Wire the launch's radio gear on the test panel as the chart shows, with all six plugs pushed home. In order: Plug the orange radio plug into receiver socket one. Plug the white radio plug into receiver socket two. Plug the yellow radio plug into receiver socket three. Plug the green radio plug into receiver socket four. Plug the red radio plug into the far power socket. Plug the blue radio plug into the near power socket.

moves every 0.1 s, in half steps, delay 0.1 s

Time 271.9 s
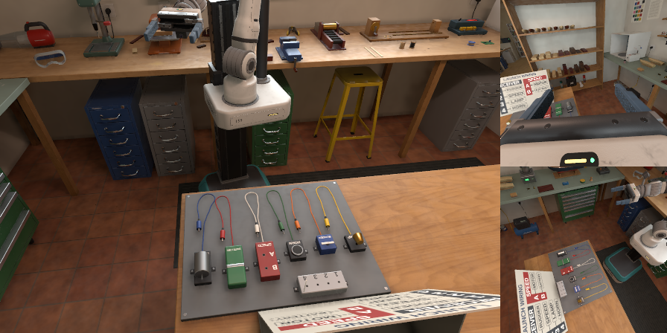C541 R447567452486515402401500514110e507530581

hold
B504500500
B514500500
B527500500
B538500500
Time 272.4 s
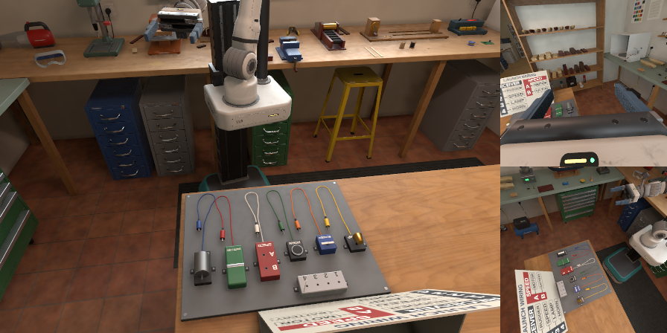C541 R448567449486514402401500514110e508530579

B543500501
B543500501
B538500501
B528500501
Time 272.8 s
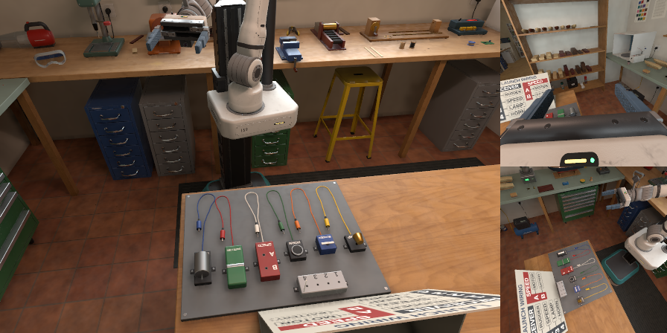C541 R454567432486515402401500514110e513530564

hold
hold
hold
hold
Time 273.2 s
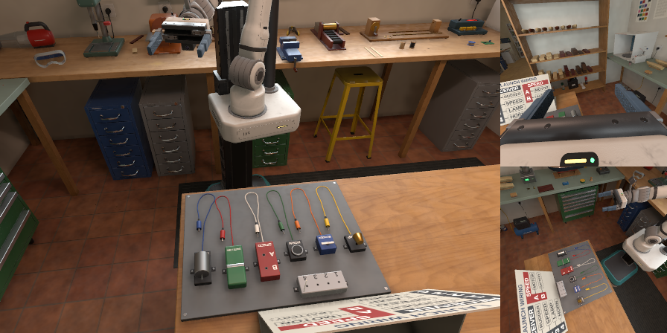C541 R455567428486515402401500514110e515530557

hold
hold
hold
hold
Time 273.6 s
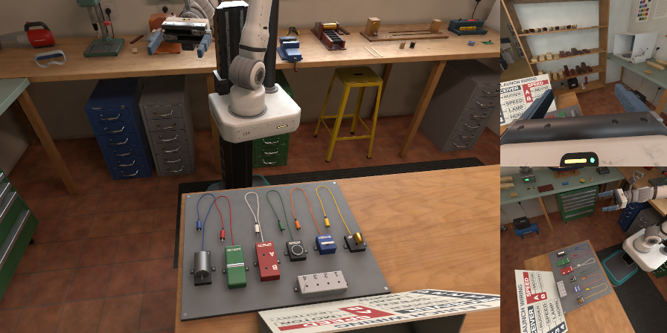C541 R455567428486515402401500514110e515530557

R520520491508494506460 B500500500
R543544484516486513460
R567570474525476525460
R581584469531470535460
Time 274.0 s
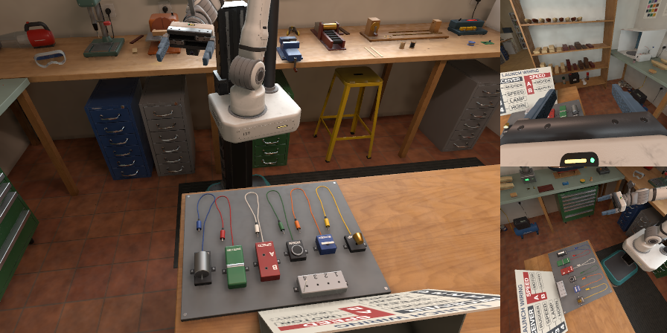C541 R461573426491521403401493508095e513530557

R587594467534462549460
R589596467536458557460
R583592469532454563460
R577584471528454565460
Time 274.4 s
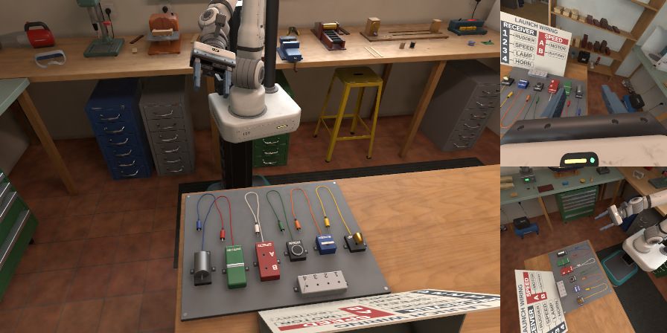C541 R476589420503539408408465483064e505528553

R571578476524452567467
R565572476520452567500
R561568478518452567500
R557566480514450568500
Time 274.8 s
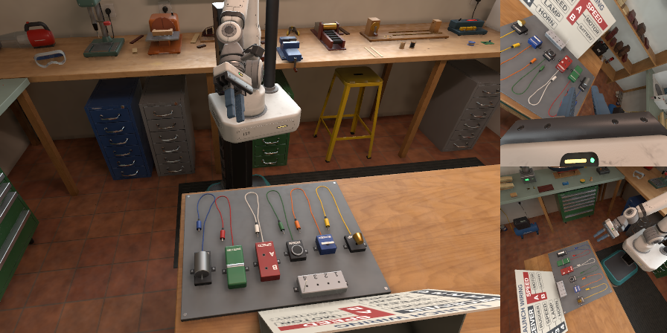C541 R492606414508559419449433446023e499526543

R555562480510448566500
R553562478508448566500
R551560478506448566500
R551558478504448566500
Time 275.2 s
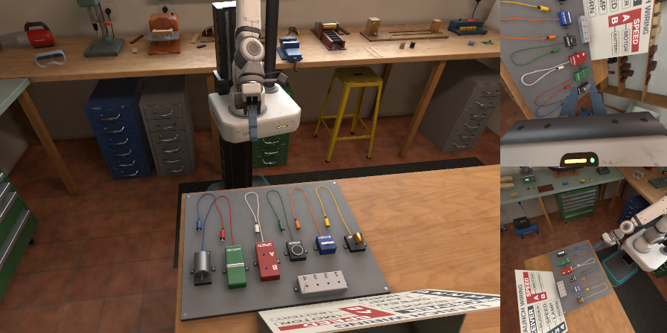C541 R503619410505567426506426433022e497525530

R551556480502446564500
R551556480500444562500
R551556478498444562500
R553556476496442560500
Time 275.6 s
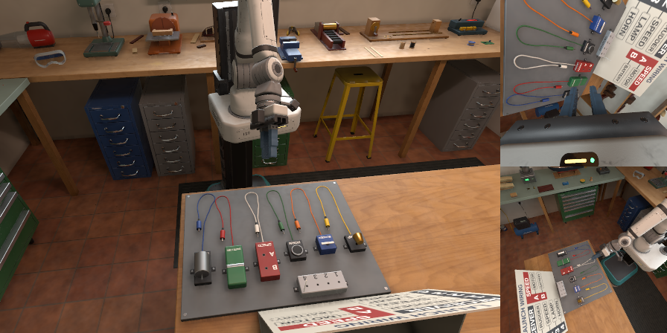C541 R514631406502569427561442446022e500527516

R557558476494442560500
R559562476494440558500
R561566474494440556500
R561566474492444550500
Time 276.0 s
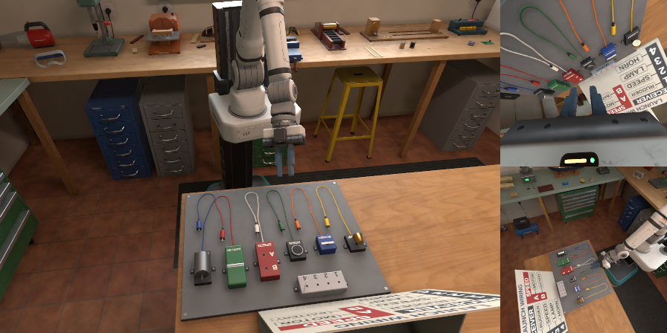C541 R525643401503566425595474481022e506531501

R555560478493454538500
R545548482495464528500
R526526491496480514500
hold
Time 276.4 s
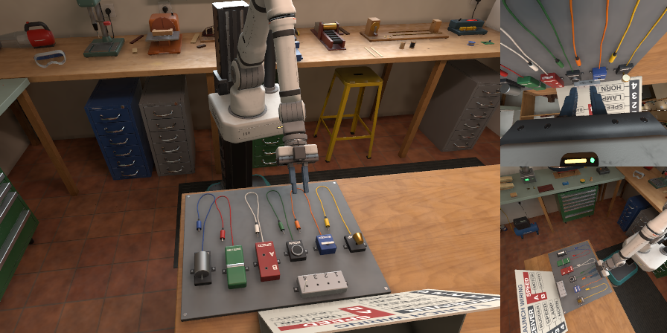C541 R536655396509564424599500511022e513537487

hold
R498498500500500500500
hold
R500500500
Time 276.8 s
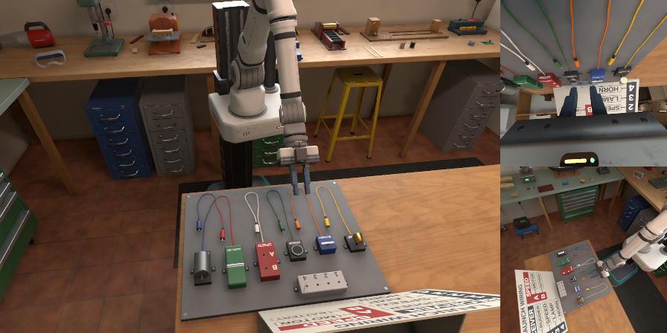C541 R536655396509564424599500512022e514538486

R498508494
R493522482
R489540468502498500500
R487556460
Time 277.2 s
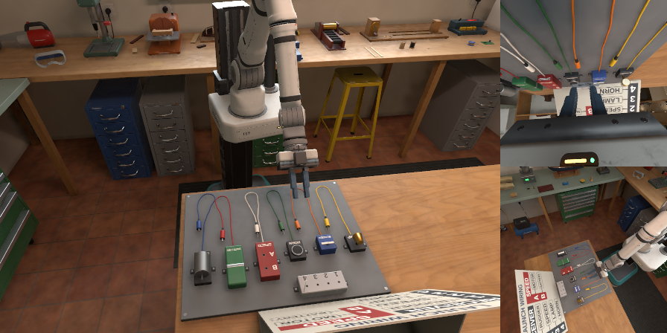C541 R535658394509564424599500512022e514539484

R489562466500498500500
R493556476
R498538488
hold
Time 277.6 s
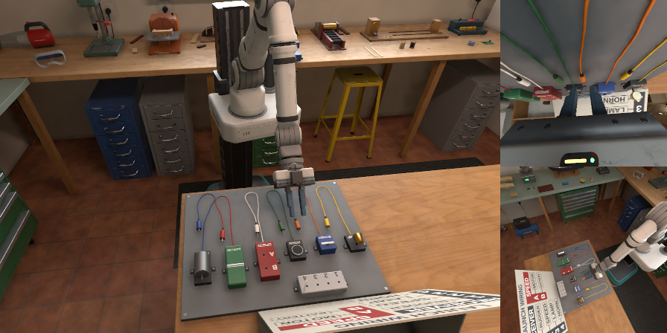C541 R533669388510564424599500514022e515547472

R500504500
hold
hold
hold
R500504500
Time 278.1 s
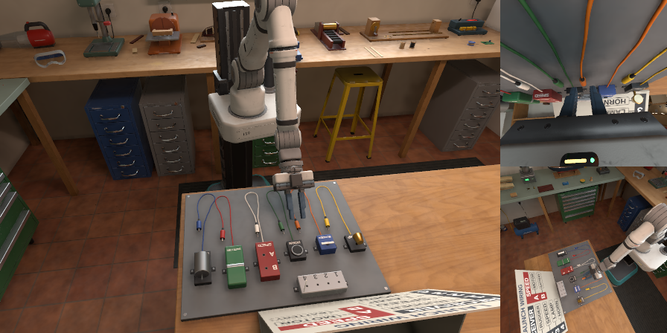C541 R533671388510564424599500514022e516549470

R500508498
R500512496
R500512496
R502510496
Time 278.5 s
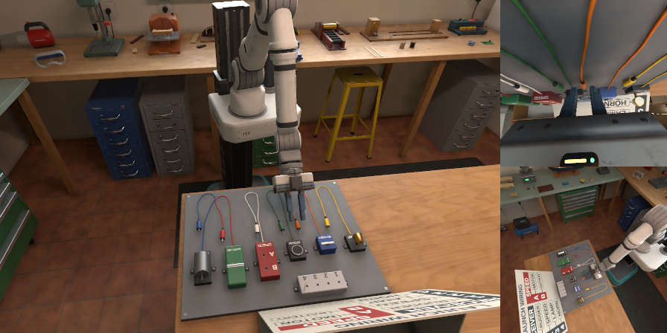C541 R533672387510564424599500514022e516550469

R502510496
R500508498
R500508500
R500506500
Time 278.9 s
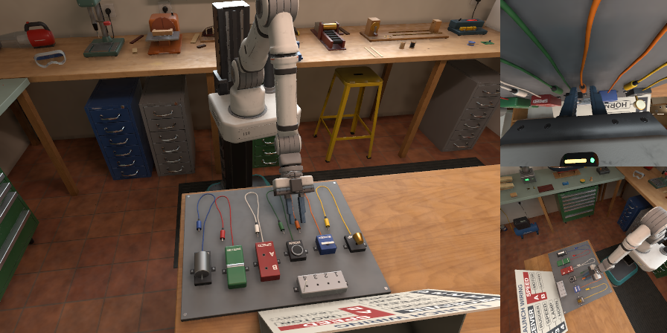C541 R534674386510564424599500514022e516552467

R500508500
R500508500
R500508502
R500500500
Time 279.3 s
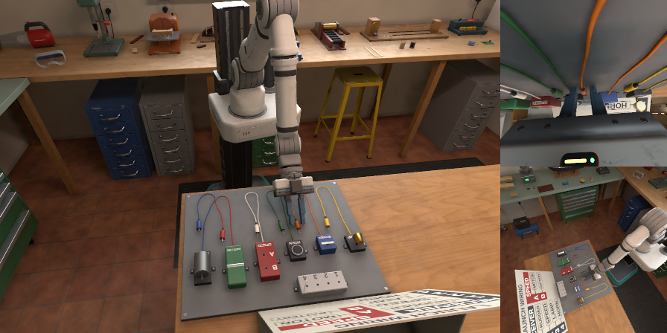C541 R534675386510564424599500514022e517553466

hold
hold
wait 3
R500500502500500500479
hold
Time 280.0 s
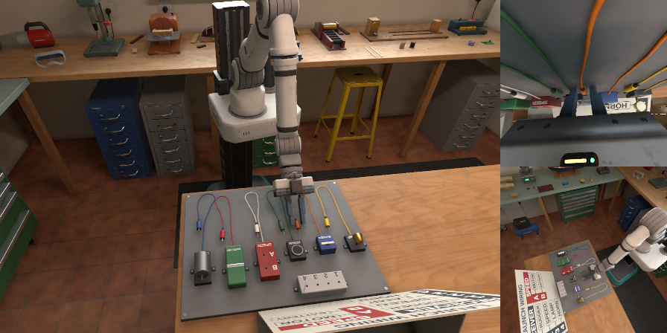C541 R534675386510564424599500514022e517552466

hold
R498500500
hold
hold
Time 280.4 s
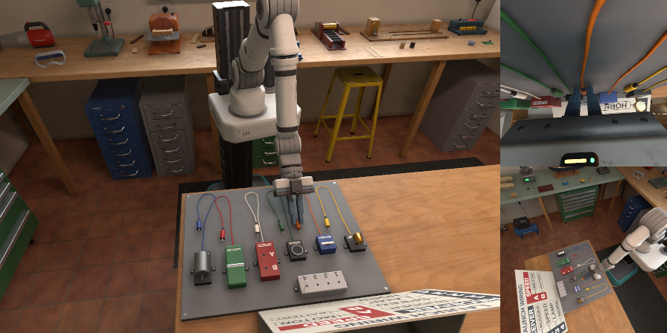C541 R534675387510564424599500514011e517552466

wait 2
R500476500498500498500
R500448498494504494500
R502420492497518478500
R503412484503534460500
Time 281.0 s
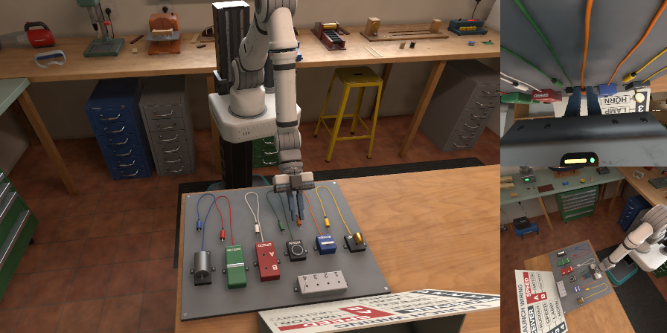C541 R533669386511562422599497512011e516550469

R505416474506546446500
R505430470510550440500
R507444466514550437500
R507454464516550437500
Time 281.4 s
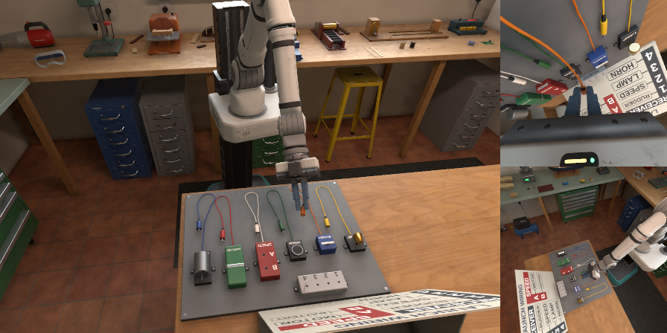C541 R535653381510563423590461480011e513542479

R509462466516550439500
R509468466518550439500
R511474464520548437500
R511480462522548437500
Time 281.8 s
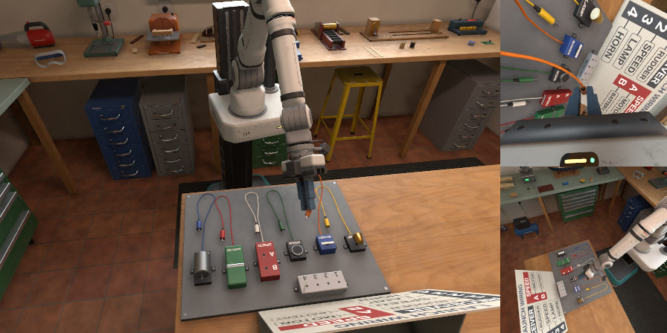C541 R536646374512568428553434447011e511541480

R511486462522548439500
R513488464522548439500
R515492461524548439500
R515494459526548439500
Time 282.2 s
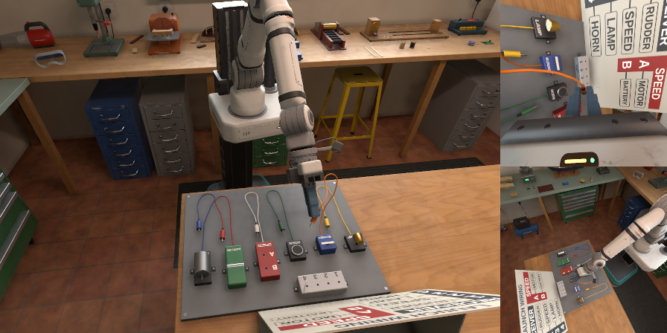C541 R538643368518572433509431428011e510543477

R517502459530546439500
R517508459532546439500
R519516459532544441500
R519526459534544443500
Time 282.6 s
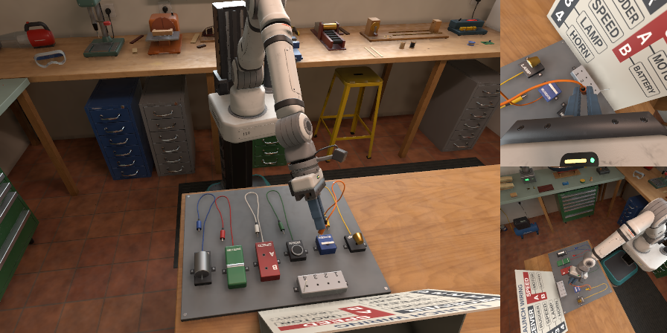C541 R542644359531576442453459422011e509548470

R521540459534540449500
R519554459531532457500
R517560469521518473500
R511554480
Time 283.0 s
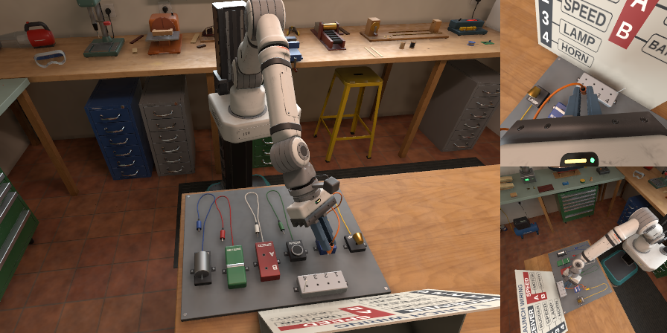C541 R546653351542576451427497432011e509558459

R506532492
R502512498500500502500
hold
hold
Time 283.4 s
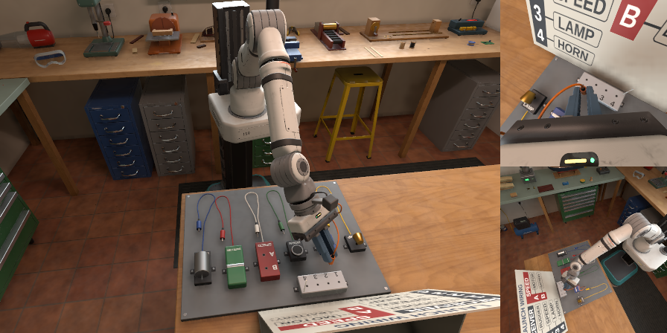C541 R547659349543576452426500433011e509564454

R500498500500500500500
hold
R504498494
R511500484
R517504471
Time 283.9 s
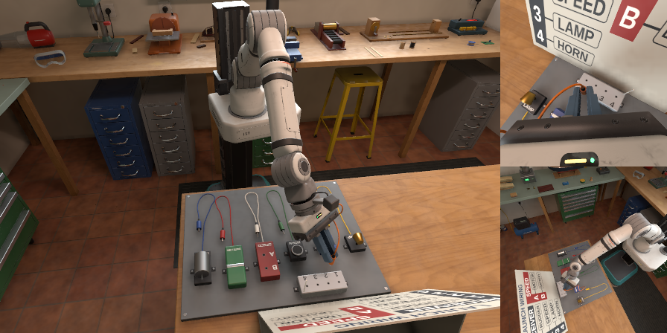C541 R548659348543577452426500433011e509564454

R521510465
R519514467
R513516478
R506514488
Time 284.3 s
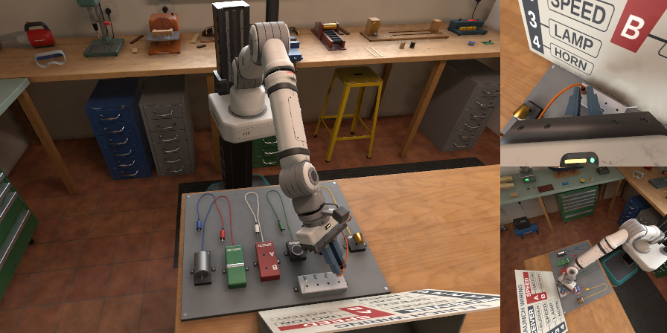C541 R551660342543577452426500433011e511570450

hold
hold
hold
hold
R500500500
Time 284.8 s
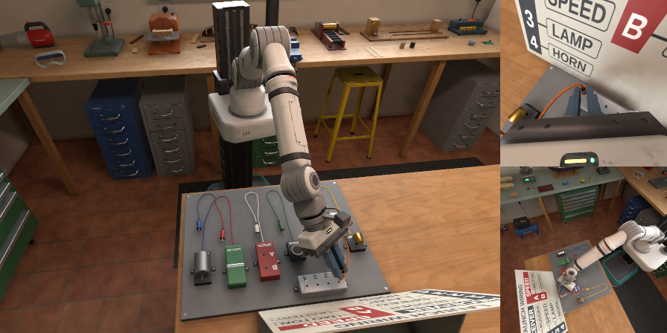C541 R552662341543577452426500433011e512572448

R500504500
R500508500
R500510500
R500510502
R500510502
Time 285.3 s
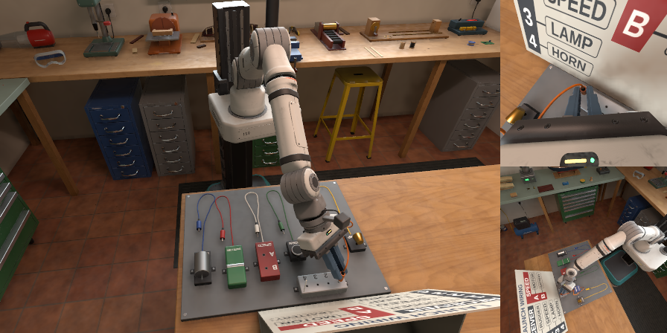C541 R552664341543577452426500433011e512573448

R500512502
R500514500
R500518500502500500500
R500520500
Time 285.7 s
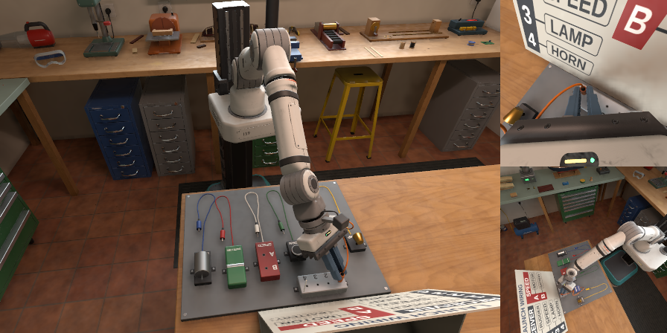C541 R552665341543576452426500433010e512573448

R500518502
R500522502
R500524500
R500528500
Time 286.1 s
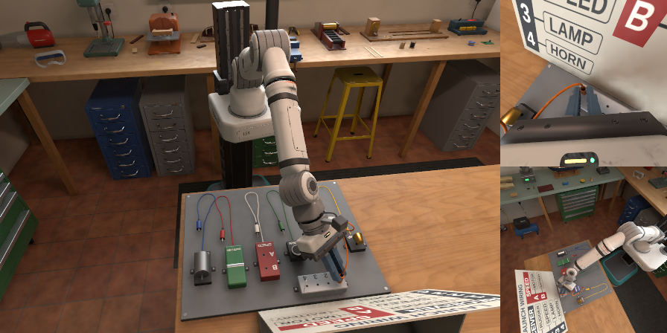C541 R552666341544576451426500433010e512574447

R500526500
R500524500
hold
hold
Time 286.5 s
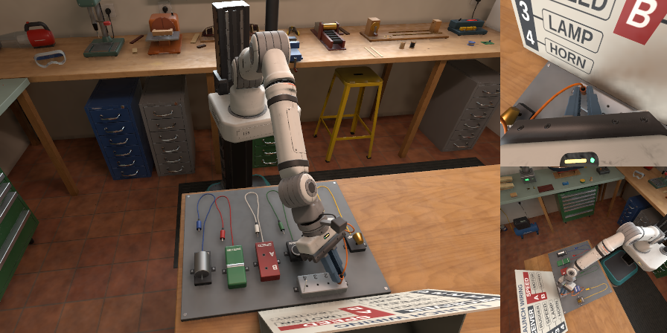C541 R552667341544575451426500433010e512575447

R500510500
R500498500
R500496500
R500494500
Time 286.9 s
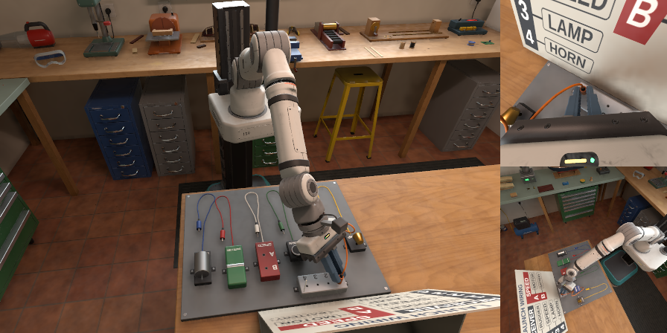C541 R552667341543577452426500433010e512575447

hold
hold
R500494500498500500510
R500494500498500498507
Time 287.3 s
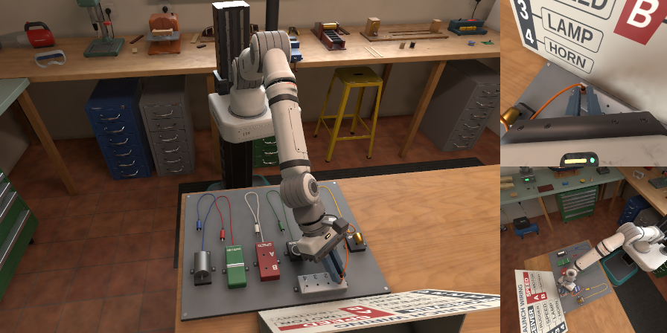C541 R552667341543577453426500433010e512574447

hold
R500498502500500500500
hold
hold
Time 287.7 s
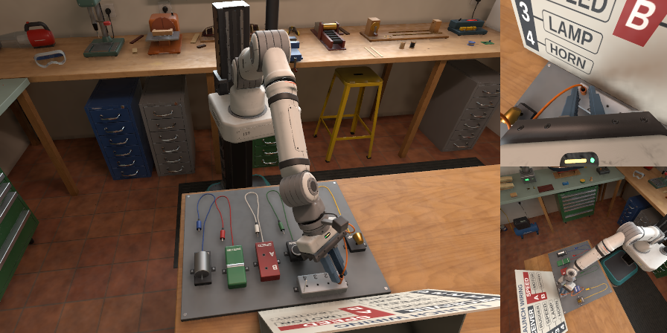C541 R552666341543577452426500433017e512574447

hold
R490484510
R481466523
R465442539500502500500
R454432552498500504500
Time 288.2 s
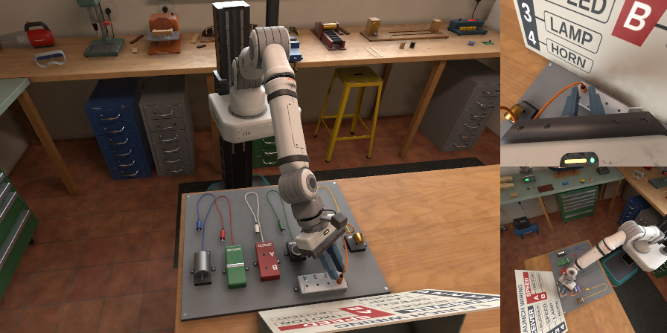C541 R551665342543577452426500433017e511571449

R442428562487486524500
R434434570474468545504
R434444568468456559500
R438458564468452563500
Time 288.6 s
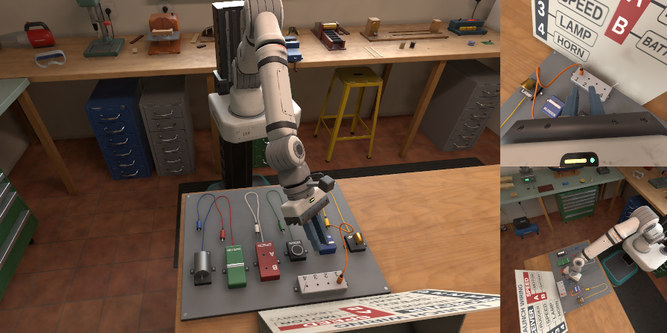C541 R540650354536578448433483428017e507555462

R444470556470452565500
R448476554470450565500
R450480550472448565500
R452484548474448565500
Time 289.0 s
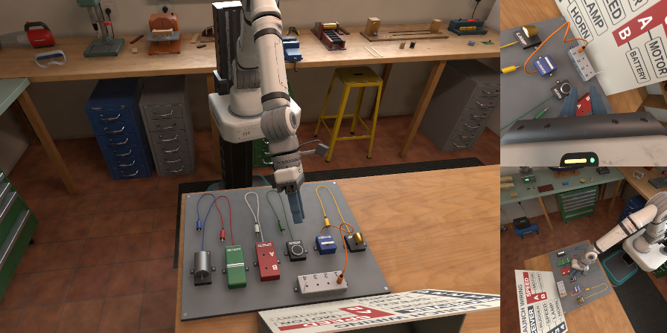C541 R528643366520577440475445420021e505543475

R454490546478450565500
R456494546478450565500
R455500544480448565500
R457504540482448565500
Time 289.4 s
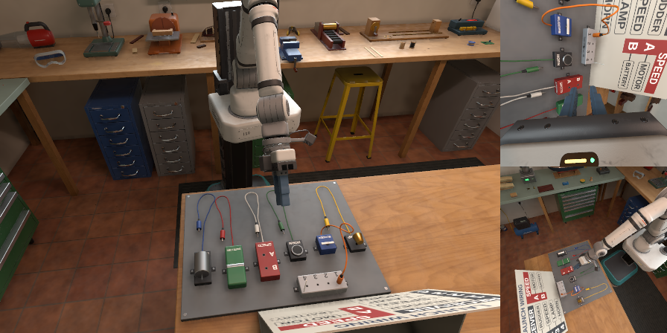C541 R519640375509573432531433433021e503537485

R459512537484450565500
R461516535486450565500
R463526533488448564500
R467534529490446564500
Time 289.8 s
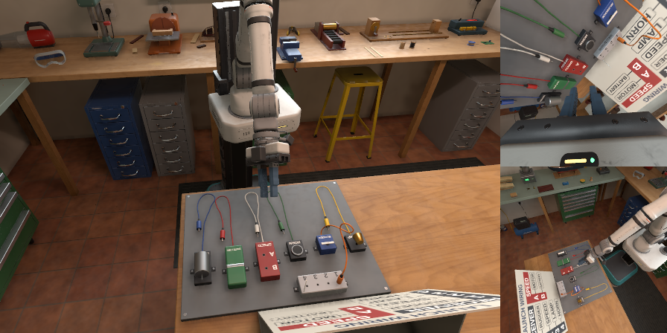C541 R511642382504566425578451461021e501535489

R475552523492446562500
R480566515494450556500
R488570504499464540500
R496562498503478524500
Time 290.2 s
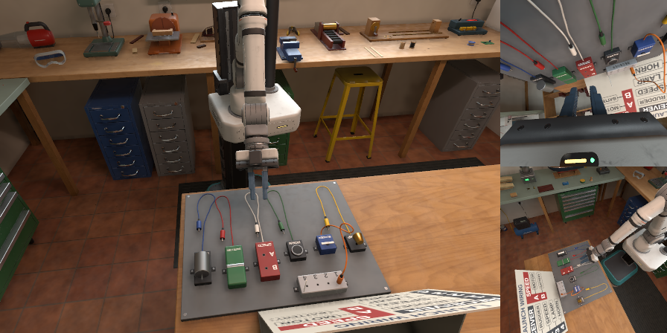C541 R505651387504563422599489496021e499538484

R500538496502490510500
hold
R500500500500500500500
hold
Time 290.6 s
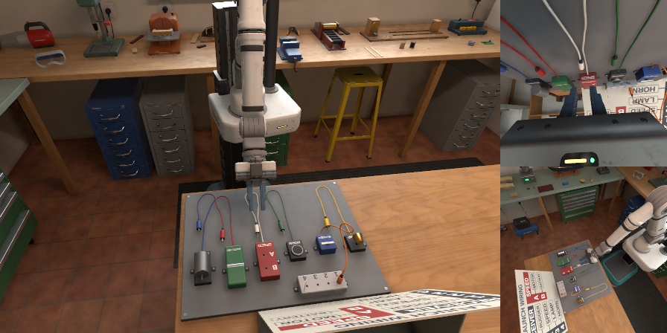C541 R504660386505564423600500507021e499542477

hold
R500512496
R498526490
R498544486
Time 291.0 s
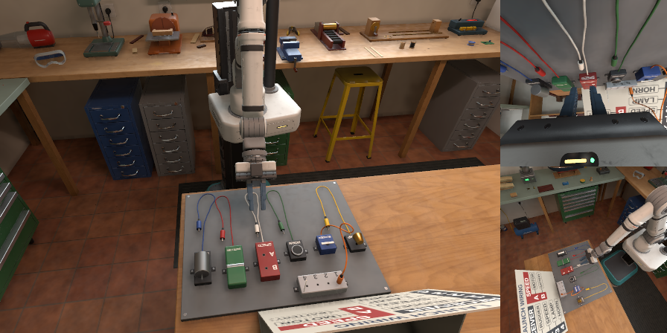C541 R505660387505564423600500507021e499542476

R500552486
R500552490
R500542492
R500530496
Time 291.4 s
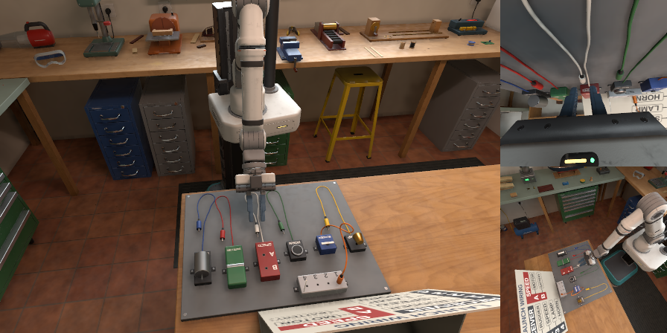C541 R504669384505564424600500507021e499549468

R500522498
R500512500
hold
R500502500500498500479
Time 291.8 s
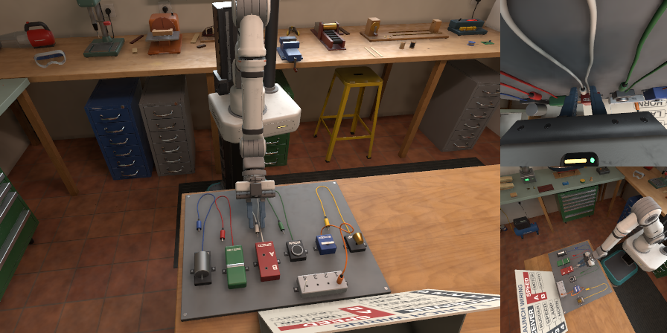C541 R504675383505564423600500507021e500552464

hold
hold
hold
hold
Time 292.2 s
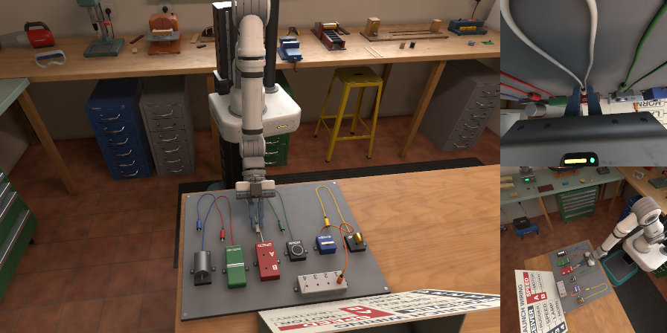C541 R505675383506564423600500508012e499552464

hold
R500476498498502500500
R502450496494504498500
R510420488493518482500
R517410479499534464500
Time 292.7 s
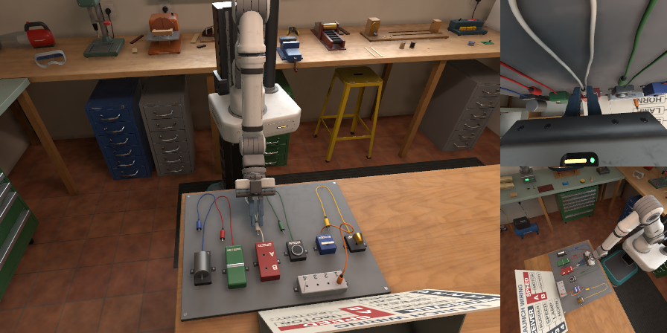C541 R505671383505563422600499506011e500549467

R527412469504544448500
R533420465506548440500
R535440457508550438500
R536450455510550438500
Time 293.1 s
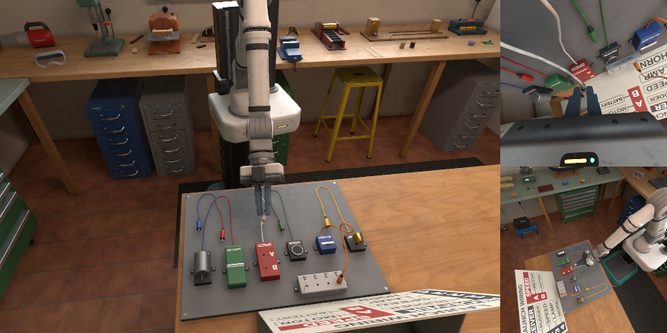C541 R509656378504562422595473484011e502542477

R539460457512550436500
R539466457514548435500
R538474455516548435500
R540478453518548437500
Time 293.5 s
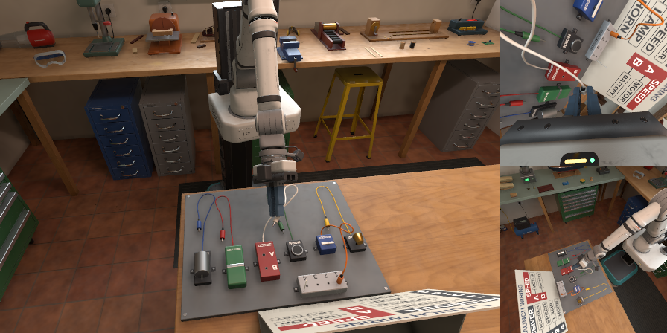C541 R517645369506567426558437448011e504541478

R542482455520546437500
R544484454520546437500
R546490454522546437500
R546494452524546437500
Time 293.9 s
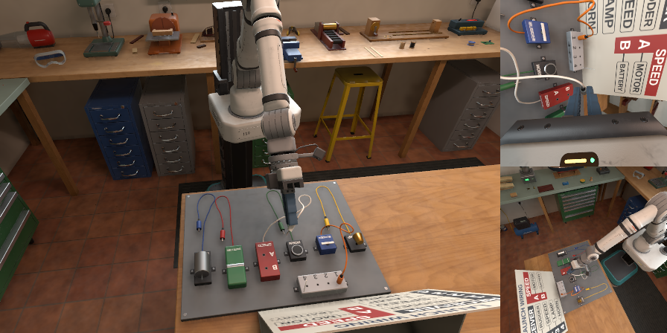C541 R524642361513572432514431429011e505545473

R546500452528546437500
R544506450530544437500
R546514450532544439500
R546524450532542441500
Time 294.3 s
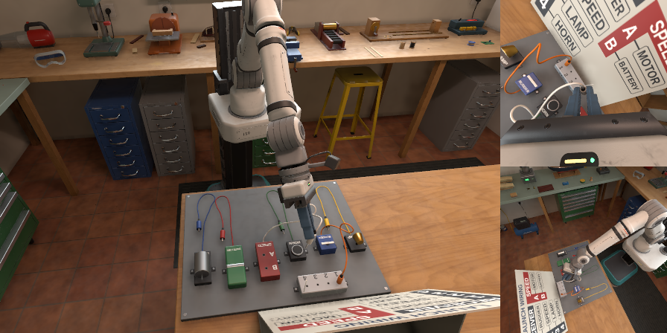C541 R535642350527577441457455422011e507552465

R548538452532536447500
R544550454528530455500
R533556465519518473500
R521552479508506490500
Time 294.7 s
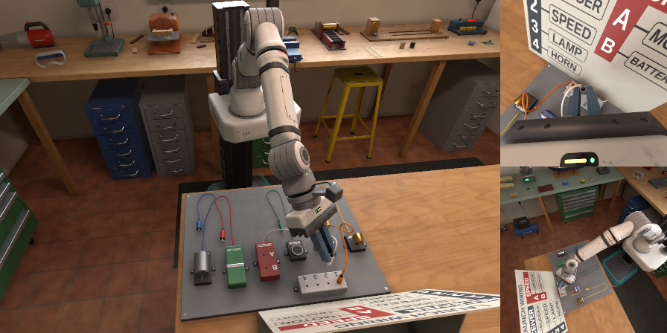C541 R544649341541577451428494431011e508565453

R510532492
hold
R498500500500500500500
hold
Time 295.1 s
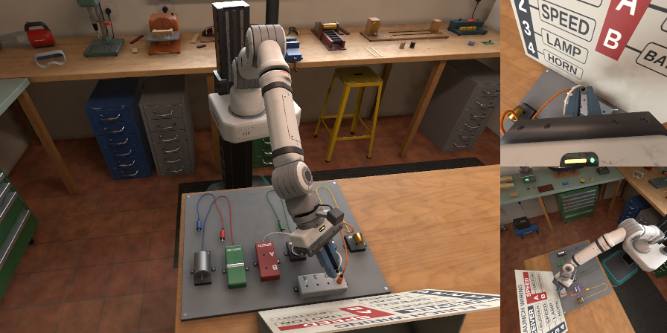C541 R547656338543576452426500433011e509571448

hold
R496510508
R493522516
R492530514
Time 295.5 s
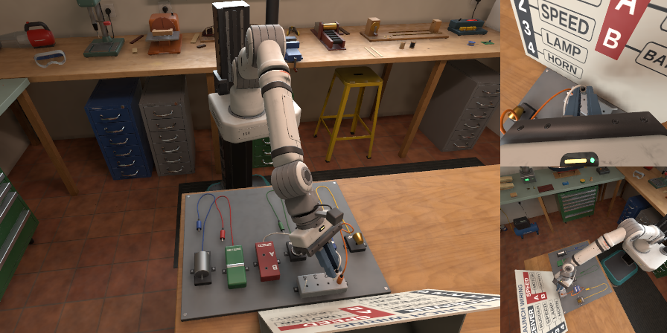C541 R547657338543576452426500433011e509571449

R496528508
R500520502
hold
hold
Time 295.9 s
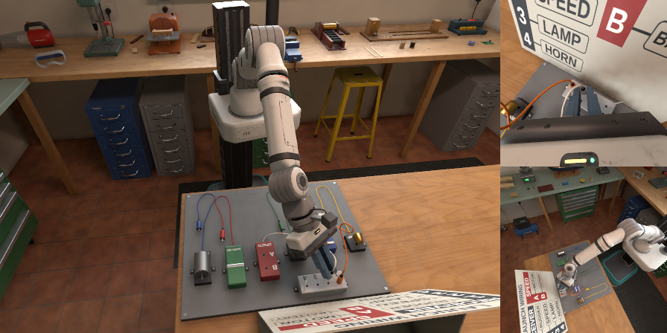C541 R546662340543577452426500433011e508572448

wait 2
R500500500
R500504500
R500510500
R500512500
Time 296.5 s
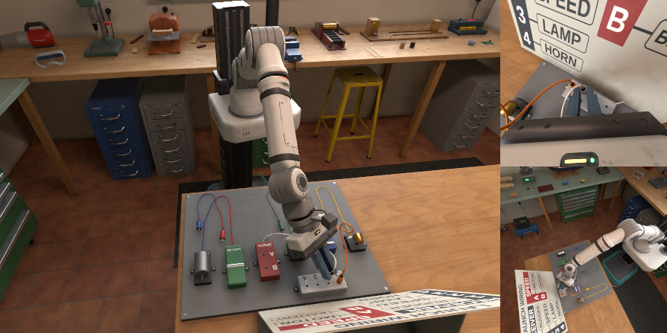C541 R546663340543576452426500433011e509572448

R500510502
R500510502
R500512502
R500514502
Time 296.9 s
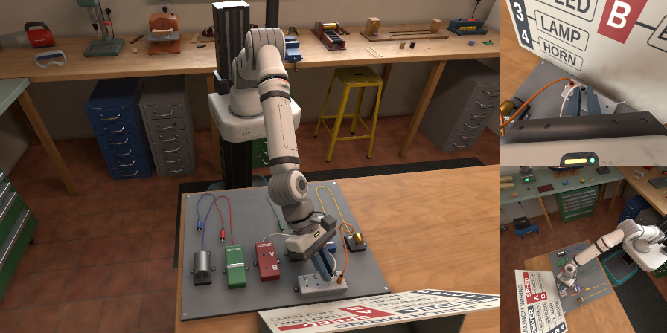C541 R546664340543576452426500433011e509573447

R500518502
R500520502
R500518502
R500522502
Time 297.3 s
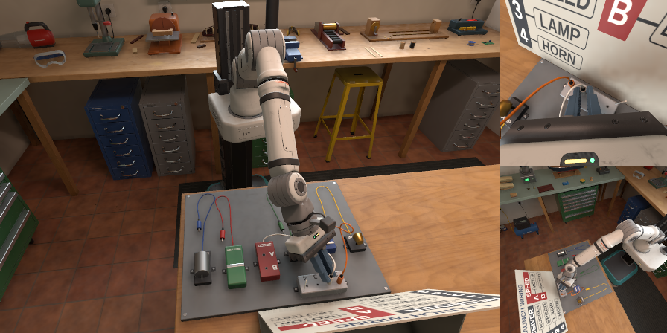C541 R546666340544576451426500433010e509574447

R500526502
R500528502
R500526500
hold
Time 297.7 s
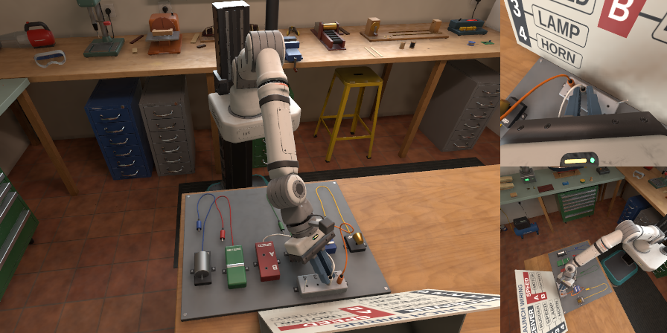C541 R546667340544575451426500433010e509574446

hold
R500508502
R500498502
R500496502
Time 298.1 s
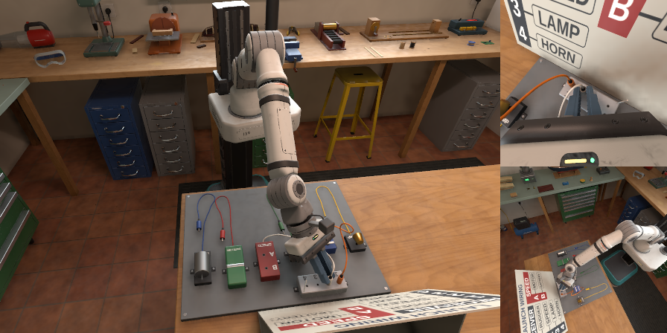C541 R546667340544576452426500433010e509574446

hold
hold
R502494502500500500510
R502494502500500500507
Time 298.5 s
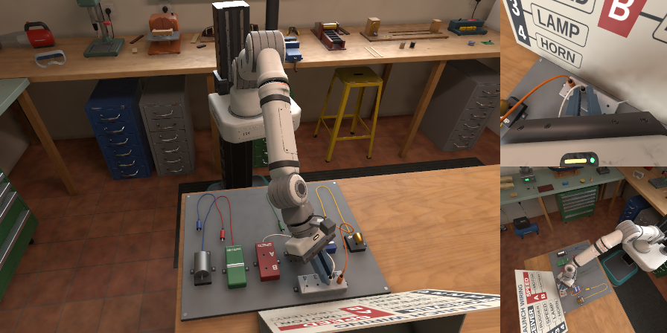C541 R546667340543577452426500433010e509574447

hold
R498500500
hold
hold
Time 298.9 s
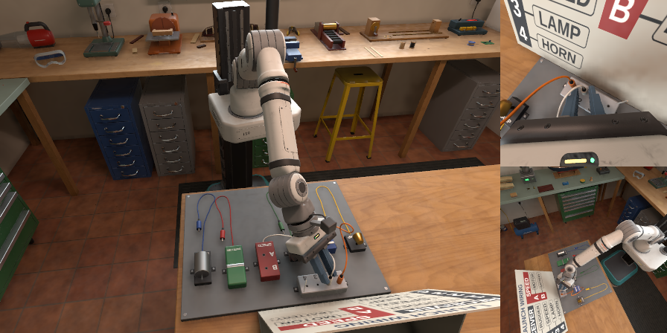C541 R546666340543577452426500433017e509574447

R500500500
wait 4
R490484510
R481466523
R471440541
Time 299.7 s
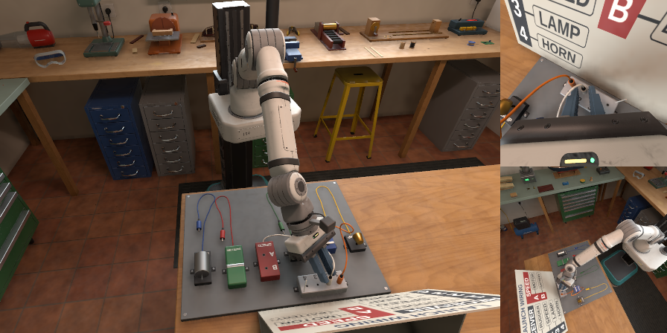C541 R545665341543577452426500433017e509573447

R470428555498498504504
R476424569485482523500
R487430579469464543500
R499444578462452553500
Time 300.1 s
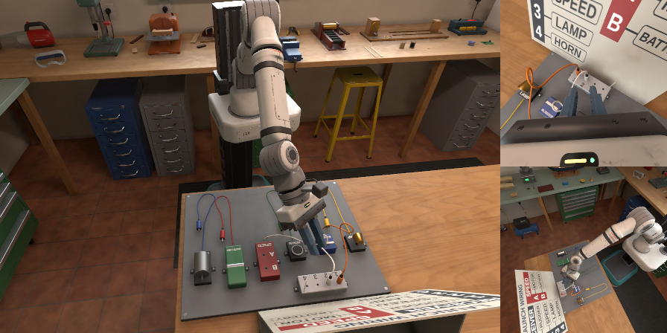C541 R539651352540577450431489428021e506559458

R506458572462448557500
R510470564464446559500
R516476561466446559500
R516482557468448559500
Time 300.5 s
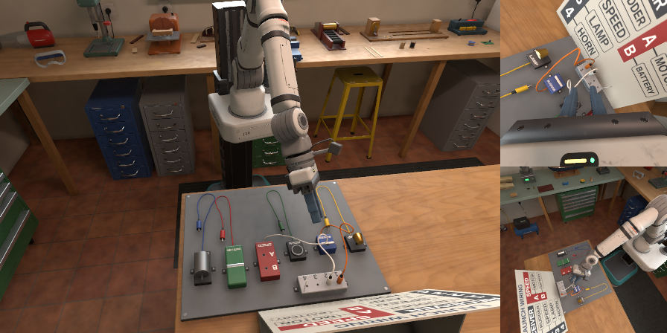C541 R540643365530576442466452419021e508545473

R518486553470448559500
R518492549472450557500
R518496547474452557500
R520502543476452557500
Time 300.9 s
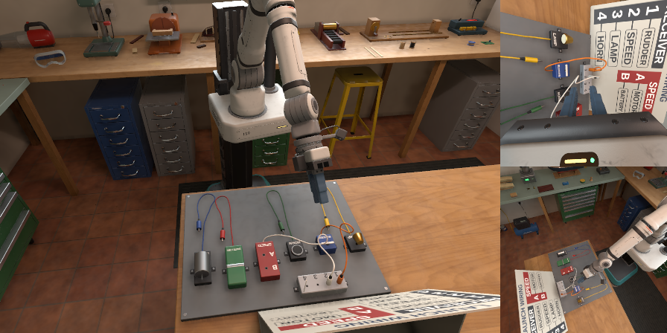C541 R544640377521572434525431432021e511539483

R522506543476450561500
R521512541478450563500
R521518539478450565500
R521526535480450565500
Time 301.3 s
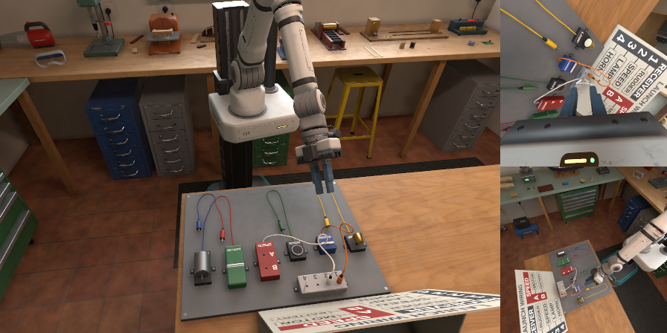C541 R548641385516568428566439457021e514537489

R523534531482450567500
R523548525486452567500
R521560515488456562500
R516566507494466550500
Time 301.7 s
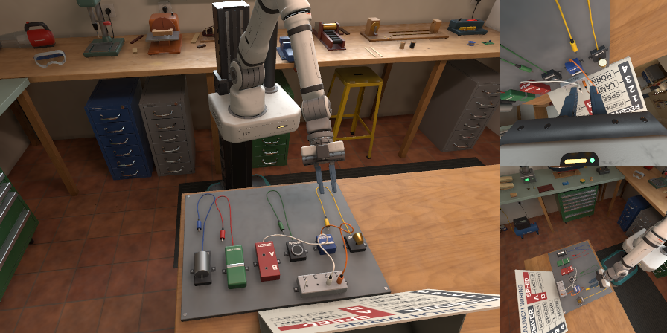C541 R553649391510564424598479496021e519538488

R510564500497478534500
R504542496501490516500
R502518498
R500500500500500500500
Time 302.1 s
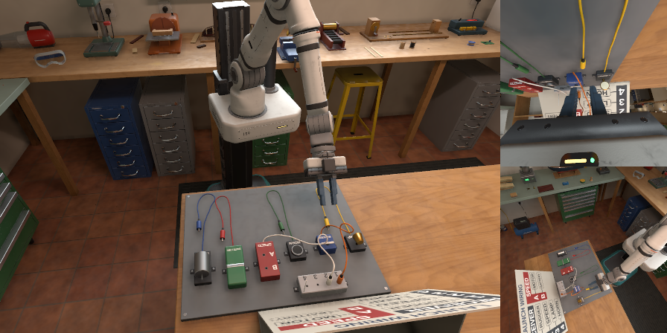C541 R555660391507564424600500510021e525544480

hold
R500500500
R500506498500502500500
R502516496500504500500
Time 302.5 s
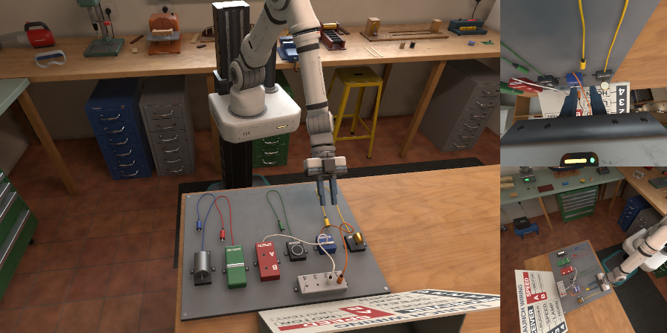C541 R554660391507564424600500509021e526545480

R504532490500508500500
R504546488500512500500
R502552486500514500500
R500548490
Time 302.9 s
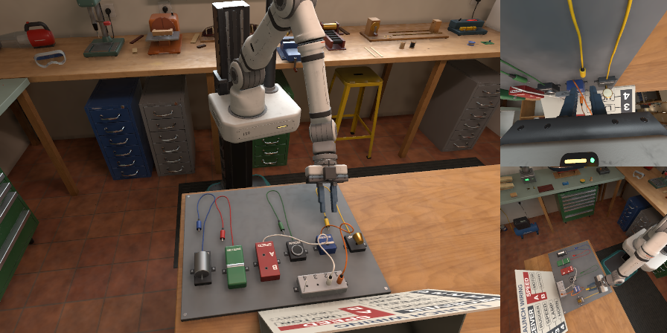C541 R555667389502564423600500503021e529549476

R500538492500504500500
R500528498
R500520498
hold
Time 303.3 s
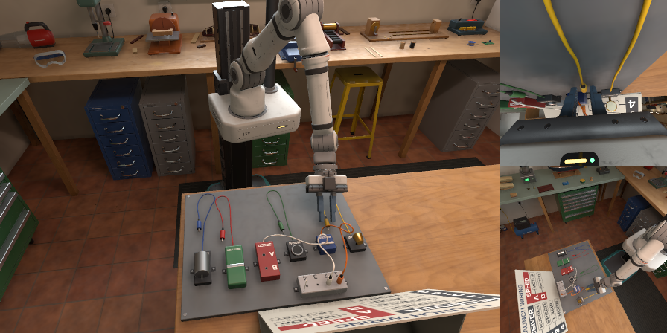C541 R555675388500564423600500500021e533555471

R500502500
R500502500
R500502500500500500479
hold
hold
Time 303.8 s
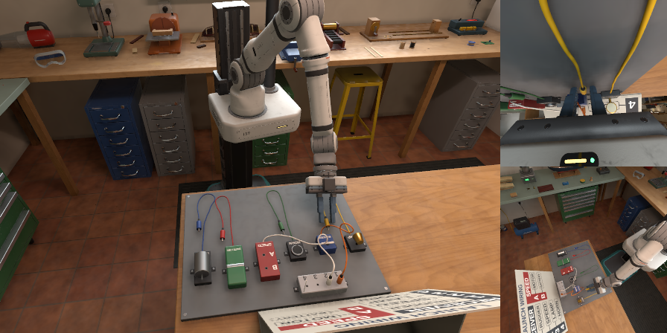C541 R555675388500564423600500500021e533555470

hold
hold
hold
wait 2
R498478498498500498500
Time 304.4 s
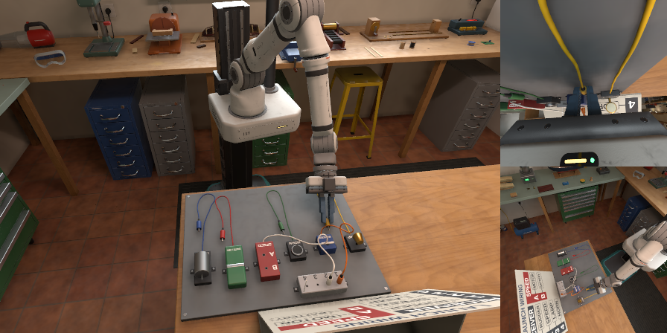C541 R555675388500564423600500500011e533555470

R496452496496502494500
R492426488497514474500
R489416482500528454500
R487420470504538440500
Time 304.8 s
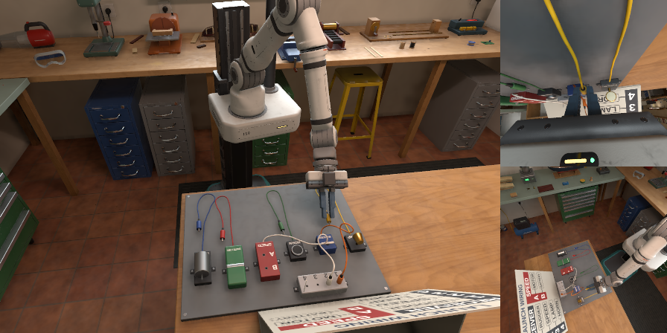C541 R555667387502563422600493497011e530551474

R485430465508540436500
R483442459512542436500
R480450457514542435500
R482456455516542435500
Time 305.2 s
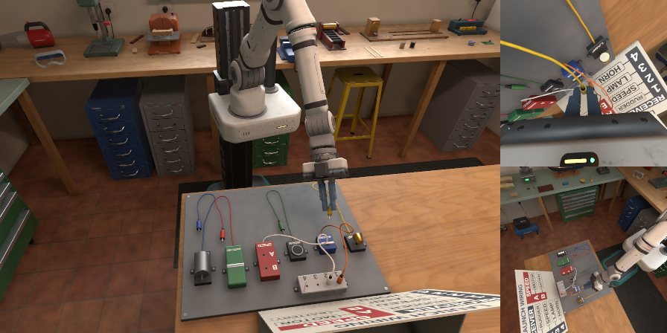C541 R552653380508565424583454469011e521544479

R482464453516544435500
R482468451518544435500
R480474451520544437500
R480478449524544437500
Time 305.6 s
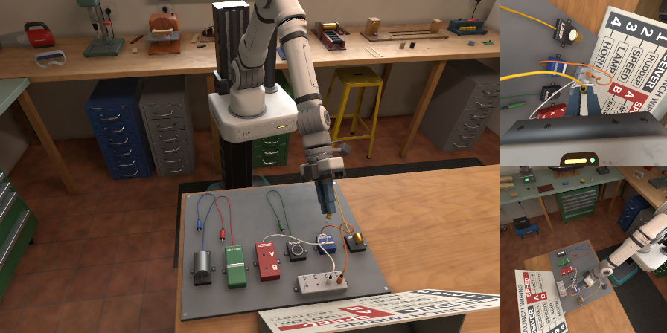C541 R548645371516568429542430443011e516543478

R482482447526544437500
R484486447526544439500
R484490447528544443500
R484496445532546443500
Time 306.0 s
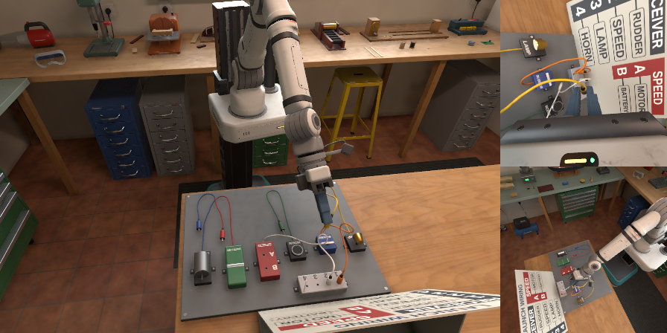C541 R544642360526572435492435425011e511546472

R484504443534546443500
R484514441536546445500
R486524440536544447500
R490540442536538455500
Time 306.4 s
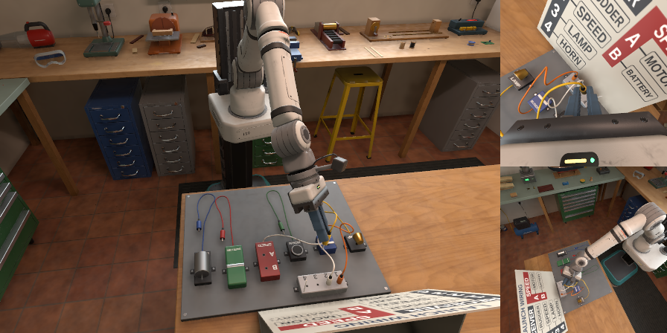C541 R541642349535575443447466422011e508554462

R492554446533532463500
R499560460521520477500
R501552476
R504530492
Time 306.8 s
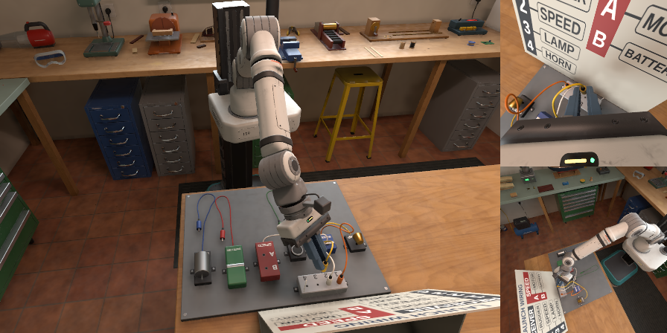C541 R540652338543576452426500433011e505568450

R502510498
hold
hold
R500498500502500500500
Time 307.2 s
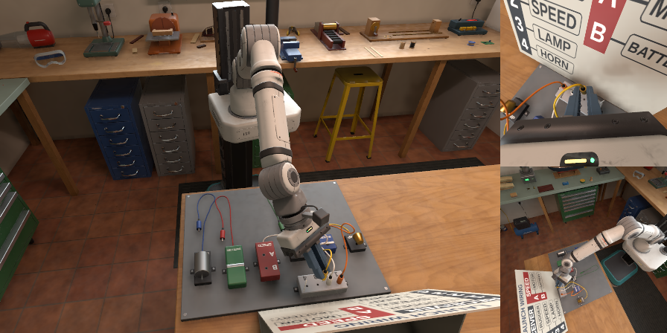C541 R540656337543576452426500433011e506571448

hold
hold
hold
R496510508
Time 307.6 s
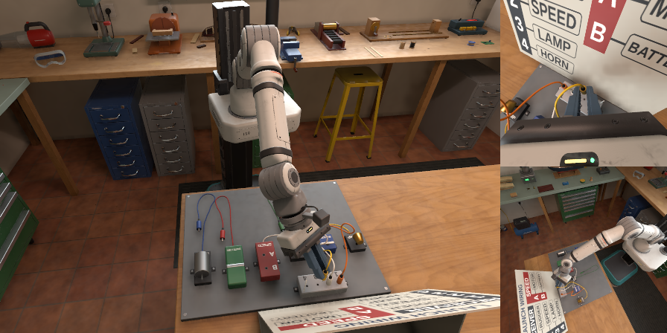C541 R540656337543577453426501433011e506571448

R493522516
R492530514
R496528506
R500520502
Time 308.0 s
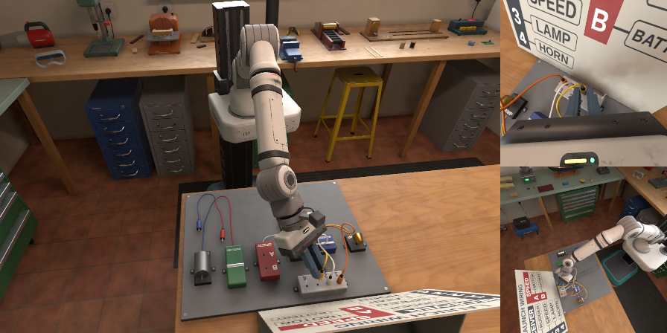C541 R539661339543577452426501433011e505571448

hold
hold
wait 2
R500502500
R500504500
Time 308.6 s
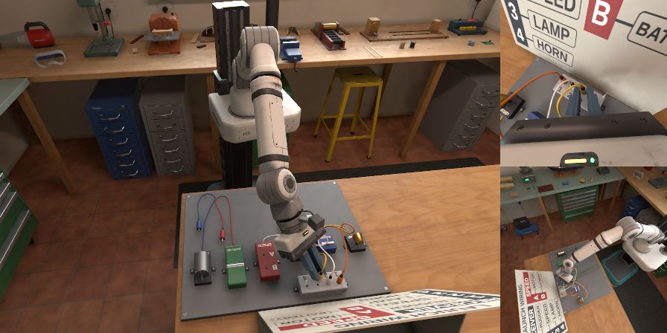C541 R539662339543577453426501433011e505572448

R500508500
R500510500
R500512500
R500512500
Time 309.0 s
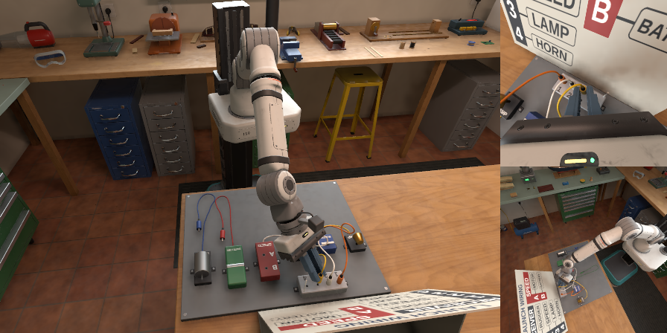C541 R539664339543577453426501433011e505573447

R500510500
R500512500
R500514500500500502500
R500516500
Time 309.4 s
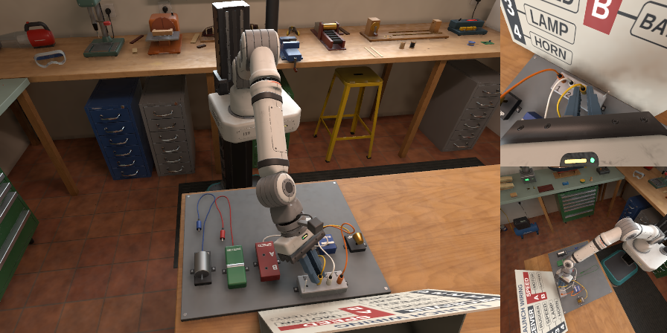C541 R539665339543576452426500433011e505574447

R500518500
R500518500
R500522500
R500524500
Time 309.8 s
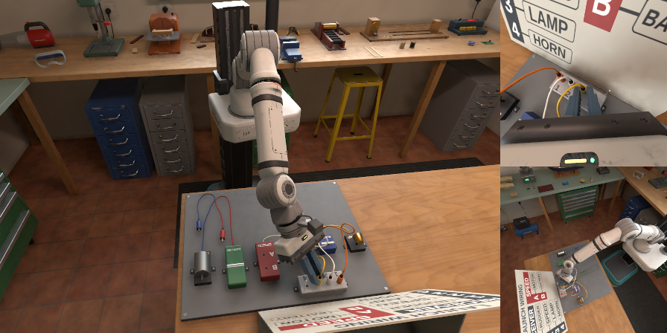C541 R539667339543576452426500433011e505574446

R500526500
hold
hold
R500506502
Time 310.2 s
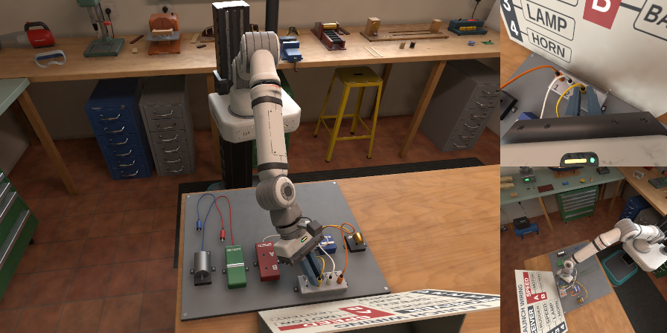C541 R539668339543576451426500433010e505575446

R500498502
R500496502
hold
hold
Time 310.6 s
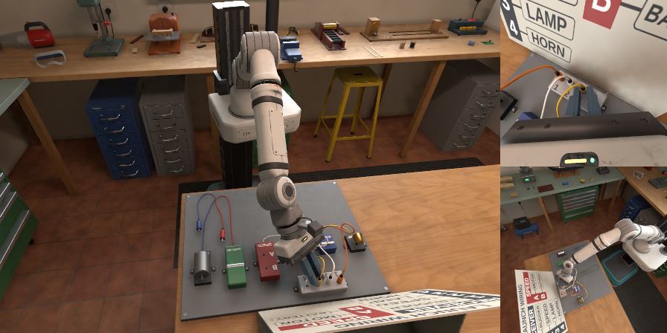C541 R539668339543577452426500433010e505574446

R500496502500500500510
R500496502500500500507
hold
hold
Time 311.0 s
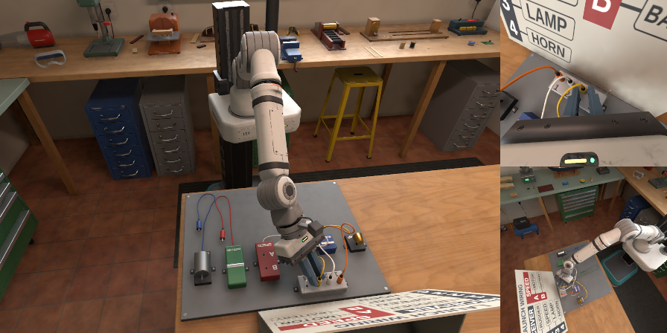C541 R539667339543577452426500433017e506574446

hold
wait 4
R492484508
R483468521
R471446535
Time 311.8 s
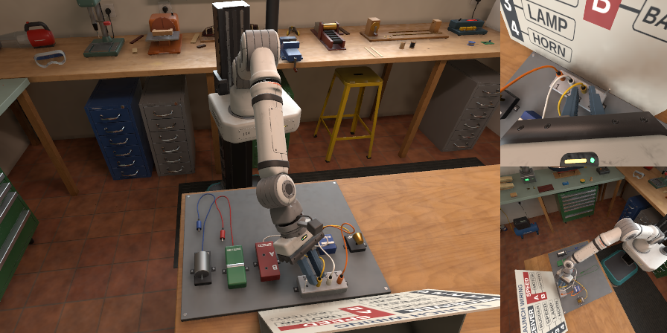C541 R538666340543577452426500433018e505573447

R464436547498500502500
R460430559489488520500
R460434569479472539504
R468444569472460553500
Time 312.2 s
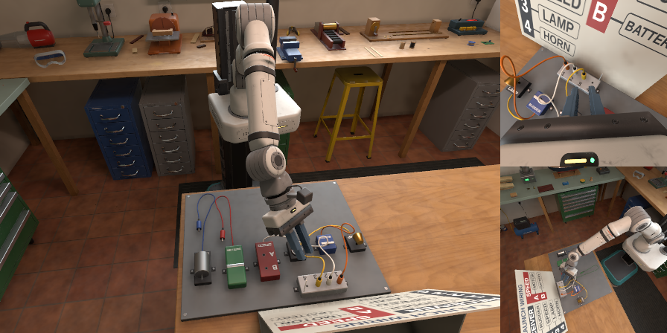C541 R531653350539578450429490430018e502561456

R472456563472456557500
R478468557472454559500
R482474553472452559500
R484478551474450559500
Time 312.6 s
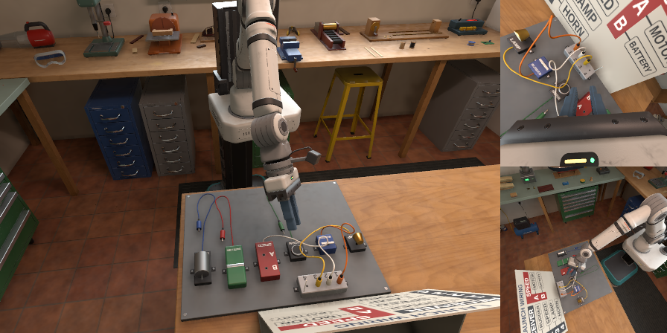C541 R525645363524579443464453419022e503547470

R486482547476450559500
R488486546478450557500
R490490544478450557500
R489494542480450557500
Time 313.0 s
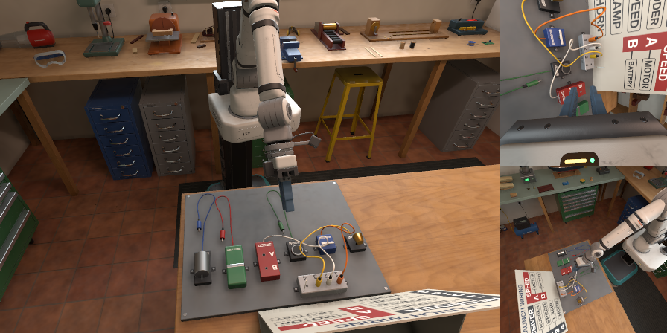C541 R523642371515576437509435424022e504540480

R489498540480450555500
R491502538482450555500
R493506536482448557500
R495510534482448557500
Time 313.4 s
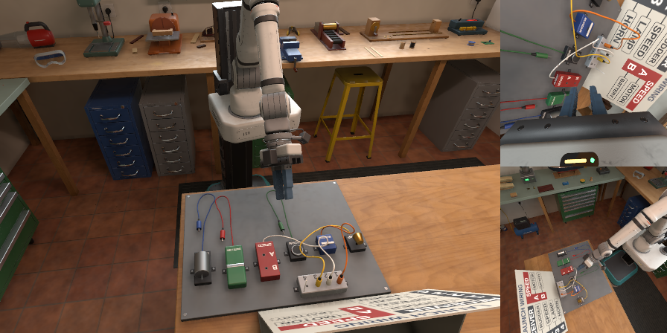C541 R521641379510571430558439446022e504536487

R497518534482448557500
R499526532484446557500
R501534528486446557500
R503548522488448552500
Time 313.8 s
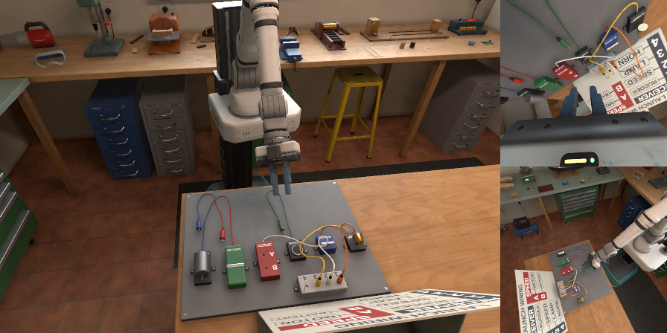C541 R520645387510564424594469486022e504535489

R504562514490450548500
R504568506495462536500
R504560498501478520500
R502538498502490508500
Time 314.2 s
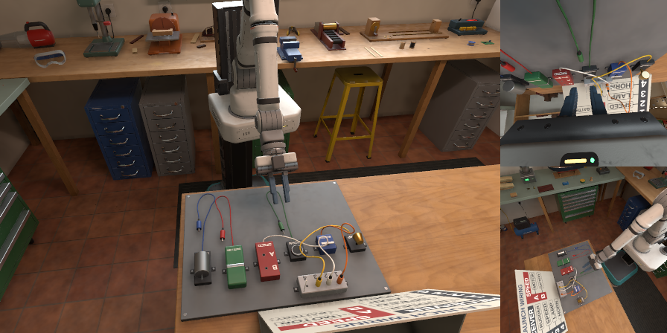C541 R521657389514563424599498517022e505539482

hold
R500502500
hold
hold
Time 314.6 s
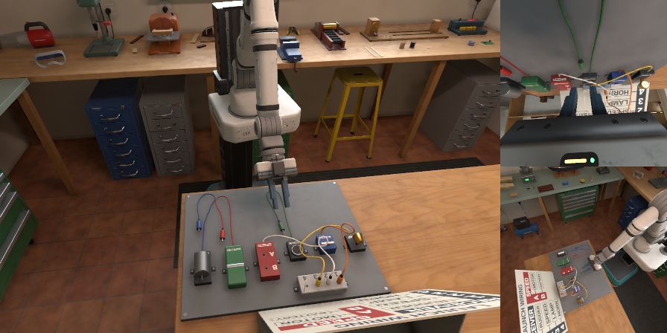C541 R521660389515564425598500520022e505542478

R500512496
R500526492
R500544486500496500500
R502552486
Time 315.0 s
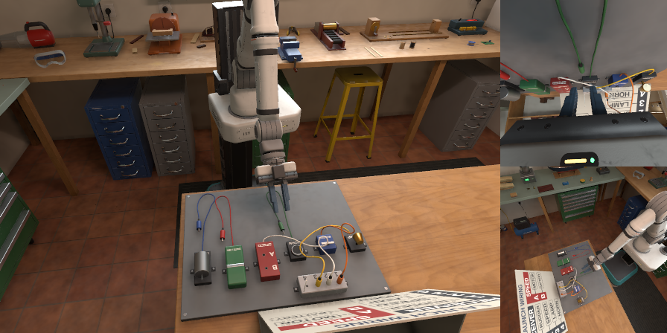C541 R522664387515564425598500520022e506543475

R502550490500496500500
R502540494
R500530496
R500522498
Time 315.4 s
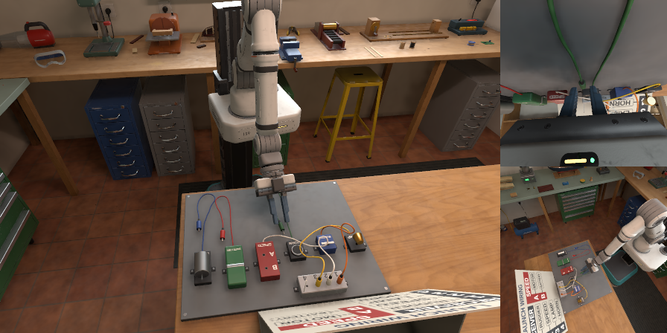C541 R522673385517564425598500522022e506550467

R500512498
hold
R500504500
hold
R500504500500500502479
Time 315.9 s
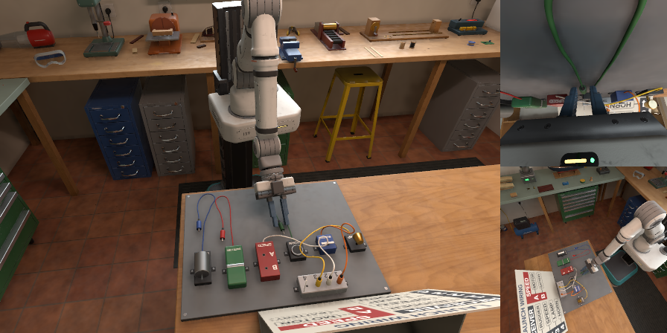C541 R522675385517564425598500522022e506552464

hold
hold
hold
hold
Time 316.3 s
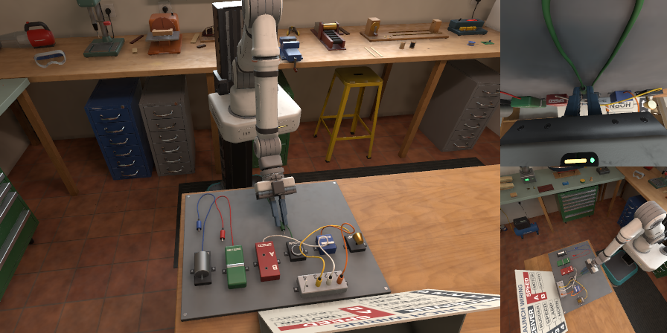C541 R522675385517564425598500522011e507552464

hold
R498478498498502500500
R498452496496504496500
R500422488497520478500
R501412480501538458500
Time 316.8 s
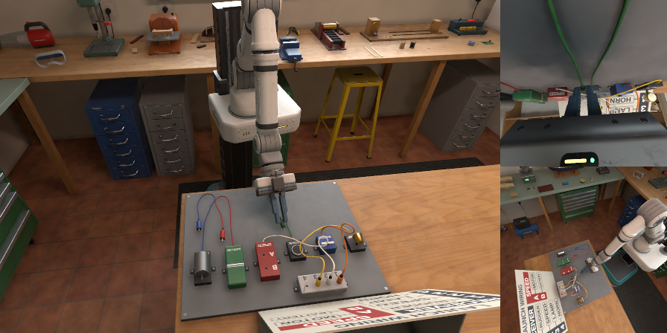C541 R522671384517563424598500521011e506550467

R505416470506550444500
R507430466508552440500
R507442462510552438500
R507452460512552438500
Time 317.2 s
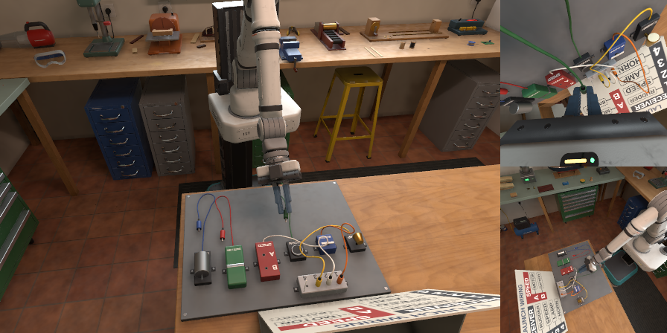C541 R523653379514560421591461486011e506542477

R507460460512552438500
R507466460512552438500
R509472460514552437500
R509476458516552437500
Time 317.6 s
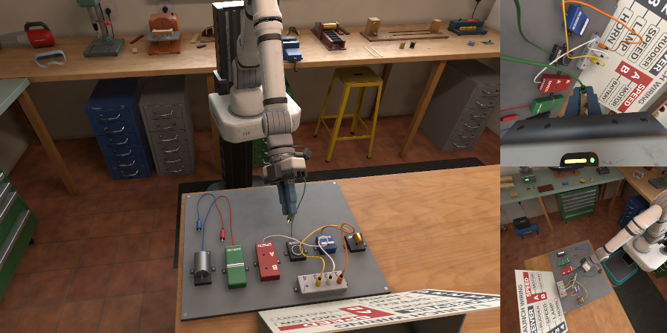C541 R524646371512561422561433457011e506541478

R508480456516552437500
R508484456514554437500
R509488458514554437500
R511492458516552437500
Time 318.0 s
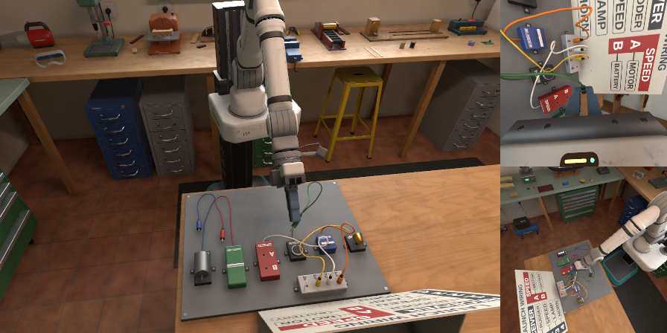C541 R526642362512565425501424435011e507543476

R508496456518552439500
R510498454518552439500
R512504454518554439500
R514508453518554441500
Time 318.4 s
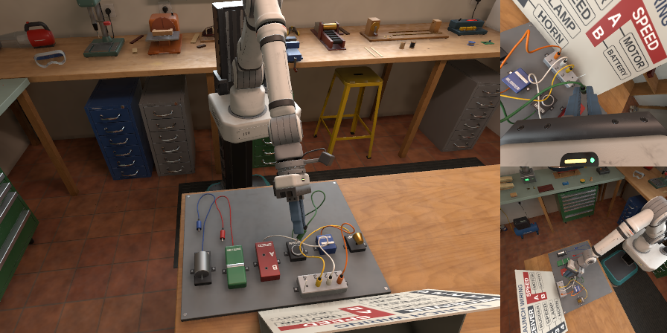C541 R528641353514569429448445435011e507547470

R512516454520556441500
R512524454522554443500
R512538452522550447500
R512550454520542455500
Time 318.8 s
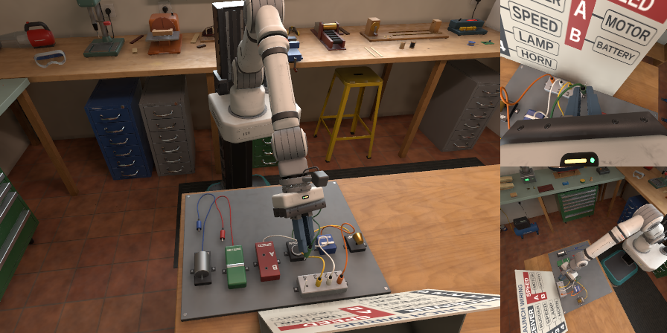C541 R531644344516573434415477453011e508554462

R509558464513526474500
R507552476506510490500
R504532490
R502512496
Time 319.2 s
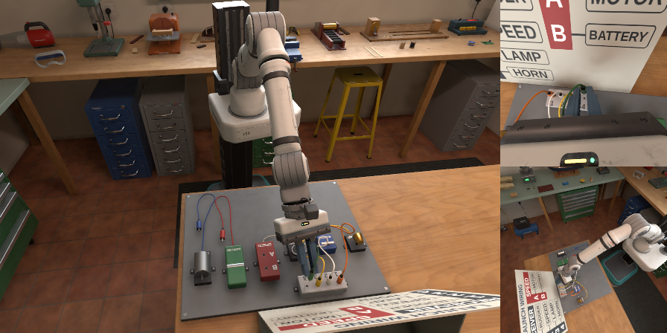C541 R533656336519576438404500470011e509565453

hold
hold
R498510510
R499520516502500502500
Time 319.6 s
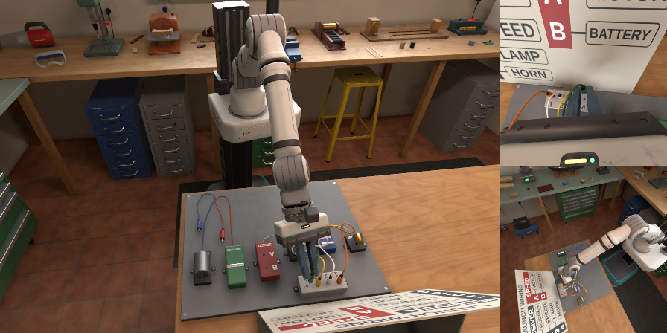C541 R533657336519576438405500470011e509566452

R501528516
R500528508
R500520502
hold
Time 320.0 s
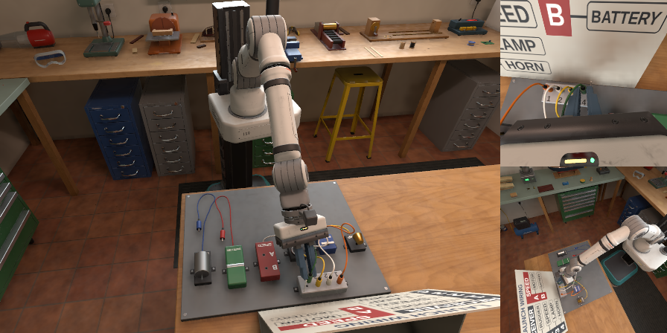C541 R533662339519577439405500470011e509567452

R500498500
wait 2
R500502500
R500506502
R500508502
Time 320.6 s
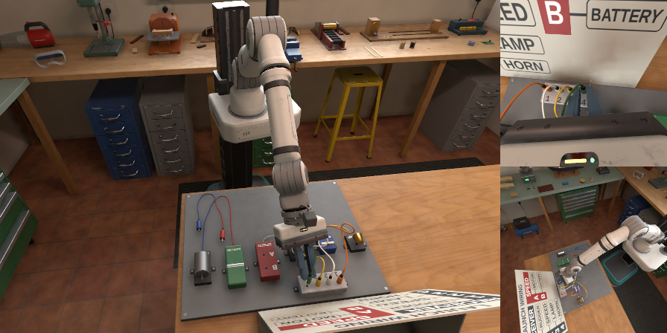C541 R533662339519577439405500470011e509567451

R500510500
R500510500
R500512500
R500510502
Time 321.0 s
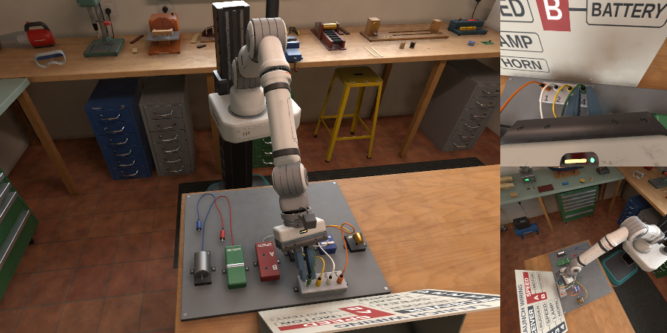C541 R533664339519577439405500470011e510568451

R500514502
R500516502
R500518502
R500516502
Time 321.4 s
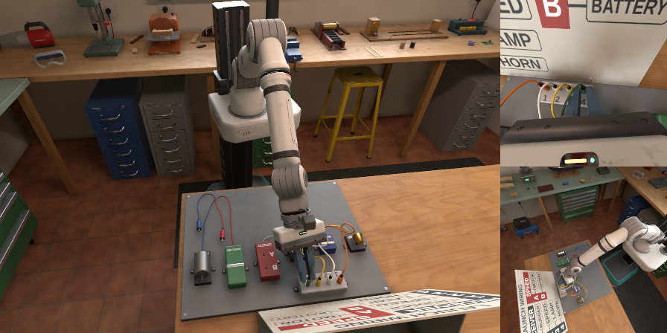C541 R533666339519576438404499470011e510569450

R500520502502500500500
R500524500
R500526500
R500528500
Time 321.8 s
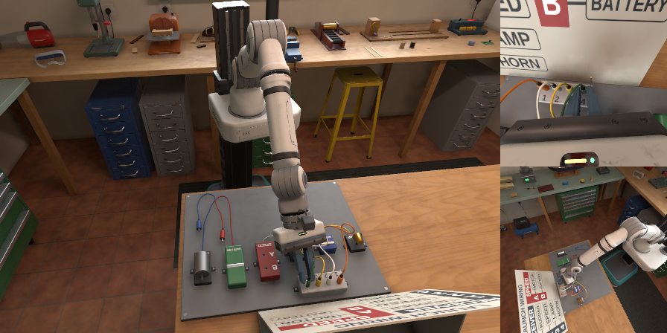C541 R533667339519576438404500471011e510569450

R500520502
hold
hold
R500508502
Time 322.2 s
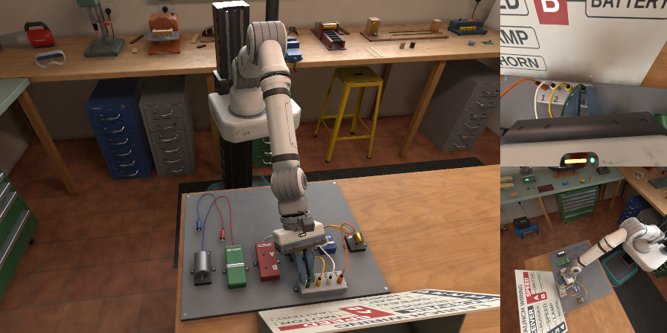C541 R533668339519576437404500471011e510570450

R500498502
R500496502
hold
hold
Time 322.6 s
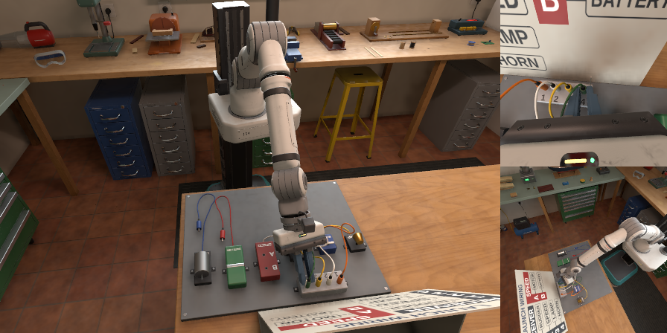C541 R533668339519577439404500471011e510569450

R500496502500500500510
R500496502500500500507
hold
hold
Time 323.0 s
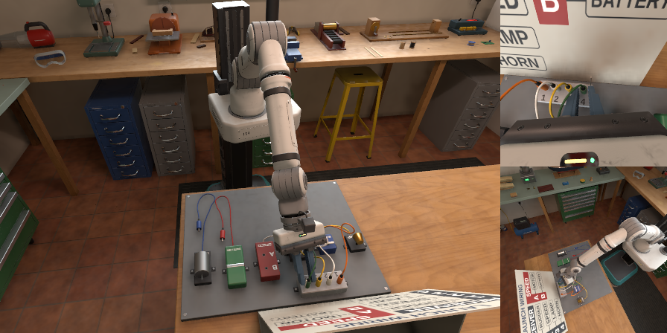C541 R533667339519577439404500471020e510569450

hold
hold
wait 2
R496484512
R491466526
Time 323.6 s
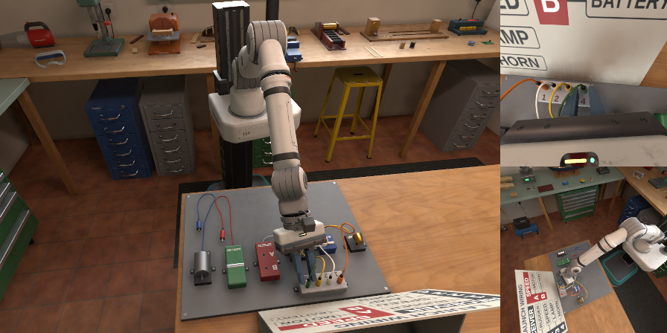C541 R533667339519577439404500471018e510569450

R482442547500502500500
R472430561500498504500
R458428567493480522500
R446436568486460545506
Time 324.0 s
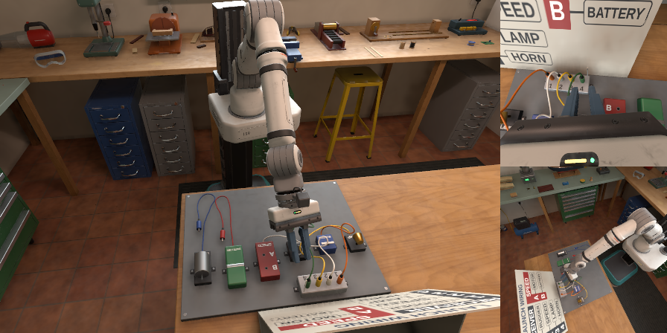C541 R529655348518577438405498469018e508559458

R442450562482448559500
R444458556482446563500
R444468548484446563500
R443474544484446563500
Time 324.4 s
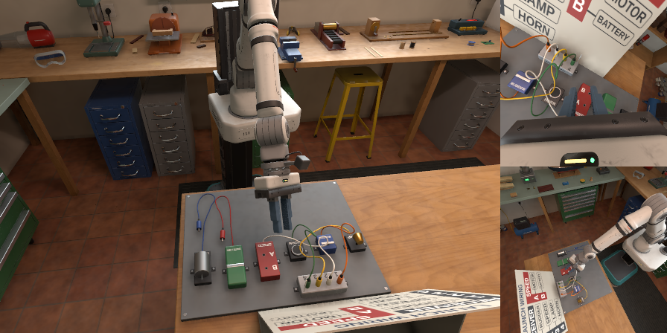C541 R517645360510574433429458443024e504546471

R443480542486446565500
R445484540488446564500
R445486538488446564500
R447490534490448564500
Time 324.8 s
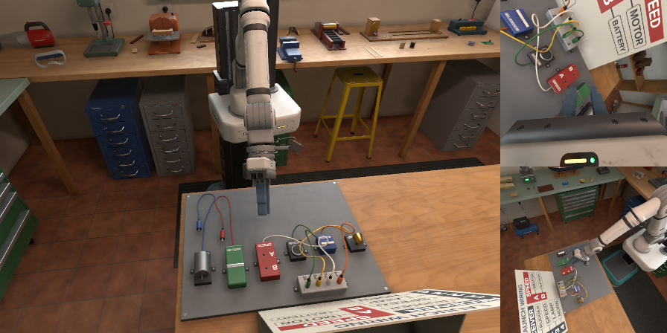C541 R508641367504570429473432432024e500540480

R447494534492448564500
R449498532492448564500
R449502530492448564500
R451506528494448564500
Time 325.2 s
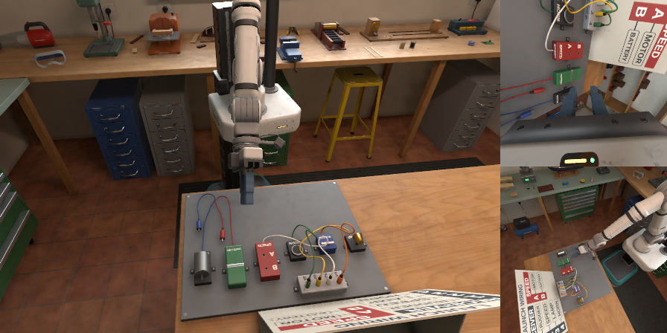C541 R496640375501565424537429440024e497537485

R453512526496448564500
R457516524496448564500
R459526521496446564500
R461536519498446564500
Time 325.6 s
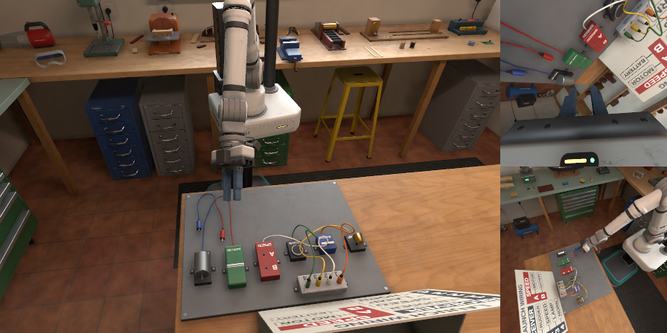C541 R488642379500562422578451460024e493536487

R466552513500446560500
R474564507502450556500
R486566498503462540500
R494560494505476524500
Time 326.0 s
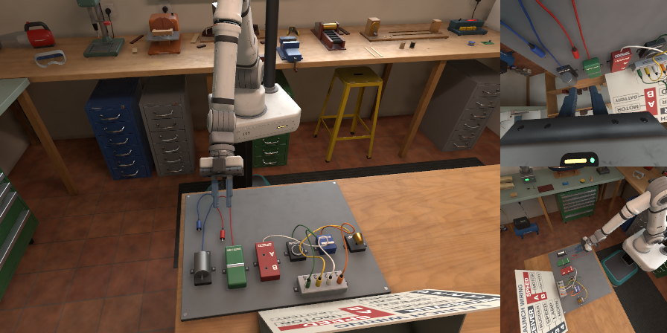C541 R481652382503562422599489495024e488540481

R498536496504488510500
R500514500
hold
hold
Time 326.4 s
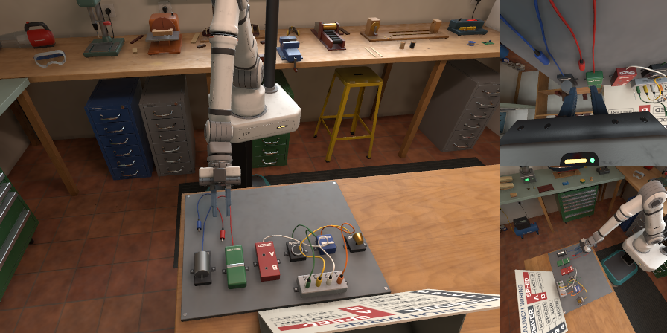C541 R480660381505564424600500506024e486544475

hold
R500512494
R500528490500502500500
R500546486500504500500
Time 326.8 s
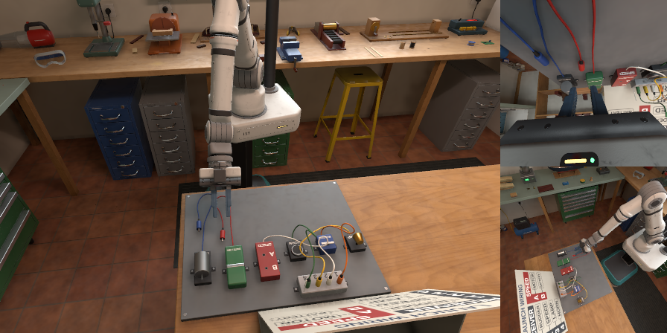C541 R480662381505564424600500506024e486544474

R500552486500504500500
R500550488
R500542492
R500530494
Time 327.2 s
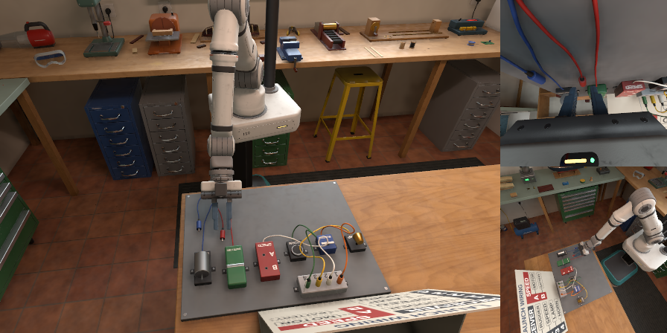C541 R480672378503564424600500504024e486551466

R500522498
R500512500
hold
hold
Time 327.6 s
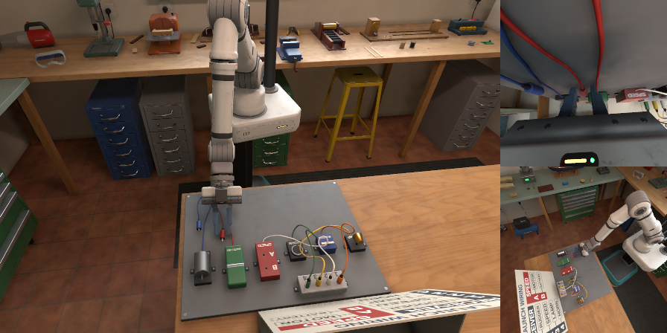C541 R480675377503564423600500504023e485554463

R500502500500500500477
hold
hold
hold
hold
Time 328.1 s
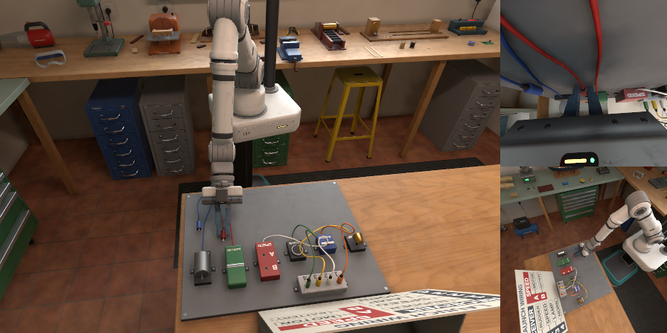C541 R481675377503564423600500504013e485554462

hold
R500476500498500500500
R502450500494496504500
R512422500495482520500
R522412497497464540500
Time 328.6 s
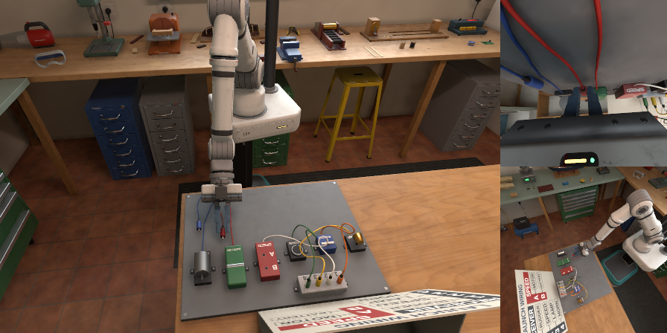C541 R481671377503563422600501505012e486552465

R530416491502452554500
R532430489504446558500
R536444487506444560500
R536456487508446562500
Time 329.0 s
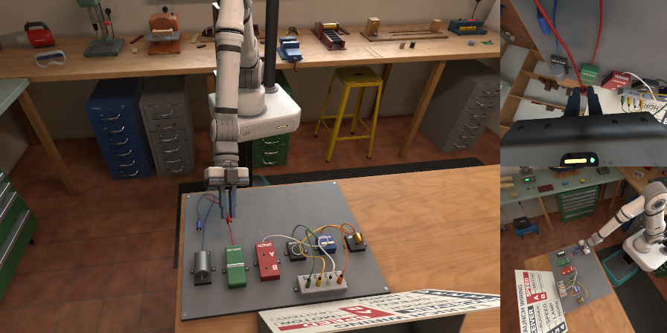C541 R486655376505564423589532533012e490543476

R535464485508446562500
R535470485508446562500
R533476485508446562500
R535480485510448562500
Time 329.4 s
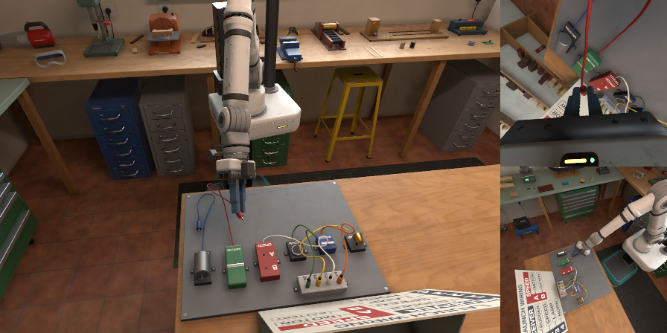C541 R493647374504570429549561563012e494540480

R533486483510448562500
R533490481510448562500
R531494481512448562500
R531496481512450564500
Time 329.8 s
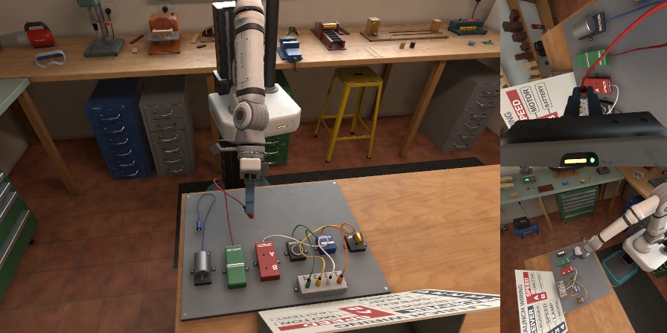C541 R500644370498575434494566575012e499540480

R531502481512450564500
R531508479514450564500
R529518477516452563500
R527526475516454563500
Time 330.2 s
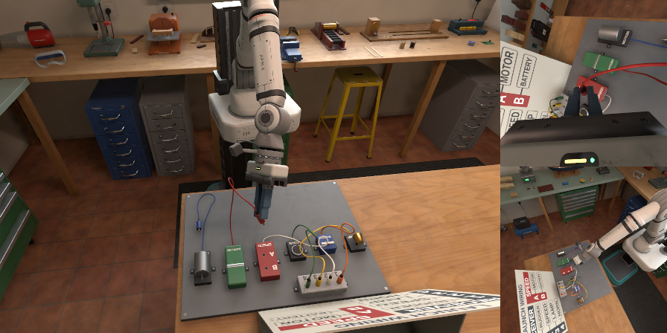C541 R506644367486577438443545569012e504543476

R523540475518458559500
R519552475518464549500
R513558480515478529500
R505554484508492514500
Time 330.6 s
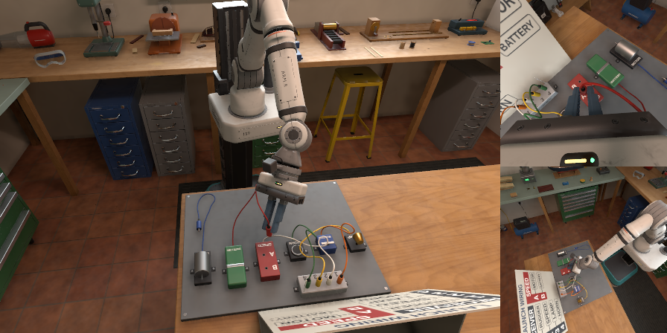C541 R511652362472576441414507550012e511550467

R500534492
hold
R500500502500500498500
hold
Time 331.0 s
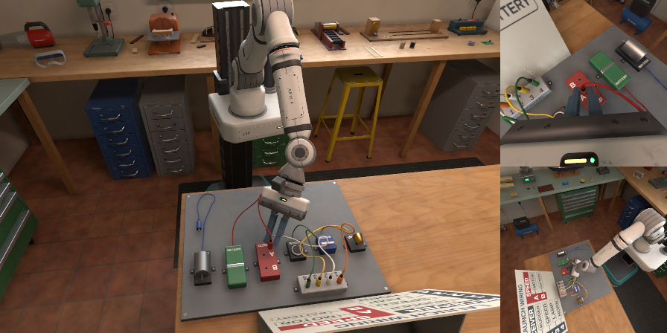C541 R512660359469576443412500547012e513555462

hold
hold
R496500486
R491502470
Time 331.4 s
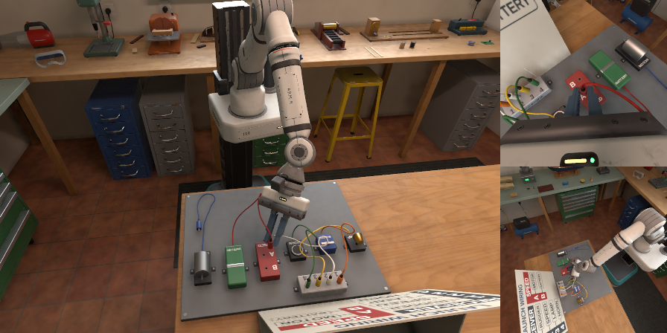C541 R512660360470577443412500547012e513555462

R488508456
R488512456
R491516468500500500500
R493518480
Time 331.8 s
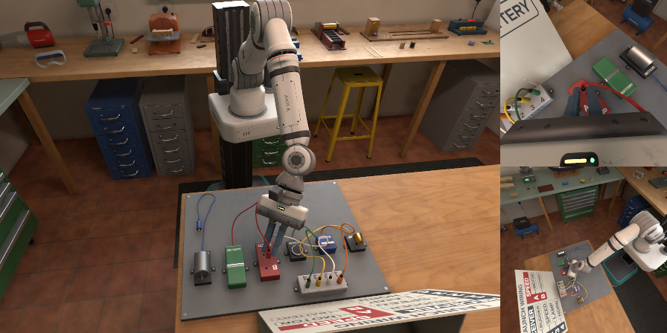C541 R510661352470577443412500547012e512560458

R498514492
hold
hold
hold
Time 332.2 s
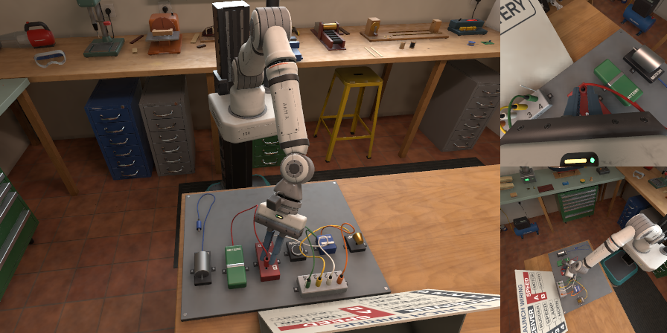C541 R510664350470577443412500547012e512563455

hold
R500502500
R500506500
R502510500
R502510500
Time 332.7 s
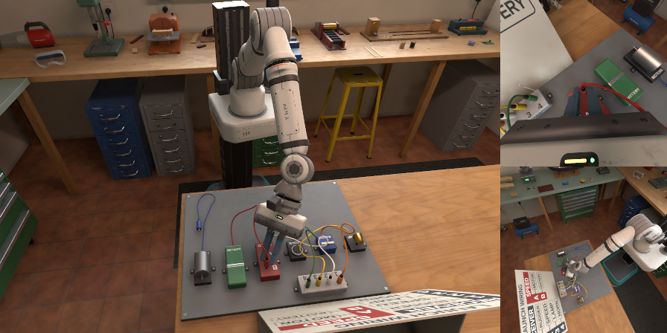C541 R510664350470577443412500547012e512563455

R500510500
R500510500
R500514500
R500516500
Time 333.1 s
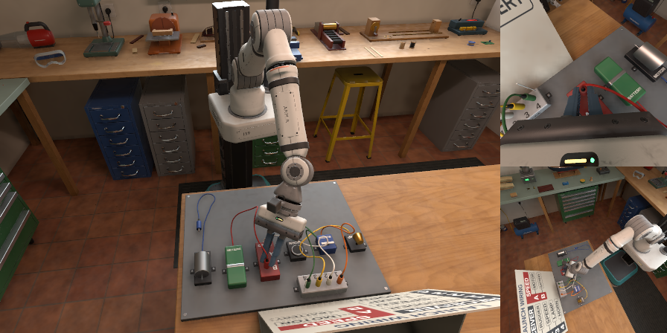C541 R510666350470576443412500547013e513564454

R500518500
R500520500
R500524500
R500528500
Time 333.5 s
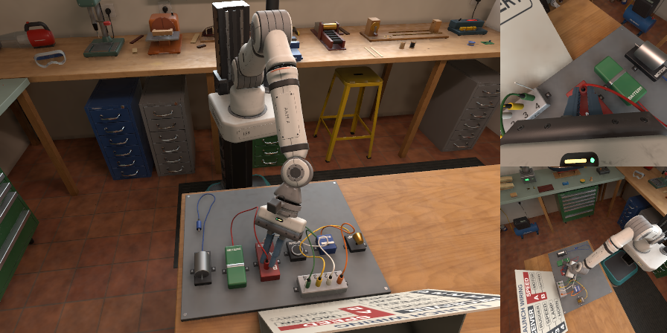C541 R510667350470576442412500547013e513564454

R500524498
hold
hold
R500510500
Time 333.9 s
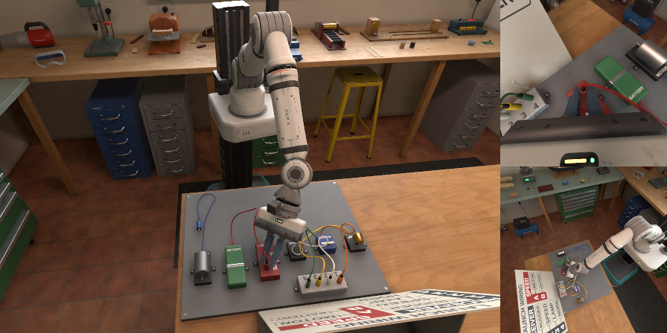C541 R510668350469576442412501547012e513565453

R500498500
R502496500
hold
hold
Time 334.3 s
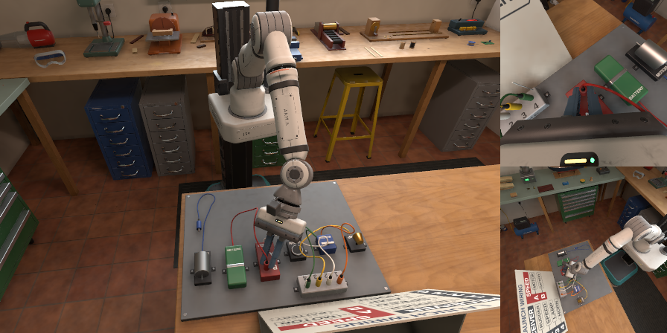C541 R510668350470577443412500547012e513565454

R502496500500500500510
R502496500500500500507
hold
hold
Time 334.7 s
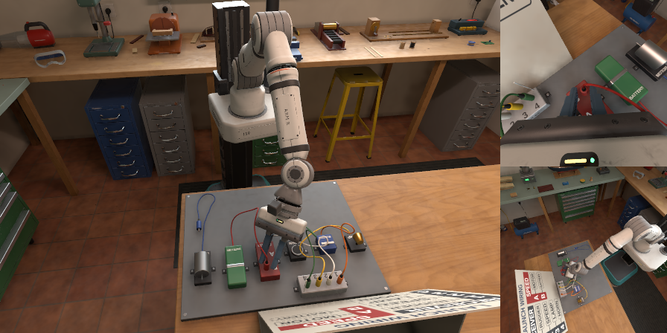C541 R510667350470577443412500547019e513565454

hold
hold
R504484512
R511466526
R516440545
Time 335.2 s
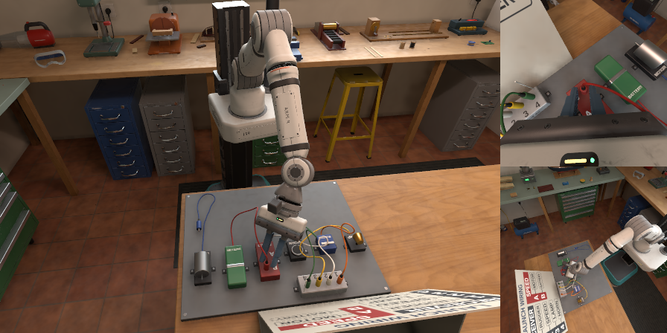C541 R510666351470577443412500547019e513564454

R510428560498502494504
R488424568489518472500
R468432571482536451500
R450446566480550439500
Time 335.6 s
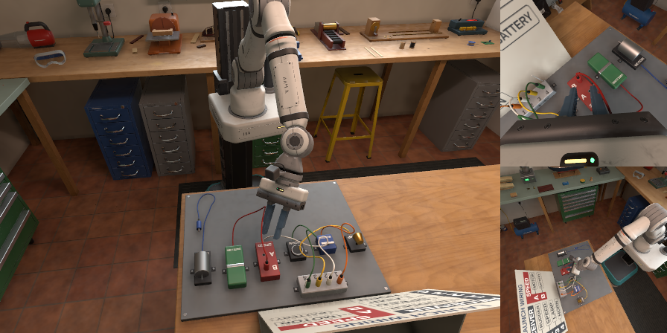C541 R511652363475577442416513553023e511551466

R446458558480554435500
R444470550480554437500
R442476546482554437500
R439482542484554437500
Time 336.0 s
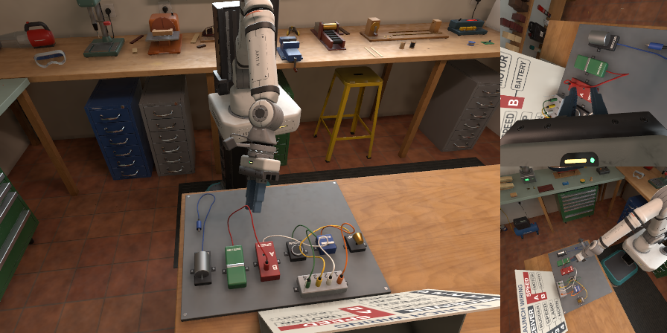C541 R500644374487577438455552573023e502540480

R439486538486556436500
R439490536486556438500
R441494534486556438500
R439500532488554438500
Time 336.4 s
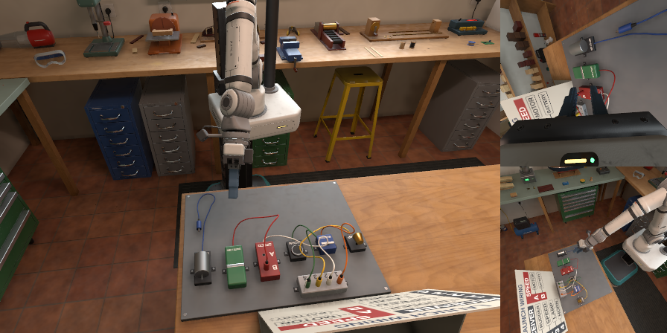C541 R487641381496574433511567573023e495535488

R439506530490554436500
R441512528490554434500
R443516524490554434500
R445524520492554434500
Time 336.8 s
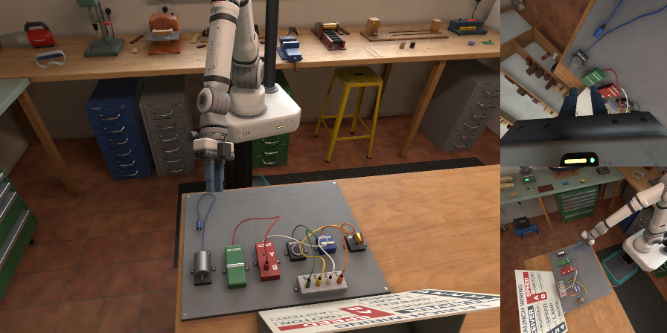C541 R475642387502569428564554554023e488534492

R449534516494552434500
R454550512496550436500
R462562505498544440500
R476566499500532454500
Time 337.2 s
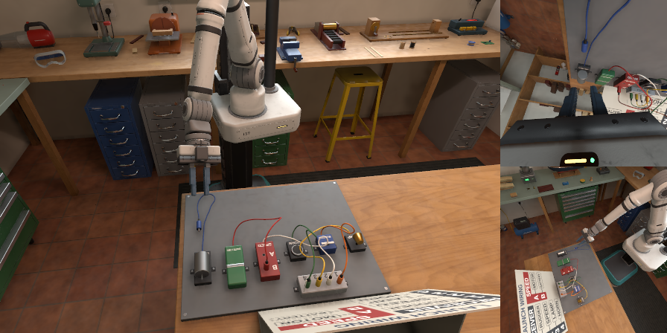C541 R465650390506564424595519523023e481537488

R488560494503518470500
R498538496504508486500
R500516498
hold
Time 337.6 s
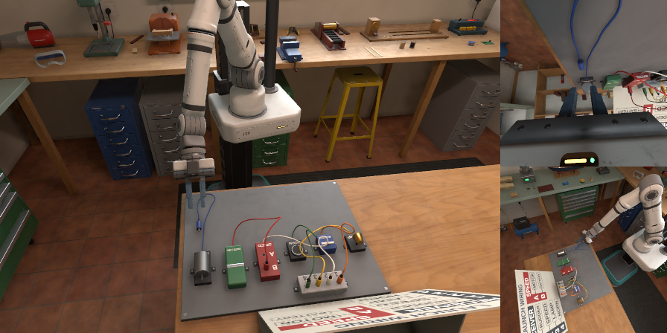C541 R463660389509564424599499512023e475543479

hold
hold
R500512496
R500526492500498502500
R500544490500496500500
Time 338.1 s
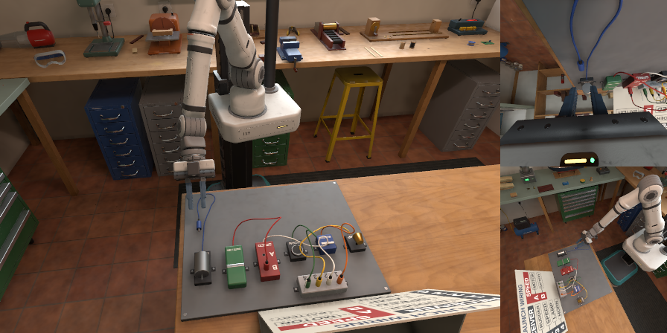C541 R463662389509564424599500512023e475544478

R500552490500494500500
R498550492
R500540492
R500530496
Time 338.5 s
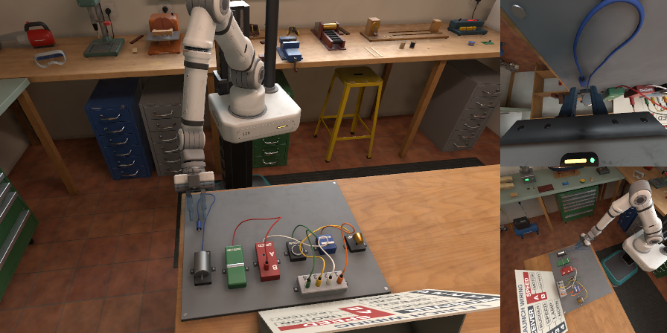C541 R463671386511564424599500515023e472550471

R502522498
R500512500
hold
hold
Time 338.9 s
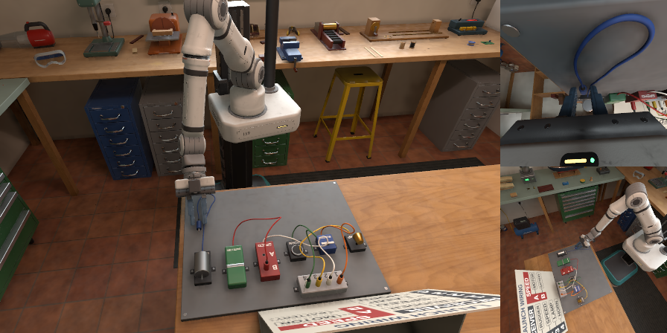C541 R463675386511564424599500515023e471553467

R500504500
R500504500500500500477
hold
hold
hold
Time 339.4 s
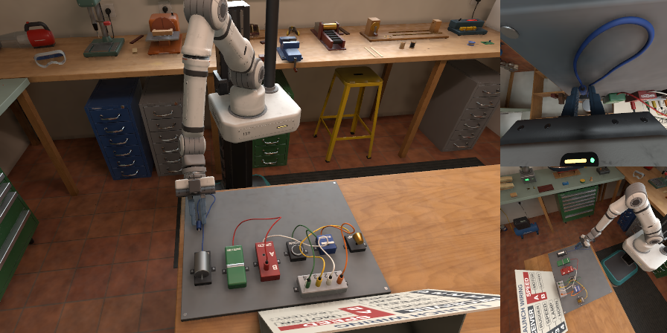C541 R463675386512564424599500515014e470554467

hold
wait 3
R500480500498500502500
R502454498496498508500
R512426496495484524500
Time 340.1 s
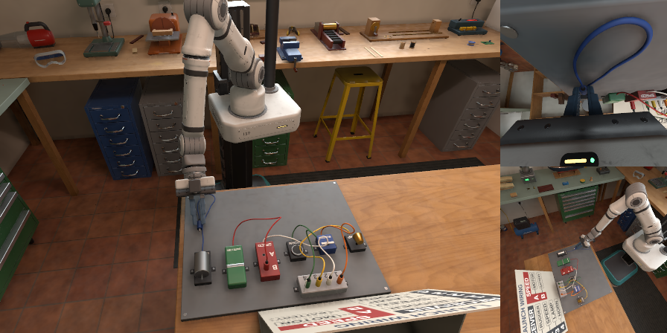C541 R463675386512564424599500515013e471553468

R524414491496470544500
R533418485498458556500
R539430481502454562500
R543442476504452564500
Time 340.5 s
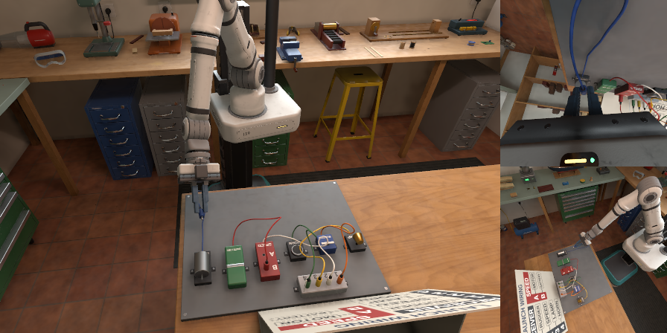C541 R467658384509564423591526532013e478544477

R545452476504450564500
R547460476504450564500
R545466474506450562500
R547472472508450562500
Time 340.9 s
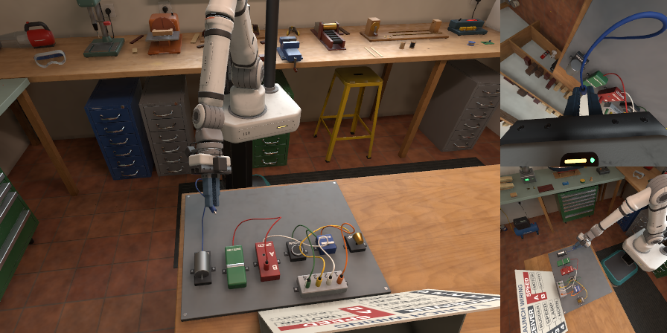C541 R476648380504568427556559559013e486539483

R547478472508450562500
R547482472510452562500
R547484470510452564500
R547488468512452564500
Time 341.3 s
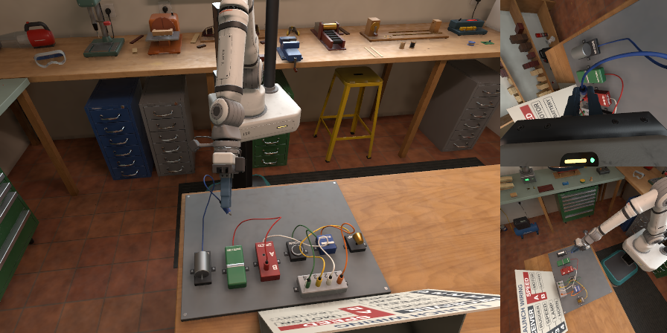C541 R486643375498573432504568573013e493538483

R547494468514450562500
R547500468516452561500
R547506466516452561500
R545514464518452561500
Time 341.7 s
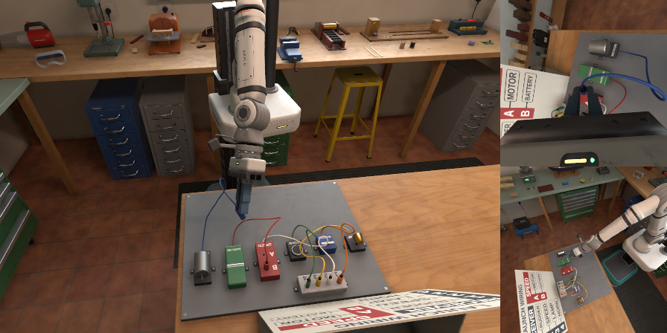C541 R495642369487576436452552571013e499540479

R543524464520454561500
R539540465520460555500
R533554465520466547500
R519558471515480529500
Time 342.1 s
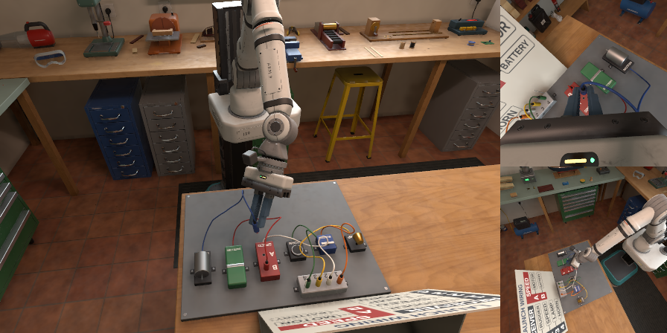C541 R504647362475576440417515554013e507547470

R507552482508492512500
R500532492
hold
R500500500500500500500
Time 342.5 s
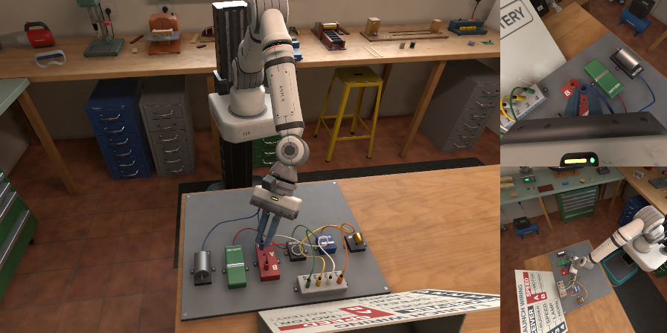C541 R507657357470577443412500547013e510555462

hold
hold
R506508506
R512520514
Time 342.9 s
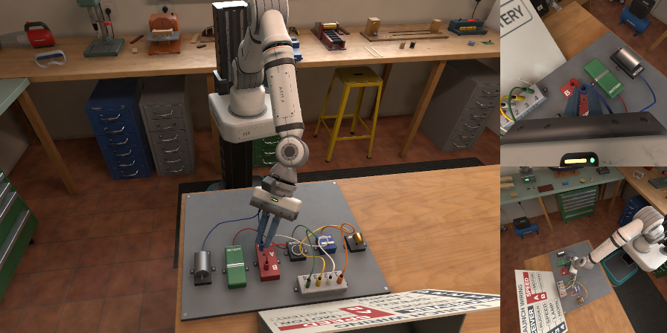C541 R507658357470577443412500547013e510555462

R512530514
R506530508
R500520502
hold
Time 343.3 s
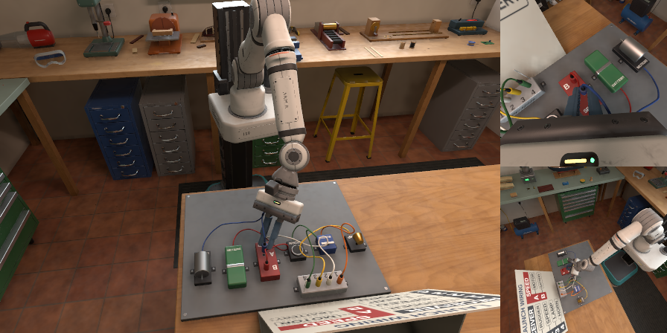C541 R509663359470577443412500547013e512556461

hold
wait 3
R500504500
R500508500
R502512500
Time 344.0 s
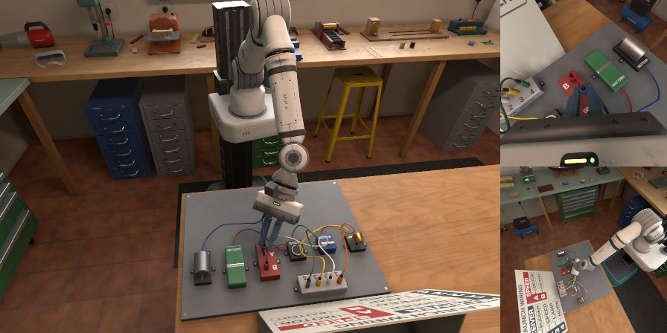C541 R509663359470577443412500547013e512557460

R502512502
R500512502
R500512500
R500514500
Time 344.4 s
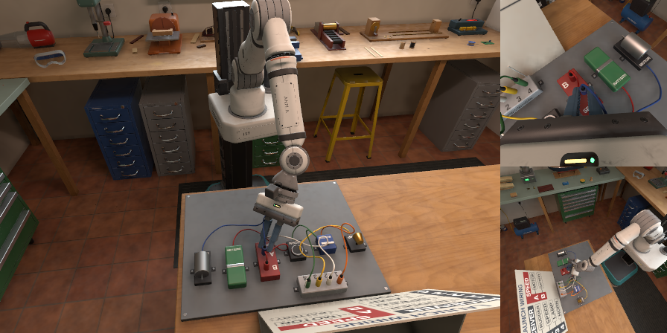C541 R509665359470576443412500547013e512558459

R500518500
R500520500
R500522500
R500526500
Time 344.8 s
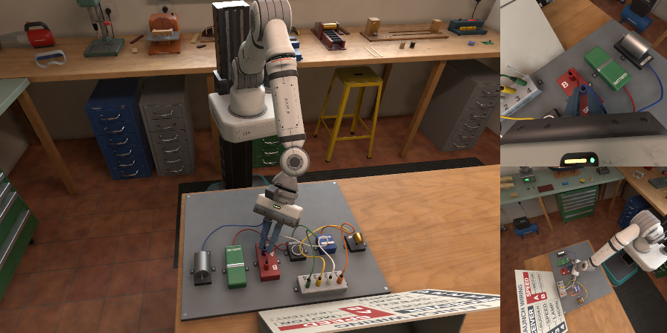C541 R509666359469576442412500547012e512559459

R500528500
R500522500
hold
hold
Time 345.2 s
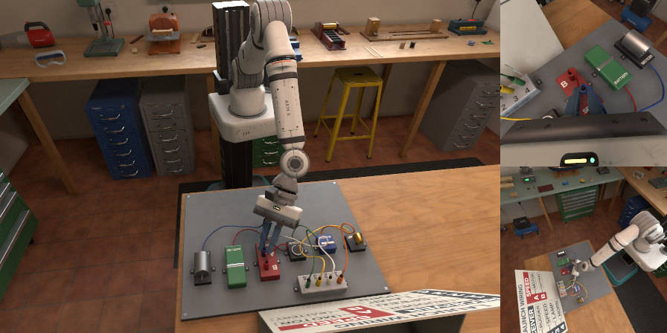C541 R509668359469575442412500547012e513559458

R500508500
R500498500
R500494500
hold
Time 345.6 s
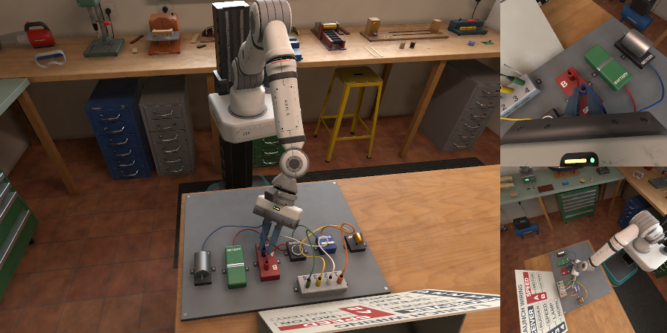C541 R509668359470576443412500547012e512559459

hold
R500498502
hold
hold
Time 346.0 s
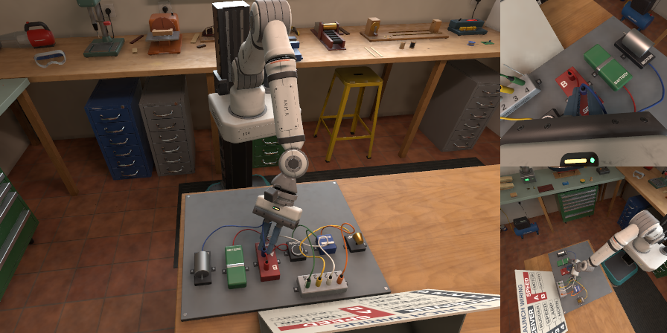C541 R509668359470577443412500547012e512559459

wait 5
R500498500500500500511
hold
hold
hold
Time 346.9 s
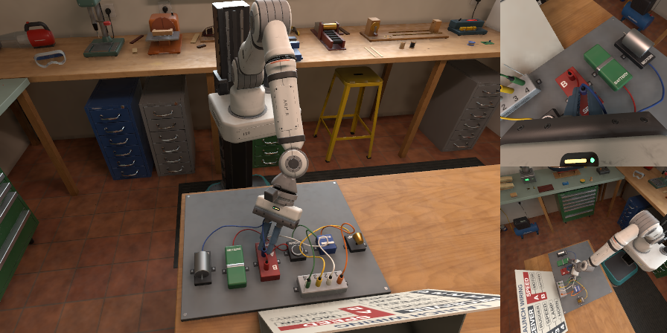C541 R509667359470577443412500547017e512559459

hold
R504490508
R511474518
R515454533
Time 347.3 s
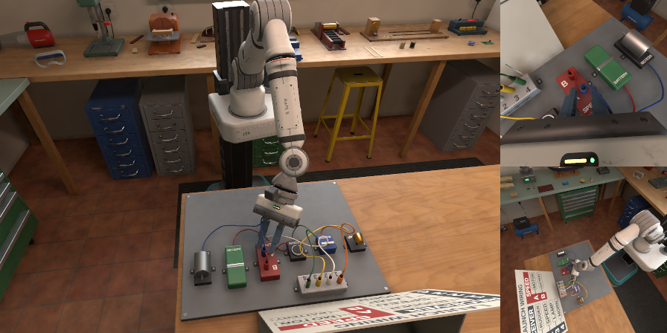C541 R509666360470577443412500547023e512558459

R520440545
R520430553
R518424557
R514424558
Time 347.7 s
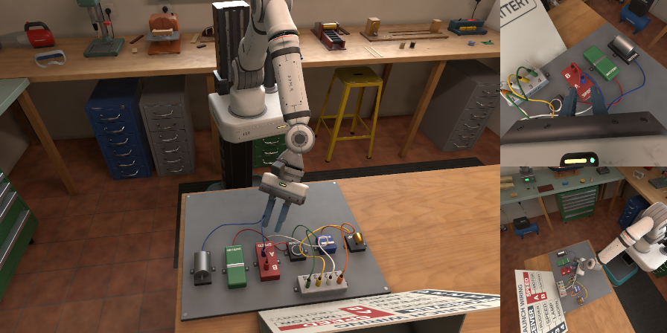C541 R513654369470576443412500547023e513549469

R510426556
R508436548
R503450538
R501470524
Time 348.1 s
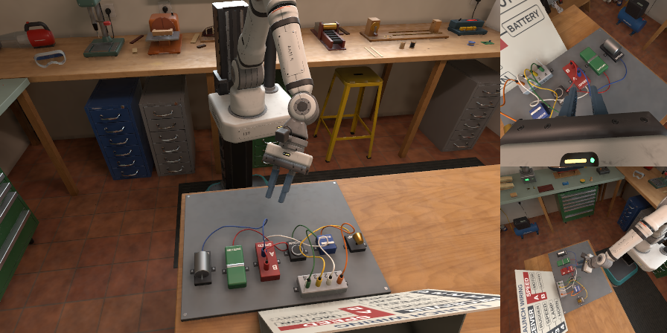C541 R515640380470576443412500547023e511539483

R500486510
hold
R500500500
hold
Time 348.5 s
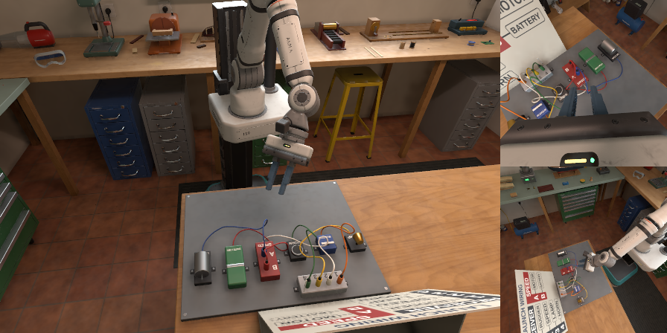C541 R515637382470577443412500547023e510537487

hold
hold
hold
hold
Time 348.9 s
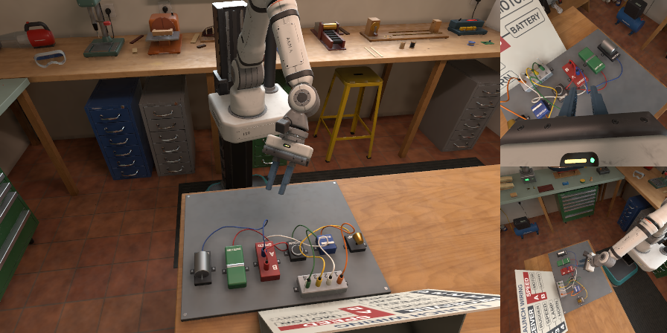C541 R515637382470577443412500547023e510537487

hold
hold
hold
hold
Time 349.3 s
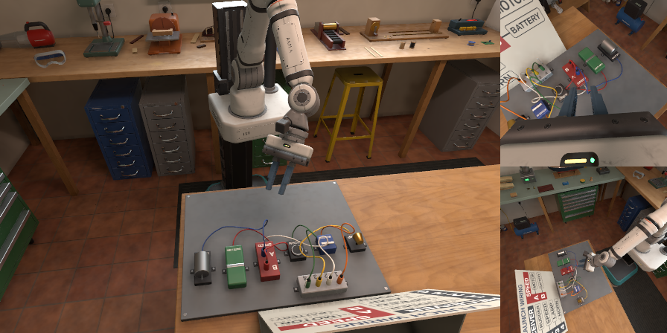C541 R515637382470577443412500547023e510537487

done
